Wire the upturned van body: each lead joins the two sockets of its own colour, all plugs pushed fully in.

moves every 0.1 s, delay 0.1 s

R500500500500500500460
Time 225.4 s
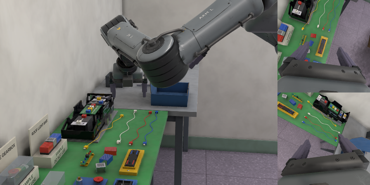C517 R550583652436576507462461584094e651563618 L491594565502585553600499497094e511542459

R495504500498504500460e501498504 L501500499
R488511501495511499460e503495510 L502500497501501501500
R481519501492519498500e501494517 L503500495501501502500
R476524498489525498500e493497519 L504500493501501503500
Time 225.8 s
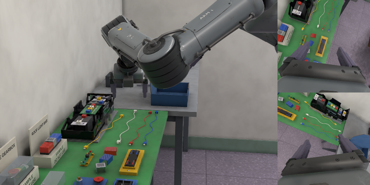C517 R546586653438578510472466590093e652562620 L492594565502584554600501496094e512542458

R472526493487529497460e478511512 L504500492501501503500
R470526487486532497460e463524499 L504500491501501503500
R470523482486533498467e456529487 L504500491501502503500
R473519478487533499500e454528475 L505500490501502503500
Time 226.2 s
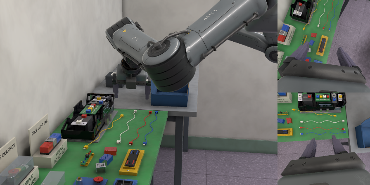C517 R534598649448583520515486598046e642566625 L494594561499583555600505494094e514542453

R476513475487534500500e462523465 L505499491501501502500
R478509472487534501500 L505499491501501502500
R482507471487533502500 L506500491501501502500
R486505473487533504500 L506500492501501502500
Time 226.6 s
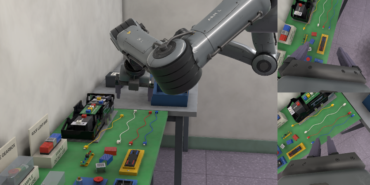C517 R523604637460588526562505578024e626576614 L496594557497582557599509492094e517542447

R489503472487534505500 L505499492500501502500
R491502471487534505500 L506500491
R493501471486533506500 L506500490500501501500
R495501471486533506500 L507500491
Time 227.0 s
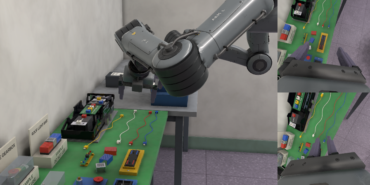C517 R518605625467590528591523534024e620576619 L499594553496582557599512491094e519542442

R497501471487533506500 L507500491
R499501472487533506500 L506500491499500499500
R501501474486533506500 L507500492
R502501474486533506500 L507500492499500499500
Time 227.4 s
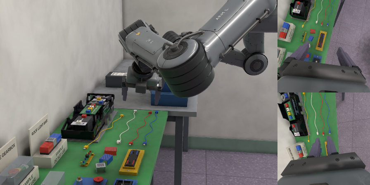C517 R516605612472593525592533480024e615577620 L501593549496582557599511490094e521541438

R503501474486533506500 L507501491498500498500
R504501475487533506500 L507500491498500498500
R506501475487534505500 L507500491499500497500
R507501476486534504500 L507501491498500496500
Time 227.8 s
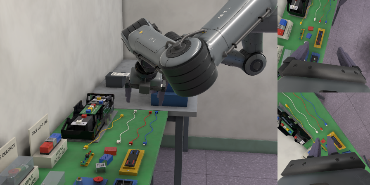C517 R518606601474595520565532431024e613577620 L504593545498584555599509490094e522540436

R508502476486534504500 L507501491498499497500
R509502477486533503500 L507501491498499497500
R510502478487533502500 L507501491498499496500
R510502478487534502500 L506501491497498495500
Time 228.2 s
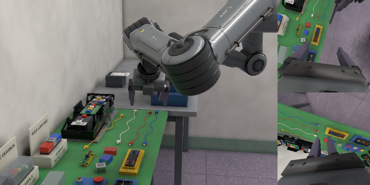C517 R521607590477597512519517403024e613577620 L508594541502585552600503491094e523539433

R510501480487534502500 L506501491497498495500
R512502480487534500500 L507501490497499496500
R513503481488533499500 L507501490498499496500
R512502483489531499500 L505501491498498496500
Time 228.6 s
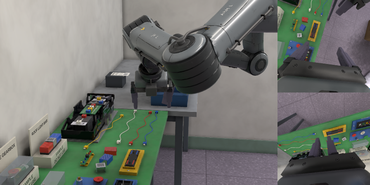C517 R526608581480598505467498406024e615577619 L510594536507587548600496494094e523537432

R511501487491526499500 L504501493498498496500
R509501489493520499500 L504500495498499497500
R506501493495513499500 L502500496
hold
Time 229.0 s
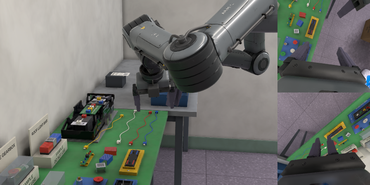C517 R530608575482598499436487425024e616577619 L512595533510588546600491496094e524536431

R500500500500501500500
hold
hold
hold
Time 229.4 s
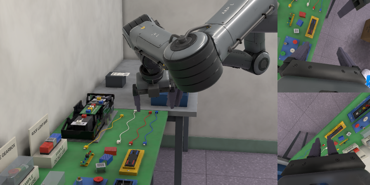C517 R531608575482598499434487426024e617577619 L512595533510588546600491496094e524536431

B502499502
B509495506
B518490511
B527485516
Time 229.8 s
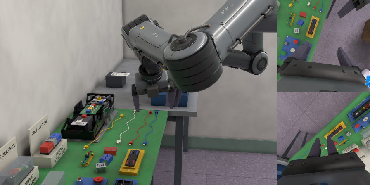C517 R529608576482598499435487425024e615577621 L510595533509588546600491498094e523536431

B535481522
B542477527
B548474530
B552472533
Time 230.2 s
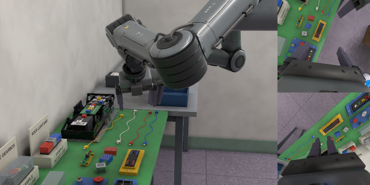C517 R511608582482598497440487421024e596577632 L496595539506588547599491505094e517536437

B556470535
B558469536
B559469537
B558470536
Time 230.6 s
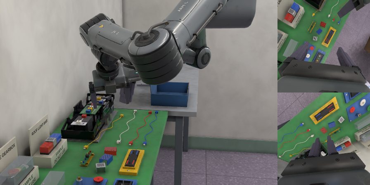C517 R484608590482598496449487415024e564577648 L474595545501588547598491516094e506536446

B555471535
B551472533
L501500500 B546475529
B541478525
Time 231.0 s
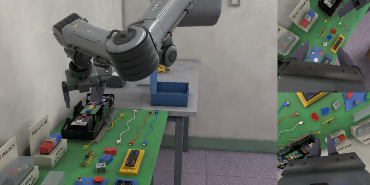C517 R457608594483598494459487410024e530577660 L452595548496588547596491526094e495536453

B534482521
B526486517
B517490512
B509495506
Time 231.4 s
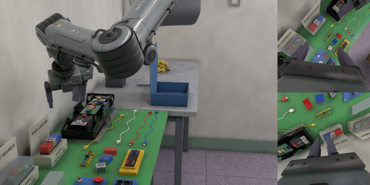C517 R441608595483598493464487408024e508577666 L439595549493588546594491532094e487536457

hold
hold
hold
hold
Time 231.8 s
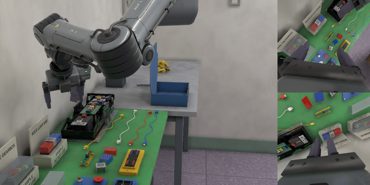C517 R441608594483598492465487407024e505577667 L438595548493588546594491532094e486536457

hold
hold
R500499500 L500499500
R500494500e500494500 L500494500e500494500
R500486500e500486500 L500486500e500486500
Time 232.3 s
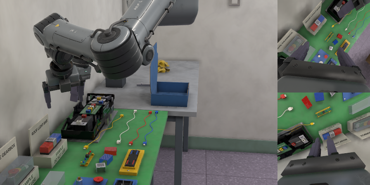C517 R440608595483598493465487407024e505577667 L438594549493588546594491532094e486536457

R500480500e500481500 L499479500e500480500
R500476500e499480499 L500476500e499478500
R500476500e499480499 L500477500e499479500
R500479500e500480500 L500479500e500480500
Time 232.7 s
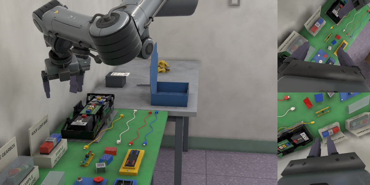C517 R440598595483598492465487407024e504570667 L438584549493588546594491532094e486528457

R500483500e500480500 L500482500e501481500
R500489500e501481501 L500488500e502484501
hold
hold
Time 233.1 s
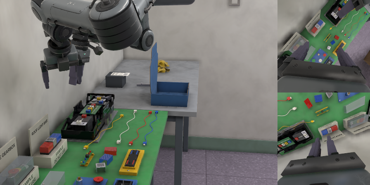C517 R440591595483598492465487407024e505561667 L438578548493588546594491532094e486520457

hold
L500499500
hold
R500501501500503500500
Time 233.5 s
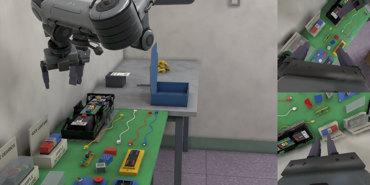C517 R440592595483598492465487407024e505560667 L438578549493588546594491532094e486520457

R502507505500509498500
R503513507499516497500
R504516507498524496500
R503517507498529497500
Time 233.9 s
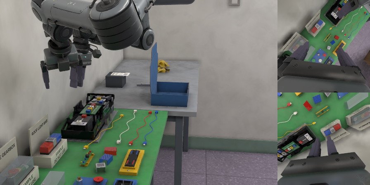C517 R441596597485599494448487416024e505560668 L438578549493588546594491532094e486520457

R503519508498530498500
R502522509498530499500
R503526508497530501500
R502530509495530505500
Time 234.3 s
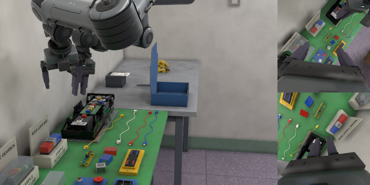C517 R443605600486599498415487449024e504559672 L438578549493588546594491532094e486520457

R502534511494529508500
R502539511492528508500
R501544509488527508500e533497499
R503545508486526505500e552498485
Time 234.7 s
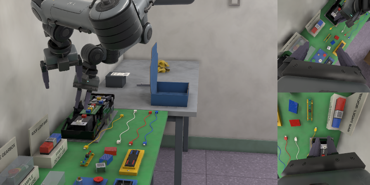C517 R443621605473596496404473492024e504555680 L438578549493588546594491532094e486520457

R504544508485525499500e557498471
R504541507485524493500e549499460
R506537505486524488500e534502453
R505531504488521486500e519504451
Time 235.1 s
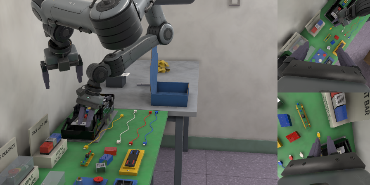C517 R445641608474595485408480535024e526555668 L438578549493588546594491532094e486520457

R504527503491515487500e508505454
R503522502495510491500e501504463
R502516500
R501510500500501499500
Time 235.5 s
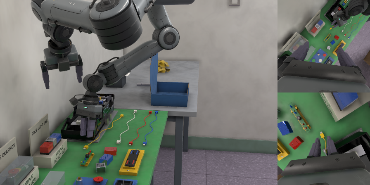C517 R447652609486597478416500555024e530557648 L438578549493588546594491532094e486520457

R500505501
R499502500
hold
hold
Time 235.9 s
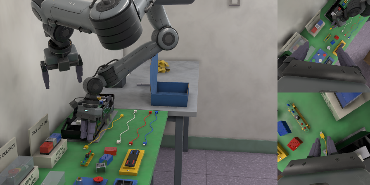C517 R447654609486597478416500555024e529557647 L438578549493588546594491532094e486520457

R500503497498495501500
R499506493496489502500
R498508493495486502500
R499510494495487502500
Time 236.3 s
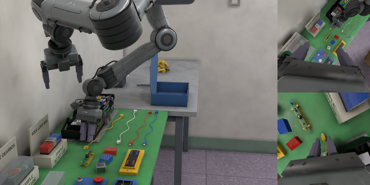C517 R446656607487595473411500546024e528558647 L438578549493588546594491532094e486520457

R499511496497491502500
R500511498498495501500
R500509498
R500507499500499500476
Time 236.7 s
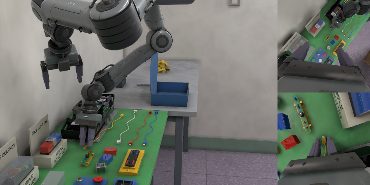C517 R446661605488594467406500534024e523560648 L438578549493588546594491532094e486520457

hold
hold
hold
hold
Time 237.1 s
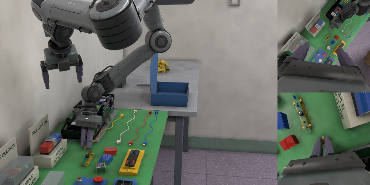C517 R446662605488594468406500534013e522560648 L438578549493588546594491532094e486520457

hold
R501499500
R508492500501500500500e509497506
R518485500504499501500
R531479503508497502500
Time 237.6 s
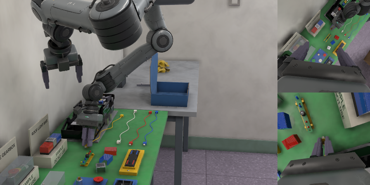C517 R448659605488594469406499534013e524559649 L438578549493588546594491532094e486520457

R539478505508496502500
R543490508501494501500e529482522
R541505509494493499500e520486516
R527517507492493498500
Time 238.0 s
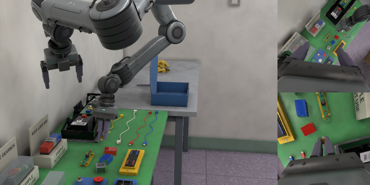C517 R466653607489596473404496526013e537552657 L438578549493588546594491532094e486520457

R512523503495495497500
R502517500498497498500
R500508499499499499515
hold
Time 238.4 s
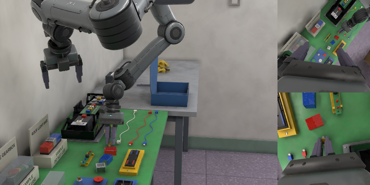C517 R471661608493594466402500520013e537553658 L438578548493588546594491532094e486520457

R500501501
hold
R500500500
hold
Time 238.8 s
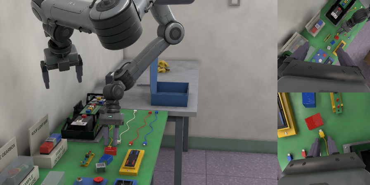C517 R471661609493594466402500520028e536553658 L438578549493588546594491532094e486520457

R500498500
R500490501498500501500
R500482502495500501500
R499484504484500503500e503496511
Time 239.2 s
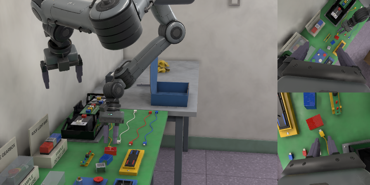C517 R471658609493593464402500520028e537552658 L438578549493588546594491532094e486520457

R499489507475500505500
R500492508477500504500
R500494504483500502500
R500496501490500501500
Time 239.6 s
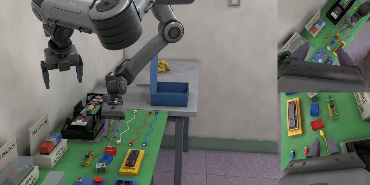C517 R471653611487577438402500520028e537551664 L438578549493588546594491532094e486520457

R499498501496500501500
hold
hold
hold
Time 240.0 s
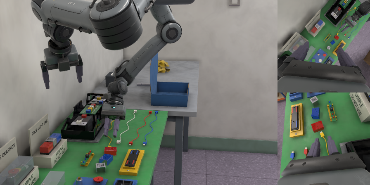C517 R471653611486573433402500520028e535552666 L438578549493588546594491532094e486520457

hold
R500502492500492500496
R500504484499485500500
R499507480499482500500
R501511481500481500500
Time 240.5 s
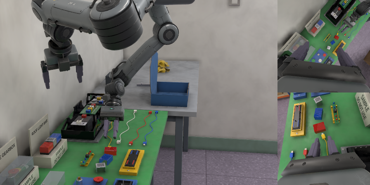C517 R470654608494573432400500509028e530554666 L438578549493588546594491532094e486520457

R501513488500488500500
R500514497
R501512501500499499500
R500508500500500499476
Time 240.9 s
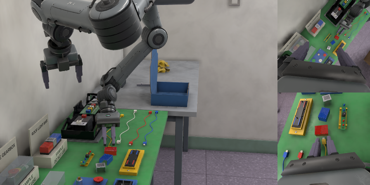C517 R470659603506573432400500491024e519558666 L438578549493588546594491532094e486520457

R499503500500500500500
R502502500
hold
R502500501501500500500
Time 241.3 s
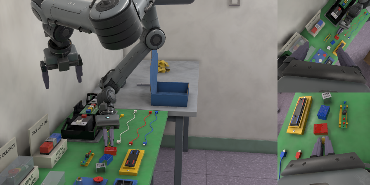C517 R470661603506572431400500491013e517559665 L438578549493588546594491532094e486520457

R501489503503499502500
R499476506506497505500
R496469514512492511500
R492468521519488517500
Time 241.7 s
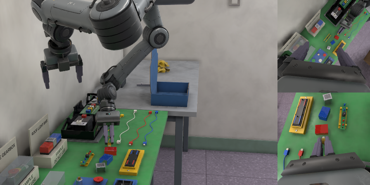C517 R470656604505576435401497488013e522557667 L438578549493588546594491532094e486520457

R490471527522486519500
R489473530521485519500
R486475536521485519500e510477535
R484477542521484519500e502475541
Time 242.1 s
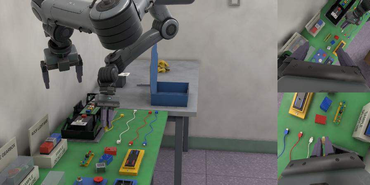C517 R466642616494592462409479464013e533548678 L438578548493588546594491532094e486520457

R482478548520482519500e494472545
R480480553520482519500e488470545
R478484556519482519500e484470542
R478488556519481518500
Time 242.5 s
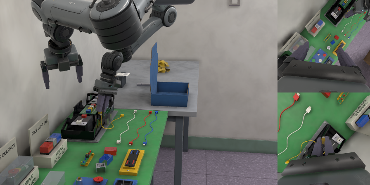C517 R459632637473596488430472434013e531536697 L438578549493588546594491532094e486520457

R478493552519481519500
R480497547520482520500
R483501540521483520500
R485505532521485519500
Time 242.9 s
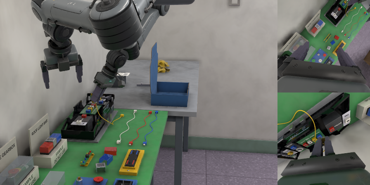C517 R450629660449586504460480410013e526527709 L438578549493588546594491532094e486520457

R489511523517488515500
R492515514512491511500
R496514507506496506500
R499510501502499502500
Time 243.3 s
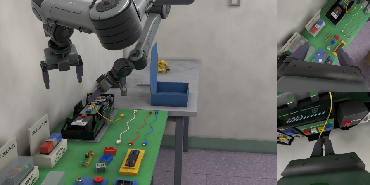C517 R446633671430570512481499402013e527531705 L438578549493588546594491532094e486520457

R500507500
R500504500
R500502500
hold
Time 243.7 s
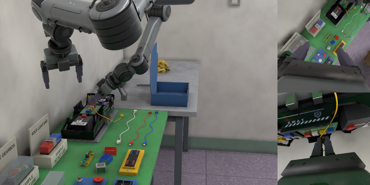C517 R445636671428568513482500402013e527534702 L438578549493588546594491532094e486520457

hold
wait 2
R500503500
R500505500
R500505499
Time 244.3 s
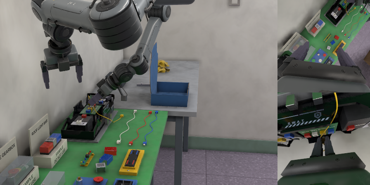C517 R445637671428569513482500402013e527534702 L438578549493588546594491532094e486520457

R500504500
R501504500
R501505500
R501506500
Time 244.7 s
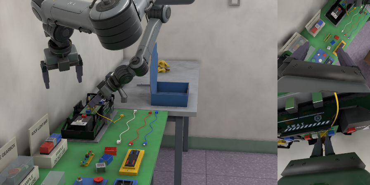C517 R446638671428568513482500402013e527535701 L438578549493588546594491532094e486520457

R501507500
R501510500
R502511500
R502509500
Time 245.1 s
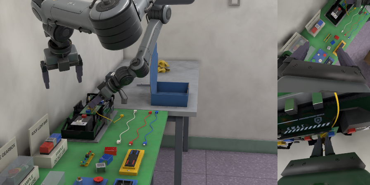C517 R446639671427567513482500402013e527536700 L438578549493588546594491532094e486520457

hold
hold
R501504500
R500501500500500498510
R500501500500500498506
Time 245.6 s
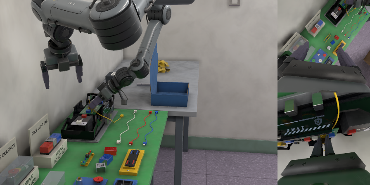C517 R446640671427567513482500402013e527536699 L438578549493588546594491532094e486520457

hold
hold
hold
hold
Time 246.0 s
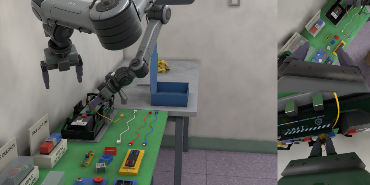C517 R446640671428568513482500402019e527536700 L438578549493588546594491532094e486520457

R501499500
R504494499
R509488499
R514481498e505486510
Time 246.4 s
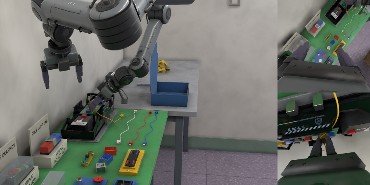C517 R446639671428569513482500402019e527535700 L438578549493588546594491532094e486520457

R517475498500500499505
R518473500505497495500
R518474503510492490500
R517481505514488485500
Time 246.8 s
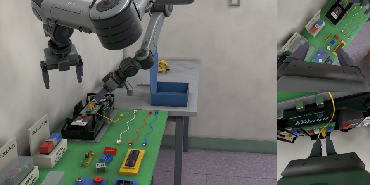C517 R453629670431571514484504401019e530527706 L438578549493588546594491532094e486520457

R516489508517486481500
R516495508517485479500
R516498510517484479500
R515501512516483480500
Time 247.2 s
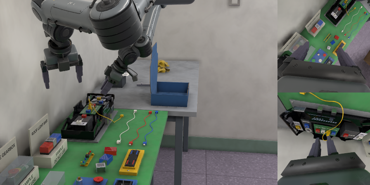C517 R461623673449584519509527404024e524519715 L438578549493588546594491532094e486520457

R515504512515482480500
R515507513514481480500
R516510514514480480500
R515512515514479481500
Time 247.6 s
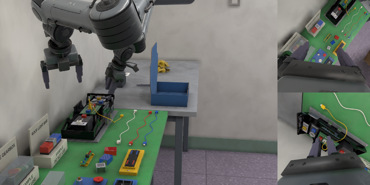C517 R468624678471591528545539420024e516515719 L438578549493588546594491532094e486520457

R514514515513479481500
R513517515514480481500
R512518515514481481500
R511520513514481481500
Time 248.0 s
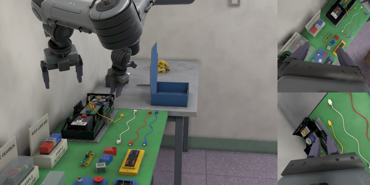C517 R475631685487590541578535449024e512518719 L438578549493588546594491532094e486520457

R511522514515481480500
R509524512516482480500
R508525510516484481500
R505526507512488485500
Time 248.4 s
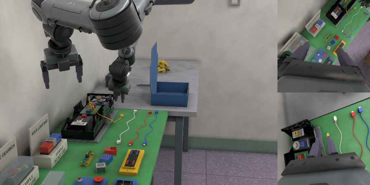C517 R480640691499581559597515481024e506529713 L438578549493588546594491532094e486520457

R503526505507493490500
R502520503503497495500
R501513501
R500507500
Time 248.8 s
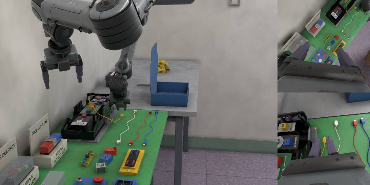C517 R481651694504572569600500494024e502539705 L438578549493588546594491532094e486520457

R500503500
hold
R501500500500500500500
hold
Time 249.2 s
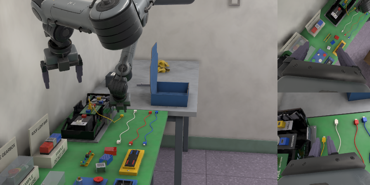C517 R481653694504573569600500494024e501540704 L438578549493588546594491532094e486520457

hold
R499507504500501500500
R498513508500503500500
R498515507
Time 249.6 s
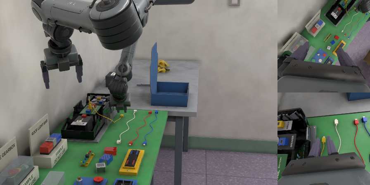C517 R481654694504572569600500494024e502540703 L438578549493588546594491532094e486520457

R499513504500501500500
R499510501
R500507500500500500476
hold
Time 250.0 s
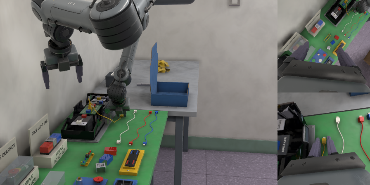C517 R481660697506572569600500491024e502543700 L438578549493588546594491532094e486520457

hold
hold
hold
hold
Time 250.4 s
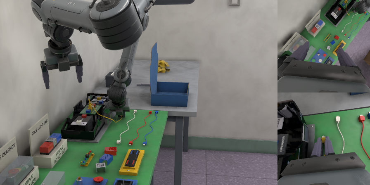C517 R481661696506572569600500491013e501544699 L438578549493588546594491532094e486520457

R500499500
R499487501499501501500
R498471502498502504500
R495457504493503512500
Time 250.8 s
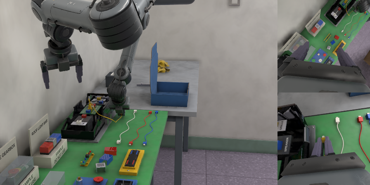C517 R480656696506573568600501490013e502542701 L438578548493588546594491532094e486520457

R491449503488506519500
R488451504484509524500
R486457504481511526500
R484462506480513525500
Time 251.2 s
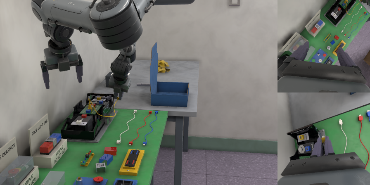C517 R476636698488584553593528477013e502521718 L438578549493588547594491532094e486520457

R482467507480514524500
R481473508480517523500
R481478509480519521500
R481484510480520520500
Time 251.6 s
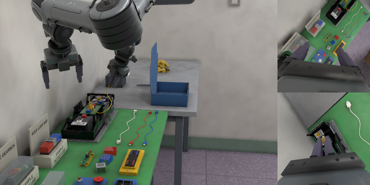C517 R469622701466588533569547445013e493499727 L438578549493588546594491532094e486520457

R481490510480521519500
R483496510480522517500
R483500510480522517500
R484505509480522517500
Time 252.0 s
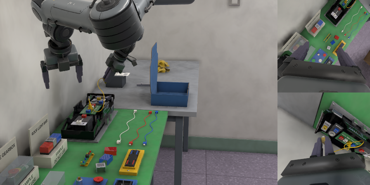C517 R460618706450584520533540414013e489493728 L438578549493588546594491532094e486520457

R487510508479522517500
R488517507478521517500
R489522506479519515500
R493527504484515511500
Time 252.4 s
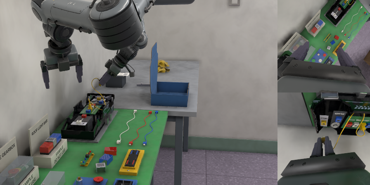C517 R454624710434574514494513401013e498501727 L438578549493588546594491532094e486520457

R496529502491509507500
R498522501496504503500
R500512500
R500506501
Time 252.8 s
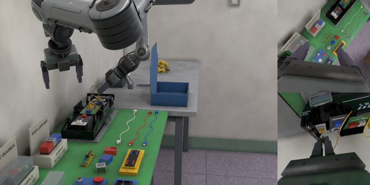C517 R453634710429569513482500402013e508514721 L438578548493588546594491532094e486520457

R500504500
R500502500
hold
R500500500
hold
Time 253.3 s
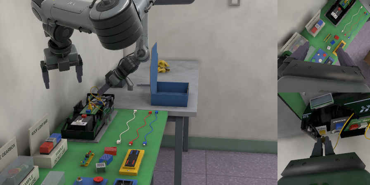C517 R453636710429569513482500402013e508516720 L438578549493588546594491532094e486520457

hold
R501501501
R501502501
R500504500
R500504500
R501504500
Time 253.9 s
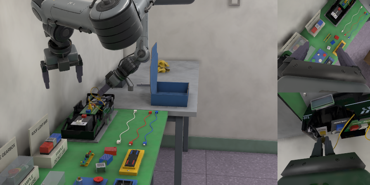C517 R453637711429569513482500402013e508517720 L438578549493588546594491532094e486520457

R501505500
R502506499
R502507500
R502509500
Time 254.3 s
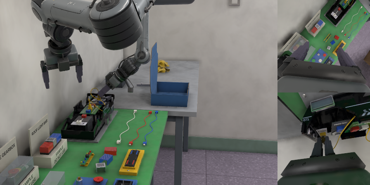C517 R453638711428568513482500402013e509519719 L438578549493588546594491532094e486520457

R502509500
hold
hold
R502504500
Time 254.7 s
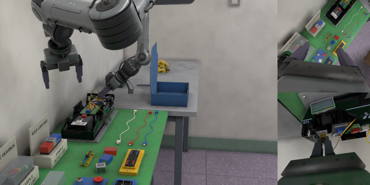C517 R453639711427568513482500402013e510520718 L438578549493588546594491532094e486520457

R501501500500500498510
R501501500500500498506
hold
R500500500
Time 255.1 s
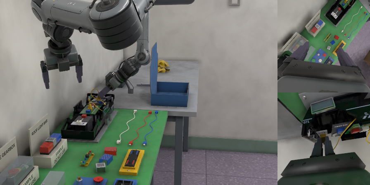C517 R453640711428568513482500402017e510520718 L438578549493588546594491532094e486520457

hold
hold
R501499500
R504494499
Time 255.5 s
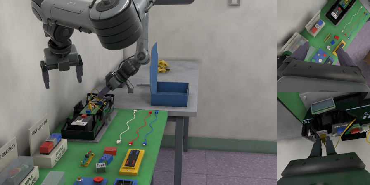C517 R453639711429569513482500402019e509519718 L438578549493588546594491532094e486520457

R508488499
R514481498
R518476497501499499505
R521478497504495493500
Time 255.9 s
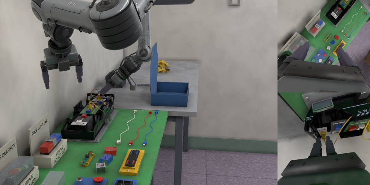C517 R457634710429569513482500402019e509515721 L438578549493588546594491532094e486520457

R522482498509491486500
R521489499513486481500
R522497498514483478500
R524503499515482477500
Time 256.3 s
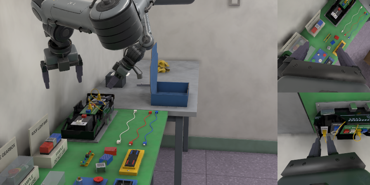C517 R466626709442580513497514401024e501501727 L438578549493588546594491532094e486520457

R524506499515481477500
R524509499515481478500
R524511501516480479500
R524513501516480479500
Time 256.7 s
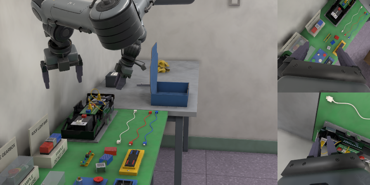C517 R477629708468593520533531411024e492495728 L438578549493588546594491532094e486520457

R523515501516480478500
R522517501516480478500
R521518501516481479500
R519518502516481479500
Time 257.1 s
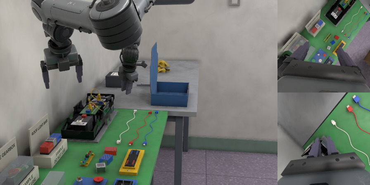C517 R487635709490593536569533435024e495502726 L438578549493588546594491532094e486520457

R517518502516482478500
R514518502516482477500
R512518502516483477500
R509519502513487482500
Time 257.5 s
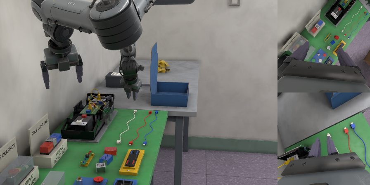C517 R495643710507582557592517465024e501519719 L438578549493588546594491532094e486520457

R507519501508491487500
R503515501504495493500
R501511501
R500507501
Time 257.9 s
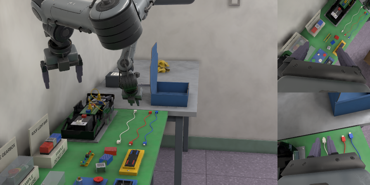C517 R498651710513571569598500481024e502532710 L438578549493588546594491532094e486520457

R500504500
hold
hold
hold
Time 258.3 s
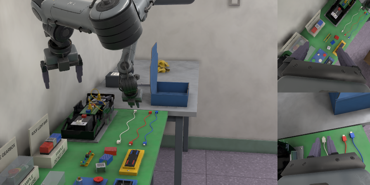C517 R498653710513571569598500481024e502534709 L438578549493588546594491532094e486520457

R500506504
R500513508501500500500
R499515507
R499514503
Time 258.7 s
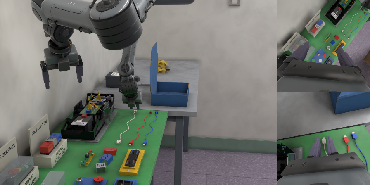C517 R498657712514570570598500481024e501535708 L438578549493588546594491532094e486520457

R500511501
R501507500500500500476
hold
hold
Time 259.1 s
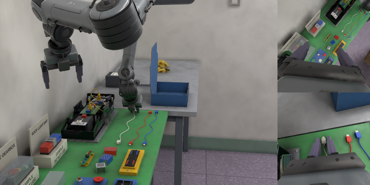C517 R498660713514570570598500481024e500538705 L438578549493588546594491532094e486520457

hold
hold
hold
R500499500
R498488499498501502500
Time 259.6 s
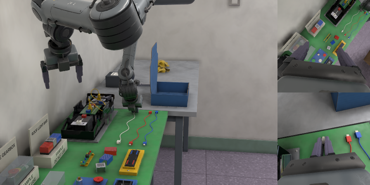C517 R498660713514570570598500481013e500538705 L438578549493588546594491532094e486520457

R496475498497503505500
R490466494493508512500
R484462487488512518500e496456531
R478464483485515521500e489455528
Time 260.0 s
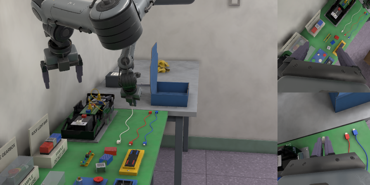C517 R495649710509577563595511472013e501529713 L438578549493588546594491532094e486520457

R474471480484516522500
R471476476484516521500
R470479475484517521500
R468482476483517521500
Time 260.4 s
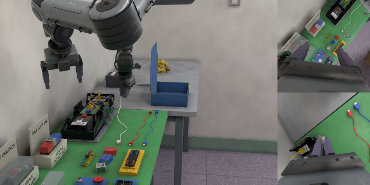C517 R481635700492591540574533442013e495508724 L438578549493588546594491532094e486520457

R467485476483517520500
R468489477484518520500
R469492477484519520500
R471494478484519520500
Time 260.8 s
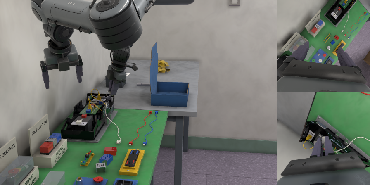C517 R468630691474593524548534419013e493503726 L438578549493588546594491532094e486520457

R471496480484519520500
R473498482484518520500
R476501484485518520500
R479504487485519520500
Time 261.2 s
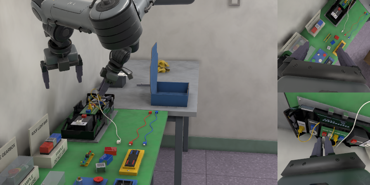C517 R455628682451586513513522403013e498509724 L438578549493588546594491532094e486520457

R482506488486518520500
R486510491489514516500
R490514494492510512500
R495513497496506506500
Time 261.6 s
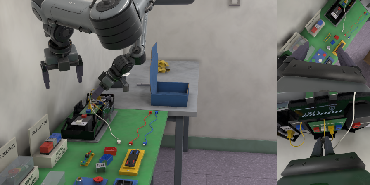C517 R448632678433573513485503401013e509522717 L438578549493588546594491532094e486520457

R499510499
R500507501500500500500
R500504501
R501502500
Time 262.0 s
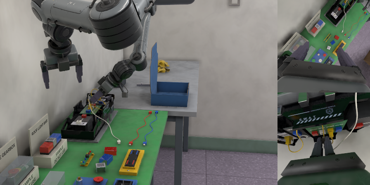C517 R447636678430571513482501402013e512528712 L438578549493588546594491532094e486520457

R500501499
R500501500
hold
hold
hold
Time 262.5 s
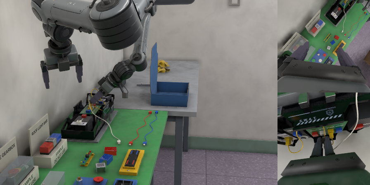C517 R447636678431571513482501402013e512528712 L438578549493588546594491532094e486520457

R500502500499500500500
R500504500
R500505500
R500505500
R500504500
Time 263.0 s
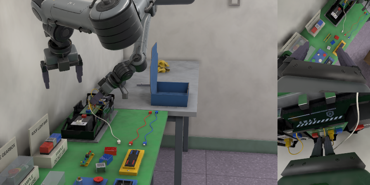C517 R447637678430571513482500402013e512529711 L438578549493588546594491532094e486520457

R501504500
R501506500
R501507500
R502508500
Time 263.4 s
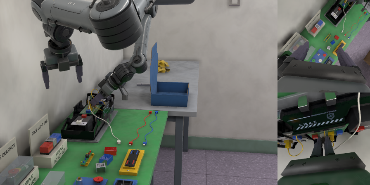C517 R447639678430570513482499402013e513530710 L438578549493588546594491532094e486520457

R502509500
R502509500
hold
hold
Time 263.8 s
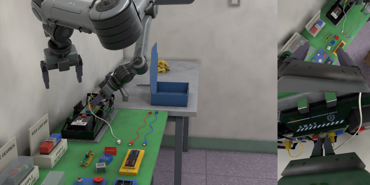C517 R447640678429569513482499402013e514531709 L438578549493588546594491532094e486520457

R501504500
R501501500500500497510
R501500500500500498506
hold
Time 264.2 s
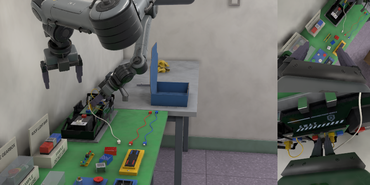C517 R447640678430570513482499402013e513531710 L438578549493588546594491532094e486520457

hold
hold
hold
R500499499
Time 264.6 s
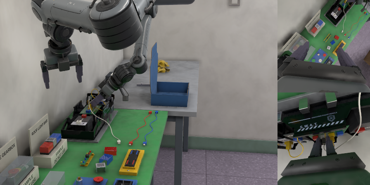C517 R447640678430571513482499402019e513530710 L438578549493588546594491532094e486520457

R503494499
R508488499
R513481499
R517476497499501499505
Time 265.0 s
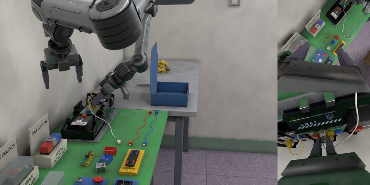C517 R449637677430571513482499402019e514528712 L438578549493588546594491532094e486520457

R520477492495506494500e497481513
R520481487490513489500
R519489481486519485500
R520498473483521482500
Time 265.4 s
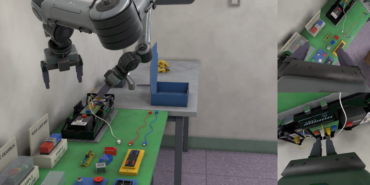C517 R457627674438578513471493404019e513520717 L438578549493588546594491532094e486520457

R521506463482522481500
R522511455481521480500
R523518446480519480500
R522522445479518481500
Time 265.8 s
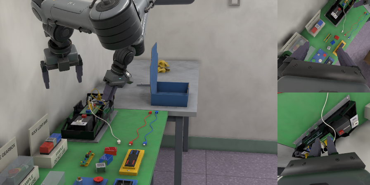C517 R466629658466594505439482423024e512520718 L438578549493588546594491532094e486520457

R519524448478518481500
R516523455476517480500e506526479
R513520463475517480500e500522482
R511518469475518481500e499520483
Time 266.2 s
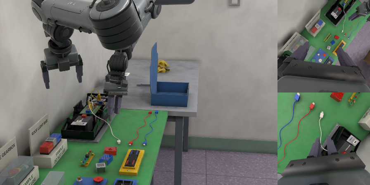C517 R474638635491597478416480450024e516531709 L438578548493588546594491532094e486520457

R509516474475518481500
R506515478476517482500
R503516483480513485500
R503516488486509490500
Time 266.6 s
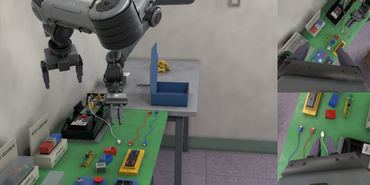C517 R477646623505583444402493480024e516539701 L438578549493588546594491532094e486520457

R501514494493505495500
R500511499
R499507500
R500503500500500500500
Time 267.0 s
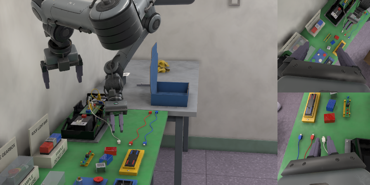C517 R478652620507574433401500490024e514545696 L438578549493588546594491532094e486520457

R501501500
hold
hold
R503508496500501500500
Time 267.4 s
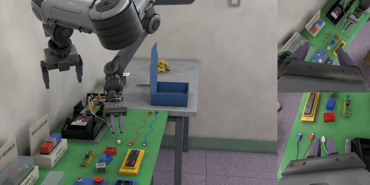C517 R478653620507574433401500490024e514545695 L438578549493588546594491532094e486520457

R505515492
R504516492500501500500
R501514496
R501511500
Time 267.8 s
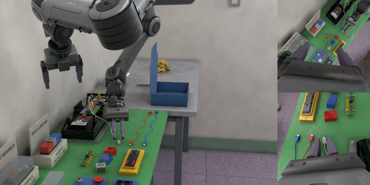C517 R479659617506574433400500491024e513548691 L438578548493588546594491532094e486520457

R501507499500500500476
R500503500
hold
hold
hold
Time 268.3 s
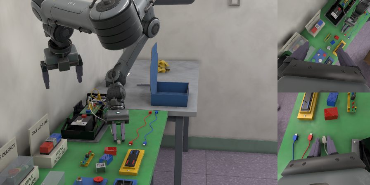C517 R480661617506574433400500491024e513549689 L438578549493588546594491532094e486520457

hold
hold
hold
R499502499
hold
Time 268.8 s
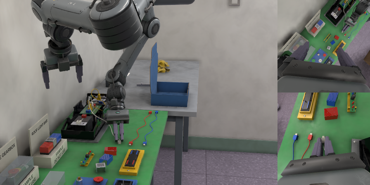C517 R480661617506574433400500491013e513549689 L438578549493588546594491532094e486520457

R499500499501500501500
R498488500502499503500
R496475501504496506500
R493469504510491514500
R488468505514487521500
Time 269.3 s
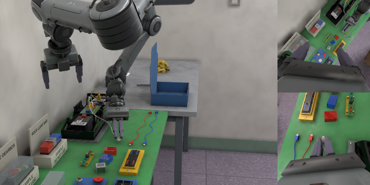C517 R479655618504576436401496488013e515546693 L438578549493588546594491532094e486520457

R485470505515485524500e509479521
R482474505516485525500e506483516
R478475506517486525500
R474476506517486525500
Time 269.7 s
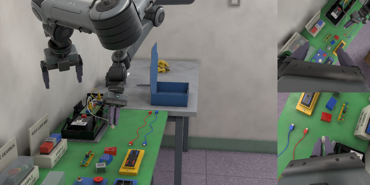C517 R472642620488588455413469463013e520537702 L438578549493588546594491532094e486520457

R469477507518486525500
R465479507519487524500
R463483508521487522500
R463488508523487521500
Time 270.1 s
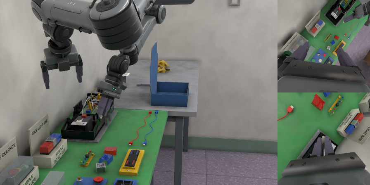C517 R459632623462589475438456435013e522536702 L438578549493588546594491532094e486520457

R466494508525488519500
R471498508526488517500
R475502506527488516500
R479506506527488515500e491523468
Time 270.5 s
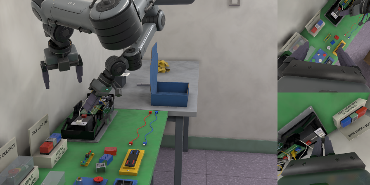C517 R445628627442581497464471412013e520545693 L438578549493588546594491532094e486520457

R485511503522490512500
R490514502516493508500
R495513501508496504500
R498510500
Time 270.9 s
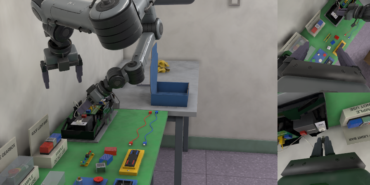C517 R438632630428568513480498402013e516553681 L438578549493588546594491532094e486520457

R500507500
R500505500500500500500
hold
hold
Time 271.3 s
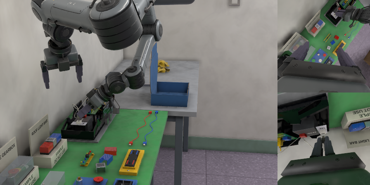C517 R438636630427567513482500402013e516554680 L438578549493588546594491532094e486520457

hold
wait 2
R501502500
R501504500
R500505499
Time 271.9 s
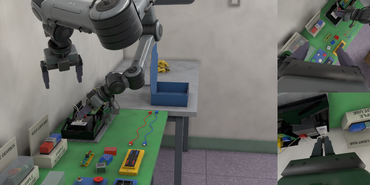C517 R438636630427567513482500402013e516554679 L438578549493588546594491532094e486520457

R500505499
R500504500
R501504500
R501506500
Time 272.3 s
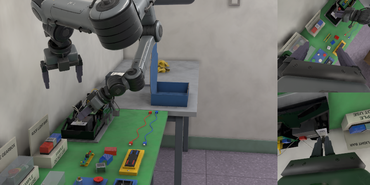C517 R438638629427567513482500402013e516554678 L438578549493588546594491532094e486520457

R501507500
R502509500
R502509500
R502508500
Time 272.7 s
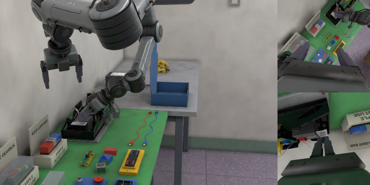C517 R438640629426566514482499402013e516555677 L438578549493588546594491532094e486520457

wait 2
R502504500
R501501500500500497510
R501501500500500498506
hold
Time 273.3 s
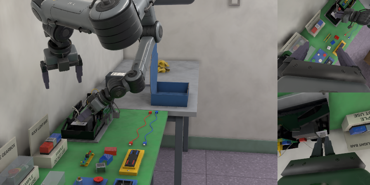C517 R438640629426566514481500402013e516555677 L438578549493588546594491532094e486520457

hold
hold
hold
R500499500
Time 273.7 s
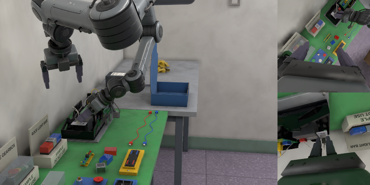C517 R438640629427567514481500402019e516555677 L438578549493588546594491532094e486520457

R504494499
R509488499
R514481498
R518477498501498499505e508493511
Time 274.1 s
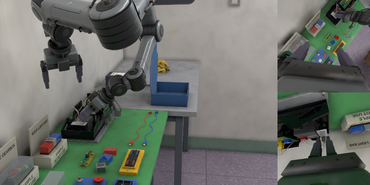C517 R440637629427567514482500402019e517554678 L438578549493588546594491532094e486520457

R523478504504493495500e505487523
R527482513507488490500e502480533
R531489521510482486500
R533496527512479484500
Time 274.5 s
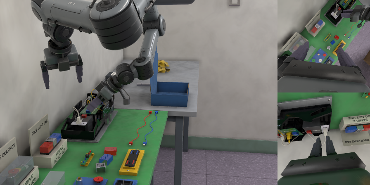C517 R450628631432572510492506401019e520548688 L438578549493588546594491532094e486520457

R536501534514478483500
R539505538515479483500
R540507542515480483500
R539509544515482483500
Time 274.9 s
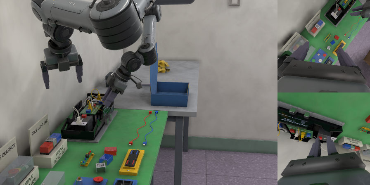C517 R467627645450586507528524407024e516534706 L438578549493588546594491532094e486520457

R538511545516483484500
R539512545516484484500e486481515
R539513546517485483500
R536514547517485483500
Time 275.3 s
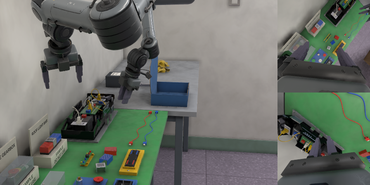C517 R485632664471594517559532426024e511522716 L438578548493588546594491532094e486520457

R537515546518485482500
R536515545519486481500
R532515542519486480500
R529516539519486479500
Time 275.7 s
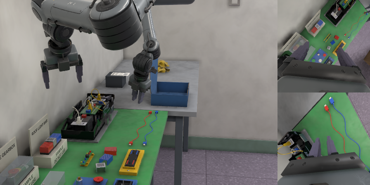C517 R502638685491592538582529451024e509520718 L438578549493588546594491532094e486520457

R526516534519486479500
R522516529517486479500
R516517521514489483500
R511517514510493488500
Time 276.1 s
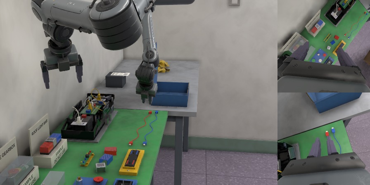C517 R514645701508578562597509477024e511526714 L438578549493588546594491532094e486520457

R506515506505497494500
R502511501
R500507499500500500500
R499504500
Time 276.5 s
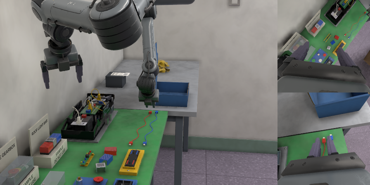C517 R517652705512571570599500484024e512533708 L438578549493588546594491532094e486520457

hold
hold
hold
hold
R498507504500504500500
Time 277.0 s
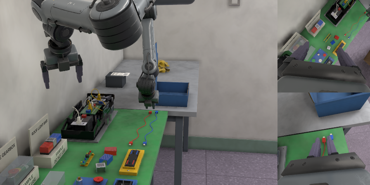C517 R517653705512571570599500484024e512534707 L438578549493588546594491532094e486520457

R497513508500508500500
R499514507499507500500
R500514504499504500500
R500511502
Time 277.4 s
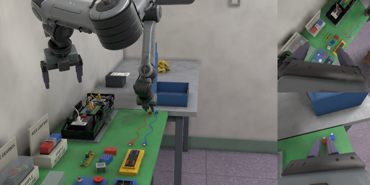C517 R516658707518571568597500475024e517536705 L438578549493588546594491532094e486520457

R499507500500500500476
R499503500
hold
R500501500
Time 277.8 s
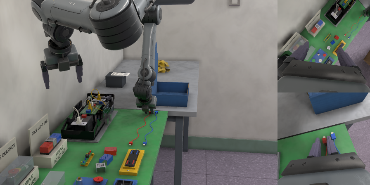C517 R516660708518571568597500474023e517538702 L438578549493588546594491532094e486520457

R501501500500500500500
hold
R500499500
R499488499499501502500
R495475498497502506500
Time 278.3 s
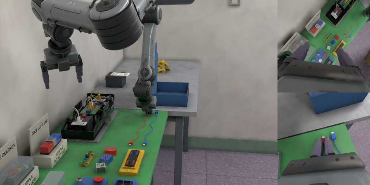C517 R516660707518571568597500474013e517538703 L438578549493588546594491532094e486520457

R486467497493504514500
R477464493489507521500
R471466489487510525500
R466471486486511526500
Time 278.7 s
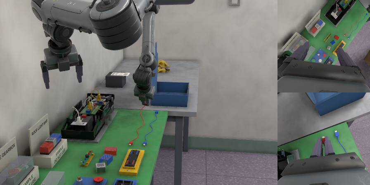C517 R510647706507580560593516467013e515524714 L438578549493588546594491532094e486520457

R462475485485512525500
R460478485485514524500
R457481485486516523500
R457485485486517522500
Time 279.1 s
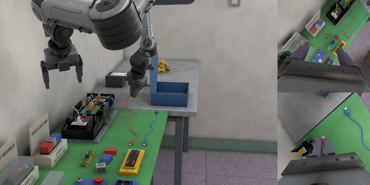C517 R494635699484589542573540444013e509512722 L438578549493588546594491532094e486520457

R457488485486518522500
R458490486485518521500
R459492486484518520500
R459495486484518520500
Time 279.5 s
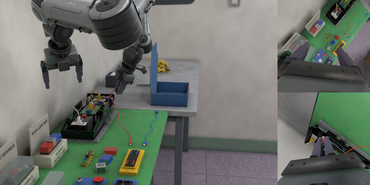C517 R475629693464588530539544419013e508510723 L438578549493588546594491532094e486520457

R463498487483517520500
R467500487481516519500
R470503489480515518500
R474506491480514517500
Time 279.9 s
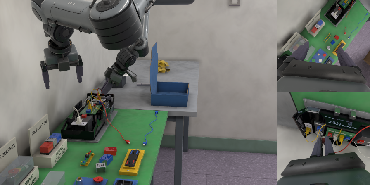C517 R458628688444580520504527404013e512514720 L438578549493588546594491532094e486520457

R482510493484512513500
R488514495489508509500
R493513497494504505500
R498510499
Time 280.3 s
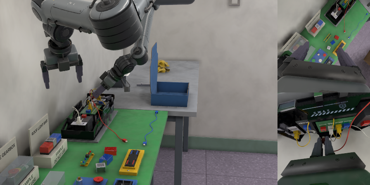C517 R449632685431571514483502401013e517522715 L438578549493588546594491532094e486520457

R500507501
R500504501
R500502500
hold
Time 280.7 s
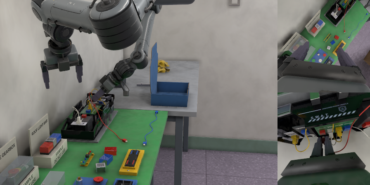C517 R448636684430570513482500402013e518525713 L438578549493588546594491532094e486520457

hold
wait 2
R501502501
R501504501499500500500
R500505500
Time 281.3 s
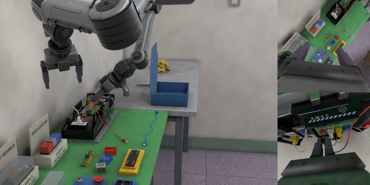C517 R448636685430570513482500402013e518526712 L438578549493588546594491532094e486520457

R500504500
R500504500
R501505500
R501506500
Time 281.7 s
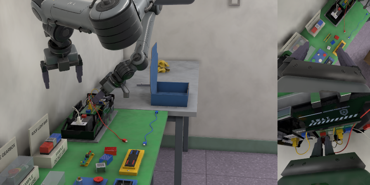C517 R448638685430570512482499402013e518527712 L438578549493588546594491532094e486520457

R502507500
R502508500
R502509500e497505497
Re497503498
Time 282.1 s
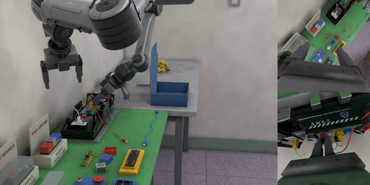C517 R448640685429570512482499402013e519528710 L438578549493588546594491532094e486520457

hold
hold
hold
R502503500
R501501501500500498510
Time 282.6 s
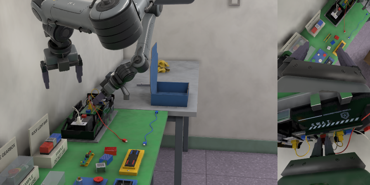C517 R448640685429569513482499402013e519529710 L438578549493588546594491532094e486520457

R501500501500500499506
R500500501500500499500
hold
R500500500
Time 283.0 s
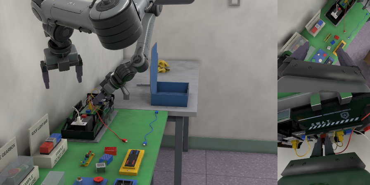C517 R448640685430570513482499402017e518528710 L438578549493588546594491532094e486520457

hold
R501499499
R504494500
R509488499
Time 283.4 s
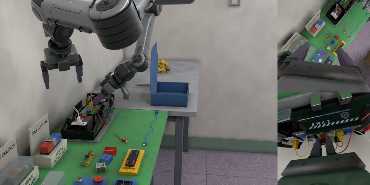C517 R448640685430570513482499402019e518528711 L438578549493588546594491532094e486520457

R513481498
R517476497499501499505
R519477491494502494500
R520481483488504488500e483469521
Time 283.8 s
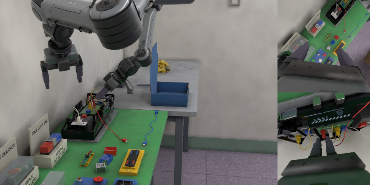C517 R454632684431571512481499402019e520521715 L438578549493588546594491532094e486520457

R520489475483506484500e474470521
R520498468480507480500e471475516
R521505461479507478500
R522508456479508477500
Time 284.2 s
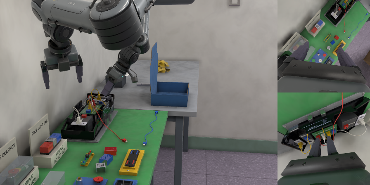C517 R463627673450586498471481406024e510509723 L438578549493588546594491532094e486520457

R523513452480510476500
R522517450482510475500
R520519450484511474500
R518520453485511473500
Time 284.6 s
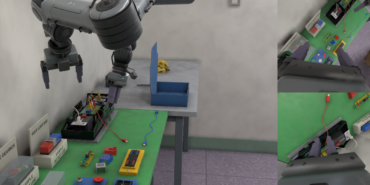C517 R472632652479595475449468420024e506513722 L438578549493588546594491532094e486520457

R516522457486511473500
R514521462488511472500
R513520467489511471500
R510519473490510472500
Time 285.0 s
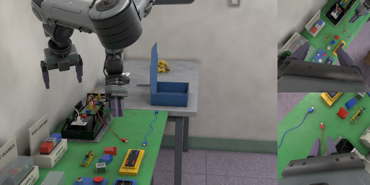C517 R479641633511589456425478437024e505530711 L438578549493588546594491532094e486520457

R507519480492508477500
R504518486495506484500
R503515493497503492500
R501512498
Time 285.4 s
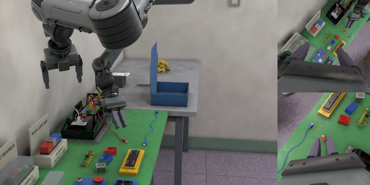C517 R483649624532575443414498449024e499544699 L438578549493588546594491532094e486520457

R500507500
R500503500
hold
hold
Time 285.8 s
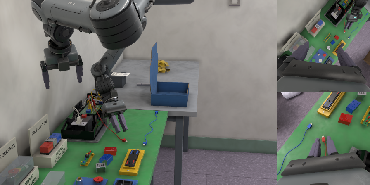C517 R483653624533574442414499450024e498546696 L438578549493588546594491532094e486520457

hold
R503507496501495499500
R507514493501490499500
R505516493500491500500
R503515498500495500500
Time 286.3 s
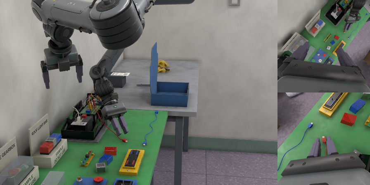C517 R484656622538574445418500443024e495549692 L438578549493588546594491532094e486520457

R502511501
R501507500500499500476
hold
hold
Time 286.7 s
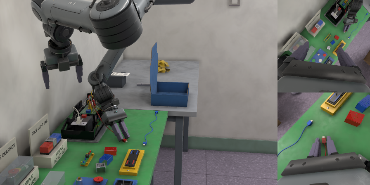C517 R485661621541574447421500439024e492551688 L438578549493588546594491532094e486520457

hold
hold
hold
R500499500501500501500
R499487501501499503500
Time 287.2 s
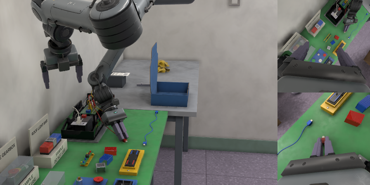C517 R485661621541574447421500439013e492551688 L438578549493588546594491532094e486520457

R496473502501497508500
R489467507502492518500e513474537
R483466509502489527500e513467541
R479468510503489532500
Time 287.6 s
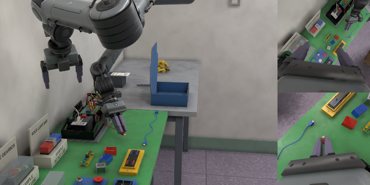C517 R483651623533581451426490434013e496545698 L438578549493588546594491532094e486520457

R476470511504489533500
R471472513506490533500
R465475516508492533500
R461478520511493532500
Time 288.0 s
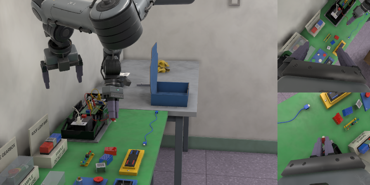C517 R472637628497592461450465421013e502530712 L438578549493588546594491532094e486520457

R458481523515494531500
R458487524519496530500
R461493524522498528500
R466500523524500526500
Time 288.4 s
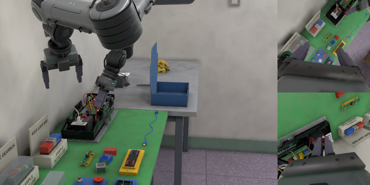C517 R455629638458588480474467409013e508526714 L438578549493588546594491532094e486520457

R471505520525501524500
R480512514522501518500
R488516509517500512500
R493514504509500507500
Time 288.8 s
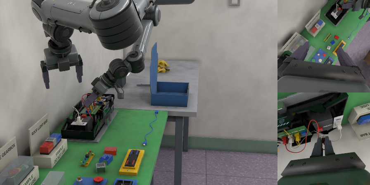C517 R443631647431572508481493402013e516541700 L438578548493588546594491532094e486520457

R498511501e498508491
R500507500
R500504500
hold
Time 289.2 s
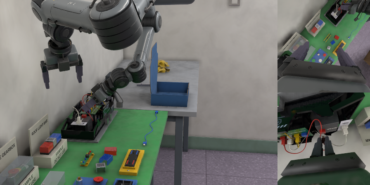C517 R441635648427567514481500402013e516545694 L438578549493588546594491532094e486520457

R500501500
R500501500
hold
hold
hold
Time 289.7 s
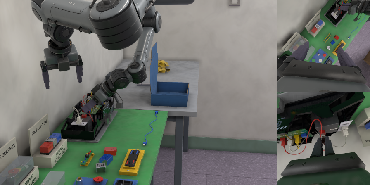C517 R441636648427567514481500402013e516546693 L438578549493588546594491532094e486520457

R500502500
R500503500
R500504500500499501500
R500504501
R500504500500500500500
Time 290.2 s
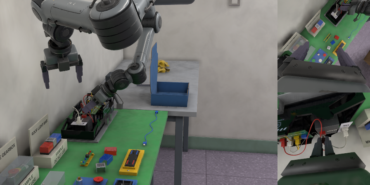C517 R441637648427567513482500402013e516546693 L438578549493588546594491532094e486520457

R500505500
R501506500
R501506500
R501508500
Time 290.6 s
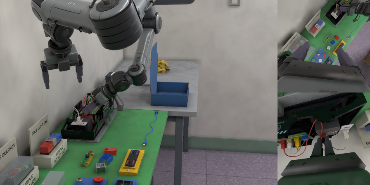C517 R441639648426566513482500402013e516547692 L438578549493588546594491532094e486520457

R501508500
R502506500
hold
hold
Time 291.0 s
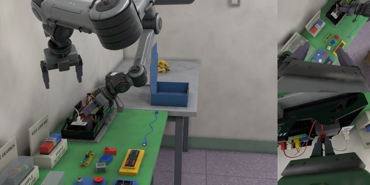C517 R441640648426565514482500402013e516547691 L438578549493588546594491532094e486520457

R501503500
R500501500500500498510
R500500500500500498506
hold
hold
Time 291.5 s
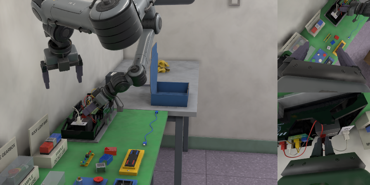C517 R441640648427567513482500402013e516547692 L438578549493588546594491532094e486520457

hold
hold
R501499500
R504494499
R509489499
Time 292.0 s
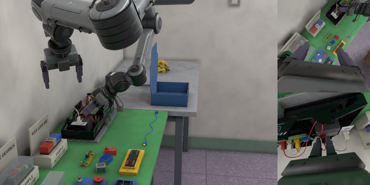C517 R441640648427567513482500402019e516547692 L438578549493588546594491532094e486520457

R514482498
R518477497500501499505
R522478495495505494500e508488512
R526483493489509489500e506486515
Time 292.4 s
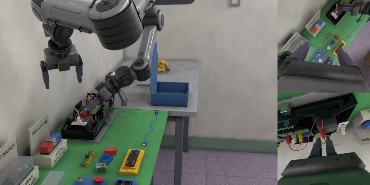C517 R447632647428568514481500402019e520544694 L438578549493588546594491532094e486520457

R527490492485513484500
R529497489482515481500
R532502486480516481500
R537505484480517481500
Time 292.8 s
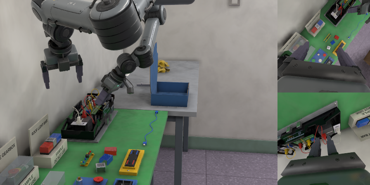C517 R459627642447585508462485409024e522537701 L438578549493588546594491532094e486520457

R544510479479516481500
R549514475478516482500
R551518475478517483500
R549521475478518483500
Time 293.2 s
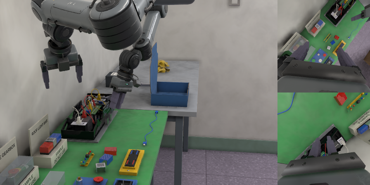C517 R478631633472595489435472429024e525530707 L438578549493588546594491532094e486520457

R542521477478519483500e506499497
R534520481479520483500
R526518484480520483500
R521516486480520483500
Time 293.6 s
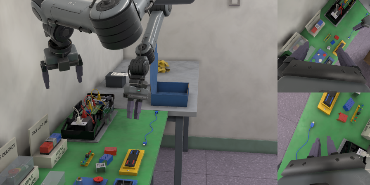C517 R496640623488592464412473461024e529529705 L438578549493588546594491532094e486520457

R516514489481521483500
R513513491482520483500
R510515492485517486500
R506516494490512491500
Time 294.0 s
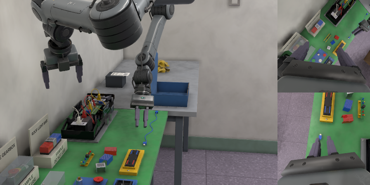C517 R504646617495580441400491497024e531532701 L438578549493588546594491532094e486520457

R503514497495506496500
R500511500
R500507501
R500503500500500500500
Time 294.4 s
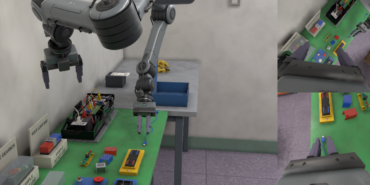C517 R505652616494574434400500509024e532536696 L438578549493588546594491532094e486520457

hold
R500501500
hold
R500500500
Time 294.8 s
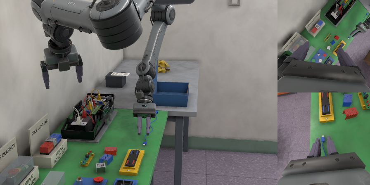C517 R505653616494574433400500509024e531537696 L438578549493588546594491532094e486520457

R501501499
R502506495500504499500
R503511491499508499500
R503514492499507500500
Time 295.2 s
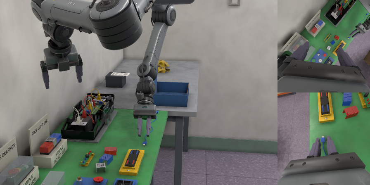C517 R506655614492574434401501513024e532538694 L438578549493588546594491532094e486520457

R502514496
R500510499500501500500
R500507500500501500476
hold
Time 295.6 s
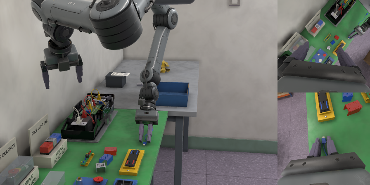C517 R506660613488574433402500518024e534541689 L438578549493588546594491532094e486520457

hold
hold
hold
hold
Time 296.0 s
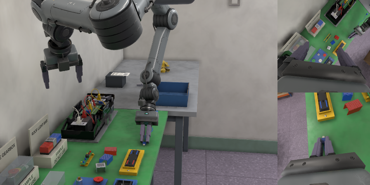C517 R506661613488574434402500519013e534542688 L438578549493588546594491532094e486520457

R500498500501499500500
R498488501502498502500
R495476504504495505500e503484519
R491470509510490510500e502478525
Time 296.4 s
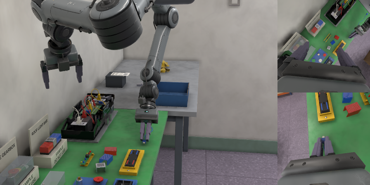C517 R506657613488575435401498516013e534540690 L438578548493588546594491532094e486520457

R486469513515484515500
R483472515517482518500
R480476518517482519500
R477478520518482518500
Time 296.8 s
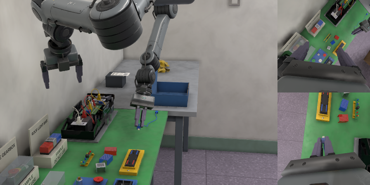C517 R500644619483585451404475489013e535531700 L438578549493588546594491532094e486520457

R472479523518482518500
R468481526518483519500
R466482529519483519500
R462483531520483518500
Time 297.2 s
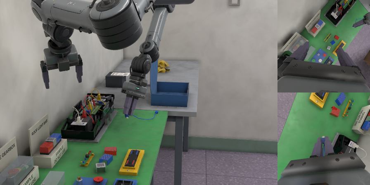C517 R487635631470590470421458454013e533525707 L438578549493588546594491532094e486520457

R458485533520484517500e488497508
R456488534521484517500e488500506
R457491535522484517500e491504501
R459495533523486516500e495509496
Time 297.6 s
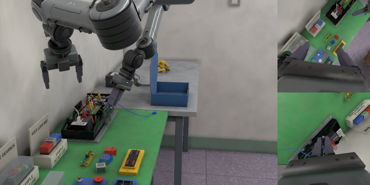C517 R469628646452587488448461424013e528523711 L438578549493588546594491532094e486520457

R462498531524487516500
R467502526525486515500
R473506521524487514500
R480510515519490511500
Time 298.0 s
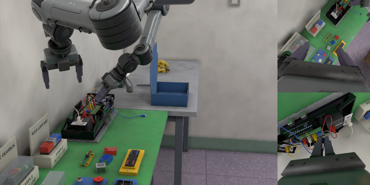C517 R453628659434575507473485405013e526528708 L438578549493588546594491532094e486520457

R487514510514493507500
R494513505507496503500
R499510501502499501500
R500507500
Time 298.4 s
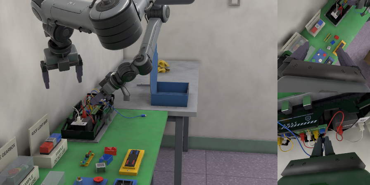C517 R448633663427567513482500402013e526535701 L438578549493588546594491532094e486520457

R501505500
R500502500
R500501500
hold
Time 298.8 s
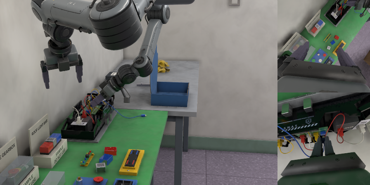C517 R449635663427567513482500402013e526536700 L438578549493588546594491532094e486520457

hold
hold
R500503500
R500506500
R500505500
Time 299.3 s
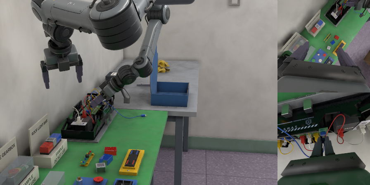C517 R449636663427567513482500402013e526537700 L438578549493588546594491532094e486520457

R499503500
R496502501
R492501502
R491500502
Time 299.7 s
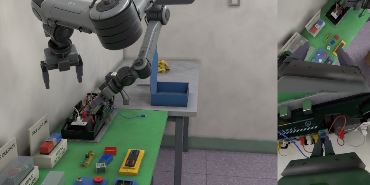C517 R447638663427567513482500402013e525538699 L438578549493588546594491532094e486520457

R491500501
R494500501
hold
hold
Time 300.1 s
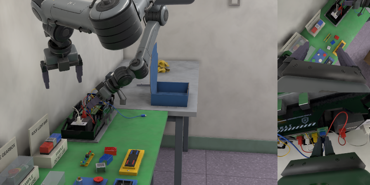C517 R444638664427567513482500402013e524538699 L438578549493588546594491532094e486520457

R500501500
R500503500
R500505500
R500506499
R501507499
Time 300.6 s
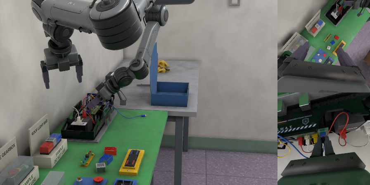C517 R444638664427567513482500402013e524539699 L438578549493588546594491532094e486520457

R501509500
R501509500
R501508500
hold
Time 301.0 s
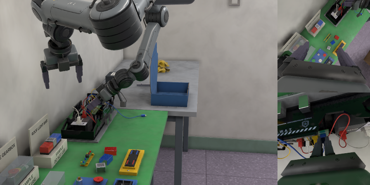C517 R444640664426566513482499402013e524540697 L438578549493588546594491532094e486520457

hold
R501503500
R500501500500500498510
R500500500500500498506
hold
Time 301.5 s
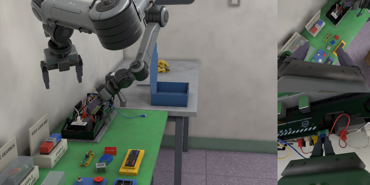C517 R444640664427567513482500402013e524539698 L438578549493588546594491532094e486520457

hold
hold
hold
R501499500
R505494500e499496505
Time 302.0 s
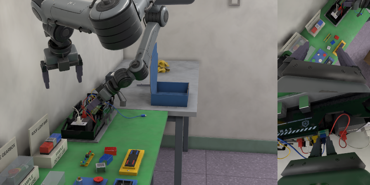C517 R444640664427567513482500402019e524539698 L438578549493588546594491532094e486520457

R509488499
R513482498
R518477497499499499505
R522478500495494496500
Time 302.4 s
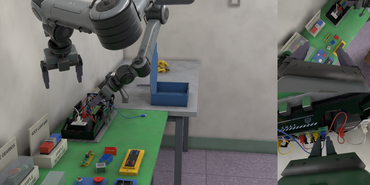C517 R448635663427568513482500402019e525536701 L438578549493588546594491532094e486520457

R523482503491488492500
R524489506487484487500
R527496507485482482500
R530502511485484478500
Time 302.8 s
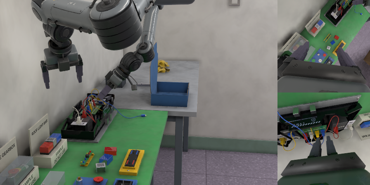C517 R459627664436576493497488401024e519518717 L438578549493588546594491532094e486520457

R534507516486487475500
R535510519489491472500
R535512523492494470500
R534514524494496469500
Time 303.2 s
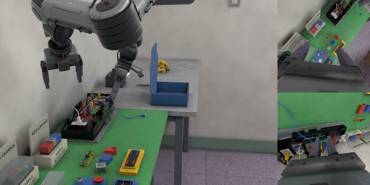C517 R473629670470589466507466406024e497499727 L438578549493588546594491532094e486520457

R534515526497497468500
R533517526502497468500
R531518526506495469500
R529519525510493471500
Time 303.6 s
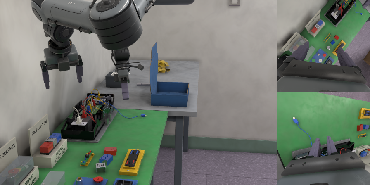C517 R489635680515591461495461408024e492500727 L438578549493588546594491532094e486520457

R526519524514490473500
R522518521517488476500
R517518518519487479500
R511518514517489484500
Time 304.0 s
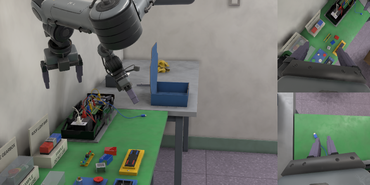C517 R501643691554582482495481402024e491520719 L438578549493588546594491532094e486520457

R506518509513492489500
R503515505
R501511500502498498500
R500507500
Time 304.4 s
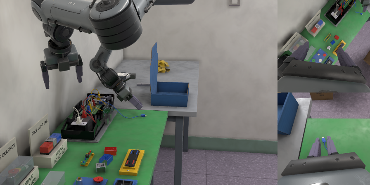C517 R505651695569573503505499400024e486535707 L438578548493588546594491532094e486520457

R499504499
R499502500
hold
hold
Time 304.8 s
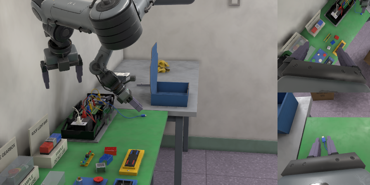C517 R505653695569572504506500400024e485537705 L438578549493588546594491532094e486520457

hold
R504507502501495501500
R508513503501489501500
R508515501500491500500
R504514501500495500500
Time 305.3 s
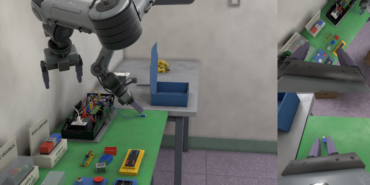C517 R506656696568573510514500401024e486539704 L438578549493588546594491532094e486520457

R501511502
R500507501500499501476
R500503500
R501501500500500500500
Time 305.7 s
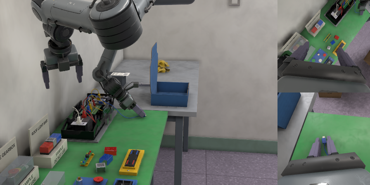C517 R507661696567573513519500402024e485542700 L438578549493588546594491532094e486520457

hold
hold
hold
R500499500
R499488500500500502500
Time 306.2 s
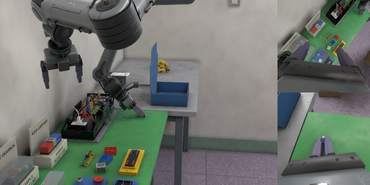C517 R507661696567573513519500402013e485542700 L438578549493588546594491532094e486520457

R496475500499500505500
R490468502497501512500
R484467500494502519500
R478466499493503523500
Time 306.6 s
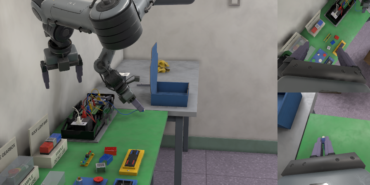C517 R505652696560579512518501402013e489531711 L438578549493588546594491532094e486520457

R469466497493503528500
R460469496494503531500
R455473496495503532500
R453478497496504533500
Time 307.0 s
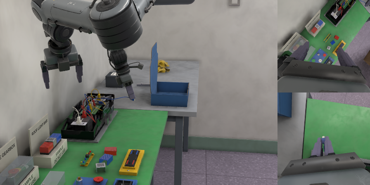C517 R492637696524597503515500401013e488502726 L438578549493588547594491532094e486520457

R453484498498506533500
R455490500500508533500
R460494501500509532500
R465498503500511532500
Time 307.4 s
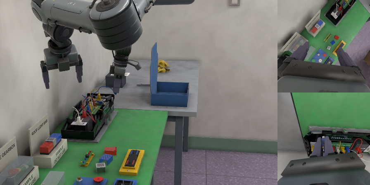C517 R472629695476597501506503400013e487493728 L438578549493588546594491532094e486520457

R471502503500512531500e540545490
R478506503500512528500
R484511503501510522500
R491514502501506514500
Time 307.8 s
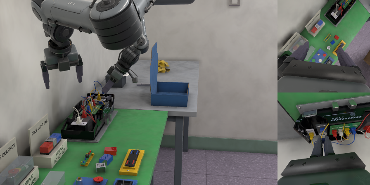C517 R459630696437577509487501401013e502509724 L438578549493588546594491532094e486520457

R496512501
R499509501500501502500
R500506501
R500503500
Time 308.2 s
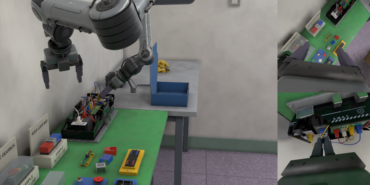C517 R456635696428568513482500402013e509520718 L438578549493588546594491532094e486520457

R500502500
hold
hold
hold
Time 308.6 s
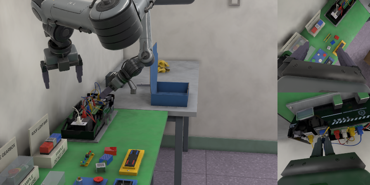C517 R456636696428568513482500402013e510521717 L438578549493588546594491532094e486520457

hold
R501500503500500499500
R502500505
R503501505
R503503504
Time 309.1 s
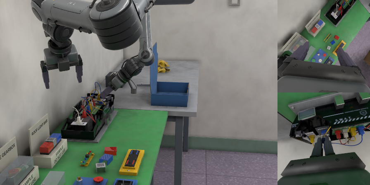C517 R457636698429569513482500402013e509520718 L438578549493588546594491532094e486520457

R501504502
R499503499
R498502496
R498501495
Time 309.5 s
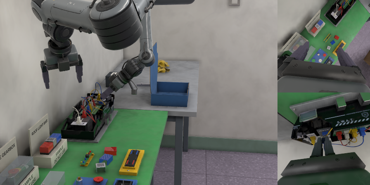C517 R457637698429569513482500402013e510521717 L438578549493588546594491532094e486520457

R497500494
R497500493
R497500494
R499500497
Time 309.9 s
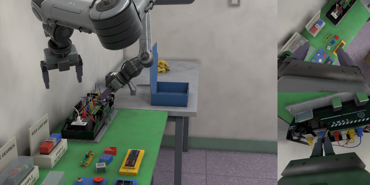C517 R456638695429569513482500402013e510522717 L438578549493588546594491532094e486520457

R500500500
R501500503
R501500504
R501500505
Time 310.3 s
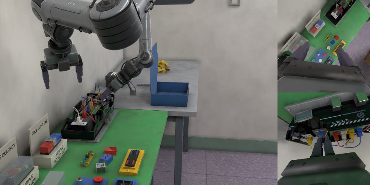C517 R456638695429569513481500402013e510522717 L438578549493588546594491532094e486520457

R501500503
hold
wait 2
R500501500
R501503500501499500500
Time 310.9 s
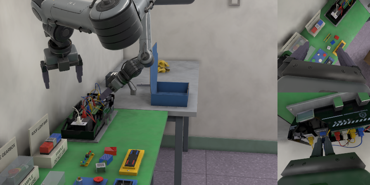C517 R456638696429569513482500402013e510522717 L438578549493588546594491532094e486520457

R501505500
R501506499500500500500
R501507500
R502508500
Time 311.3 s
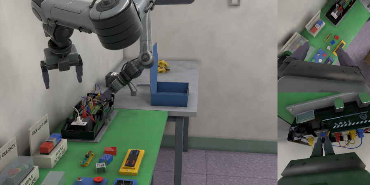C517 R456639696428568513482500402013e511523716 L438578549493588546594491532094e486520457

R502508500
hold
hold
R501503500
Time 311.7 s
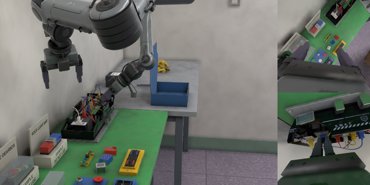C517 R456640696427567513482500402013e511524715 L438578549493588546594491532094e486520457

R501501500500500498510
R500500500500500498506
hold
hold
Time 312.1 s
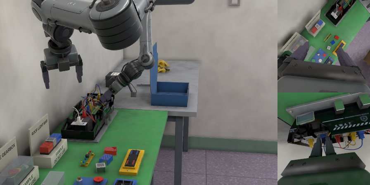C517 R456640696428569513482500402023e511524716 L438578549493588546594491532094e486520457

R500500500
hold
R501499500
R504494499
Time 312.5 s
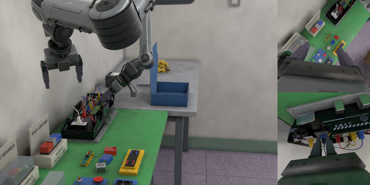C517 R456640696429569513482501402019e510523716 L438578549493588546594491532094e486520457

R508488499
R514481498
R517476497500500500505
R518473497
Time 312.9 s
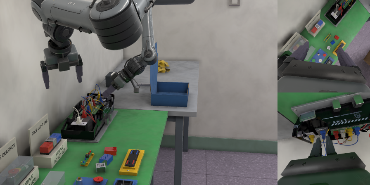C517 R461633695429569513482501402019e511519718 L438578549493588546594491532094e486520457

R517472496500500500540
R519470493500500500540e497484508
R521469489500500501540e499487506
R522470486500500501540
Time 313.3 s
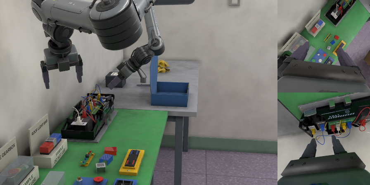C517 R469620693429569513482501402059e510511722 L438578549493588546594491532094e486520457

R522472484500500501528
R518478485
R513485489
R508491493500500500500
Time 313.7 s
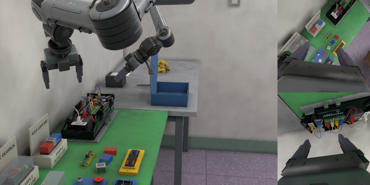C517 R478609686429569513482501402094e513508723 L438578549493588546594491532094e486520457

R504495497
hold
hold
hold
R489504494500500500460
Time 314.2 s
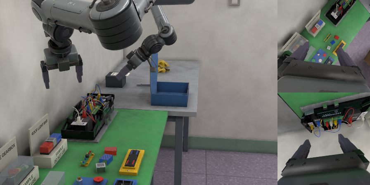C517 R480607685429569513482501402094e514507723 L438578549493588546594491532094e486520457

R478510489500500500460
R468520485499500499460
R463529485
R462534486
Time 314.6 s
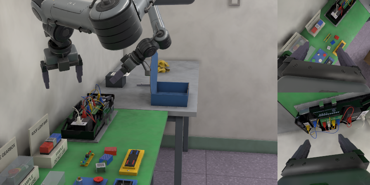C517 R471612681429569513482500402093e513511722 L438578549493588546594491532094e486520457

R464535488499500499460
R472532493499500499460
R480525498500500499470
R492514500
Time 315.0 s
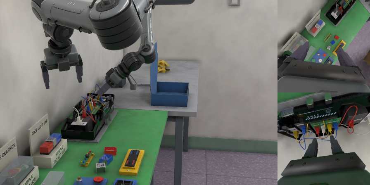C517 R455627676429570513482500402036e512523716 L438578549493588546594491532094e486520457

R498505500
hold
hold
hold
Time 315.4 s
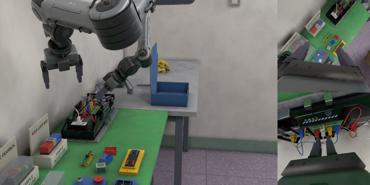C517 R453631676430570513482500402020e511525715 L438578549493588546594491532094e486520457

R499502501
R497506502
R494509501
R492512501
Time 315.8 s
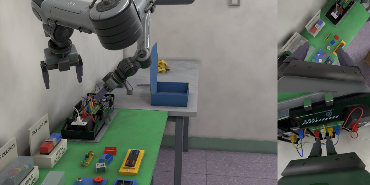C517 R452633677430570513482500402020e511526714 L438578549493588546594491532094e486520457

R491513502
R492512501
R494510500
R496507500
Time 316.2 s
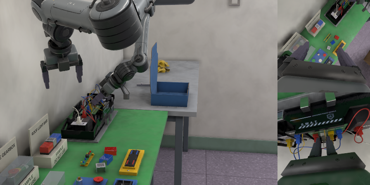C517 R448638678430570513482500402020e510529712 L438578549493588546594491532094e486520457

R497504501
R498502500
R499501500
hold
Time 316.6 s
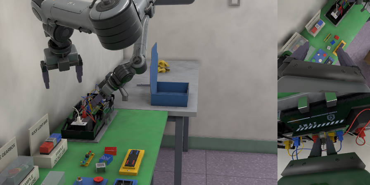C517 R447640678430570513482500402020e510530711 L438578549493588546594491532094e486520457

hold
R501500500500500499480
hold
R500500500
hold
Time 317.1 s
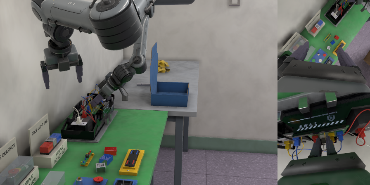C517 R447640678431571513482500402020e510530711 L438578549493588546594491532094e486520457

hold
hold
hold
R499499500
R499497500e496498502
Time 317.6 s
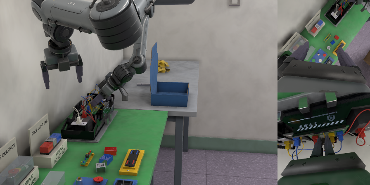C517 R447640678431571513482500402013e510530711 L438578549493588546594491532094e486520457

R499495500e496497503
R499493500e498496503
R499491500
R499490500
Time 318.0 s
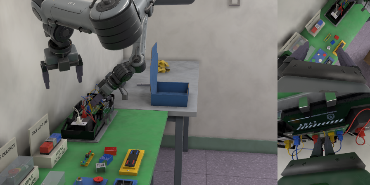C517 R447639678432572513482500402013e508529712 L438578548493588546594491532094e486520457

R499492501
R501495500
R502495500
R501494501
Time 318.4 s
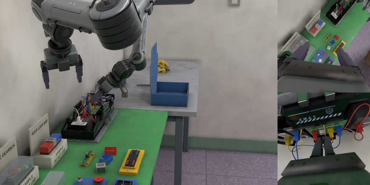C517 R447635678431571513482500402013e508527713 L438578549493588546594491532094e486520457

R501495503
R501497504
hold
R500499501
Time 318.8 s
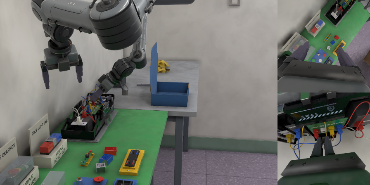C517 R447633679431571513482500402013e508525715 L438578549493588546594491532094e486520457

hold
hold
R501504499500500501500
R502507498
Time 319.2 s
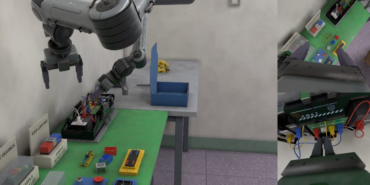C517 R447633679431571513482500402013e508525715 L438578549493588546594491532094e486520457

R502508497
R501508498
R500507499
R501505498
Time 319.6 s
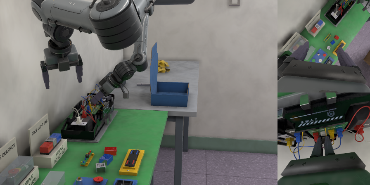C517 R448637678430570513482500402013e509528713 L438578549493588546594491532094e486520457

R500502496
R500500495
R500500495
R500500495
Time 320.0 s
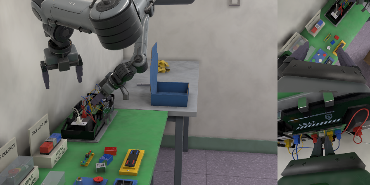C517 R448638676430570513482500402013e510530711 L438578549493588546594491532094e486520457

R500500496
hold
R499500502
R498500506
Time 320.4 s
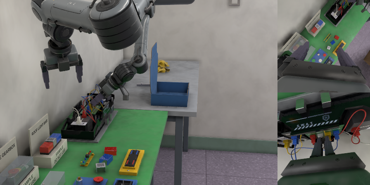C517 R448638675430570513482500402013e510530711 L438578549493588546594491532094e486520457

R498500507
R498500506
hold
hold
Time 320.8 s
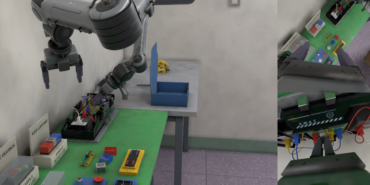C517 R447638678430570513482500402013e509529712 L438578549493588546594491532094e486520457

hold
R501501501
R501502501500500499500
R501504500
R500505500
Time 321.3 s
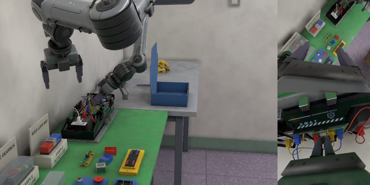C517 R447638678430571513482500402013e509529712 L438578549493588546594491532094e486520457

R501506499
R501508500
R502510500
R502509500
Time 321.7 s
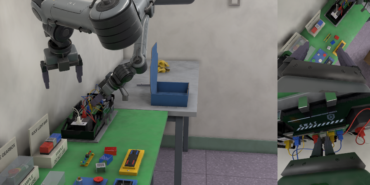C517 R447639678430570513482500402013e510530711 L438578549493588546594491532094e486520457

R502508500
hold
hold
R501504500
R501501500500500498510
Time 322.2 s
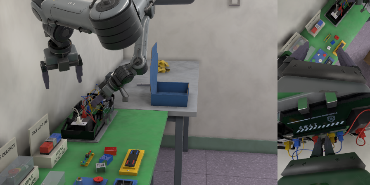C517 R447640678429569513482500402013e510531710 L438578549493588546594491532094e486520457

R501500500500500498506
hold
hold
hold
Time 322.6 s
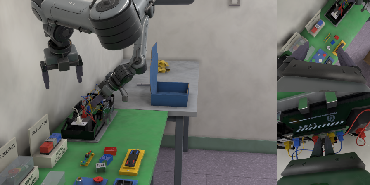C517 R447640678430571513482500402013e510531711 L438578549493588546594491532094e486520457

R500500500
R500499500
R504494500
R508488499
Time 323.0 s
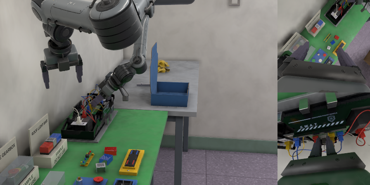C517 R448640678431571513482500402019e510530711 L438578549493588546594491532094e486520457

R513481498
R516475497500500500505e500485511
R519472497
R520470497500500501540
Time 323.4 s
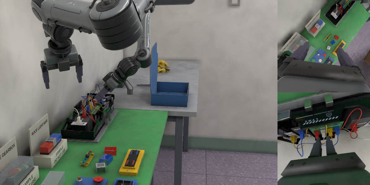C517 R454630677431571513482500402019e510525715 L438578549493588546594491532094e486520457

R524469496500500501540
R528468494500500500540
R532469493500500500540
R534473493500500501538
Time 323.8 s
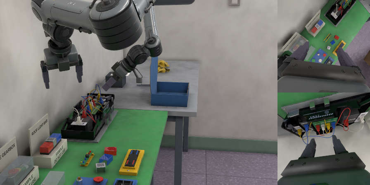C517 R465616674431571512482500402059e513517719 L438578549493588546594491532094e486520457

R529479494
R520485496
R511491497
R506496498
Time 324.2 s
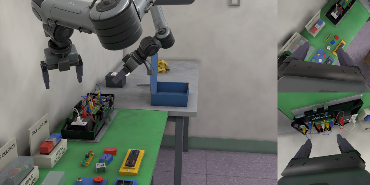C517 R476608672431571512482500402092e518514719 L438578549493588546594491532094e486520457

hold
hold
hold
hold
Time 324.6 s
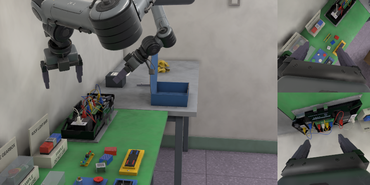C517 R477607671430571513482500402094e519514719 L438578549493588546594491532094e486520457

hold
hold
hold
hold
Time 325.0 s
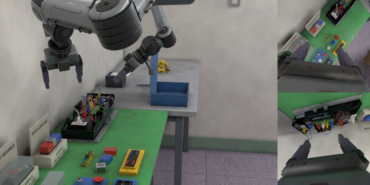C517 R477607671430571513482500402094e519514719 L438578549493588546594491532094e486520457

hold
hold
hold
hold
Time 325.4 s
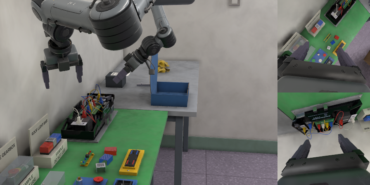C517 R477607671430571513482500402094e519514719 L438578549493588546594491532094e486520457

done
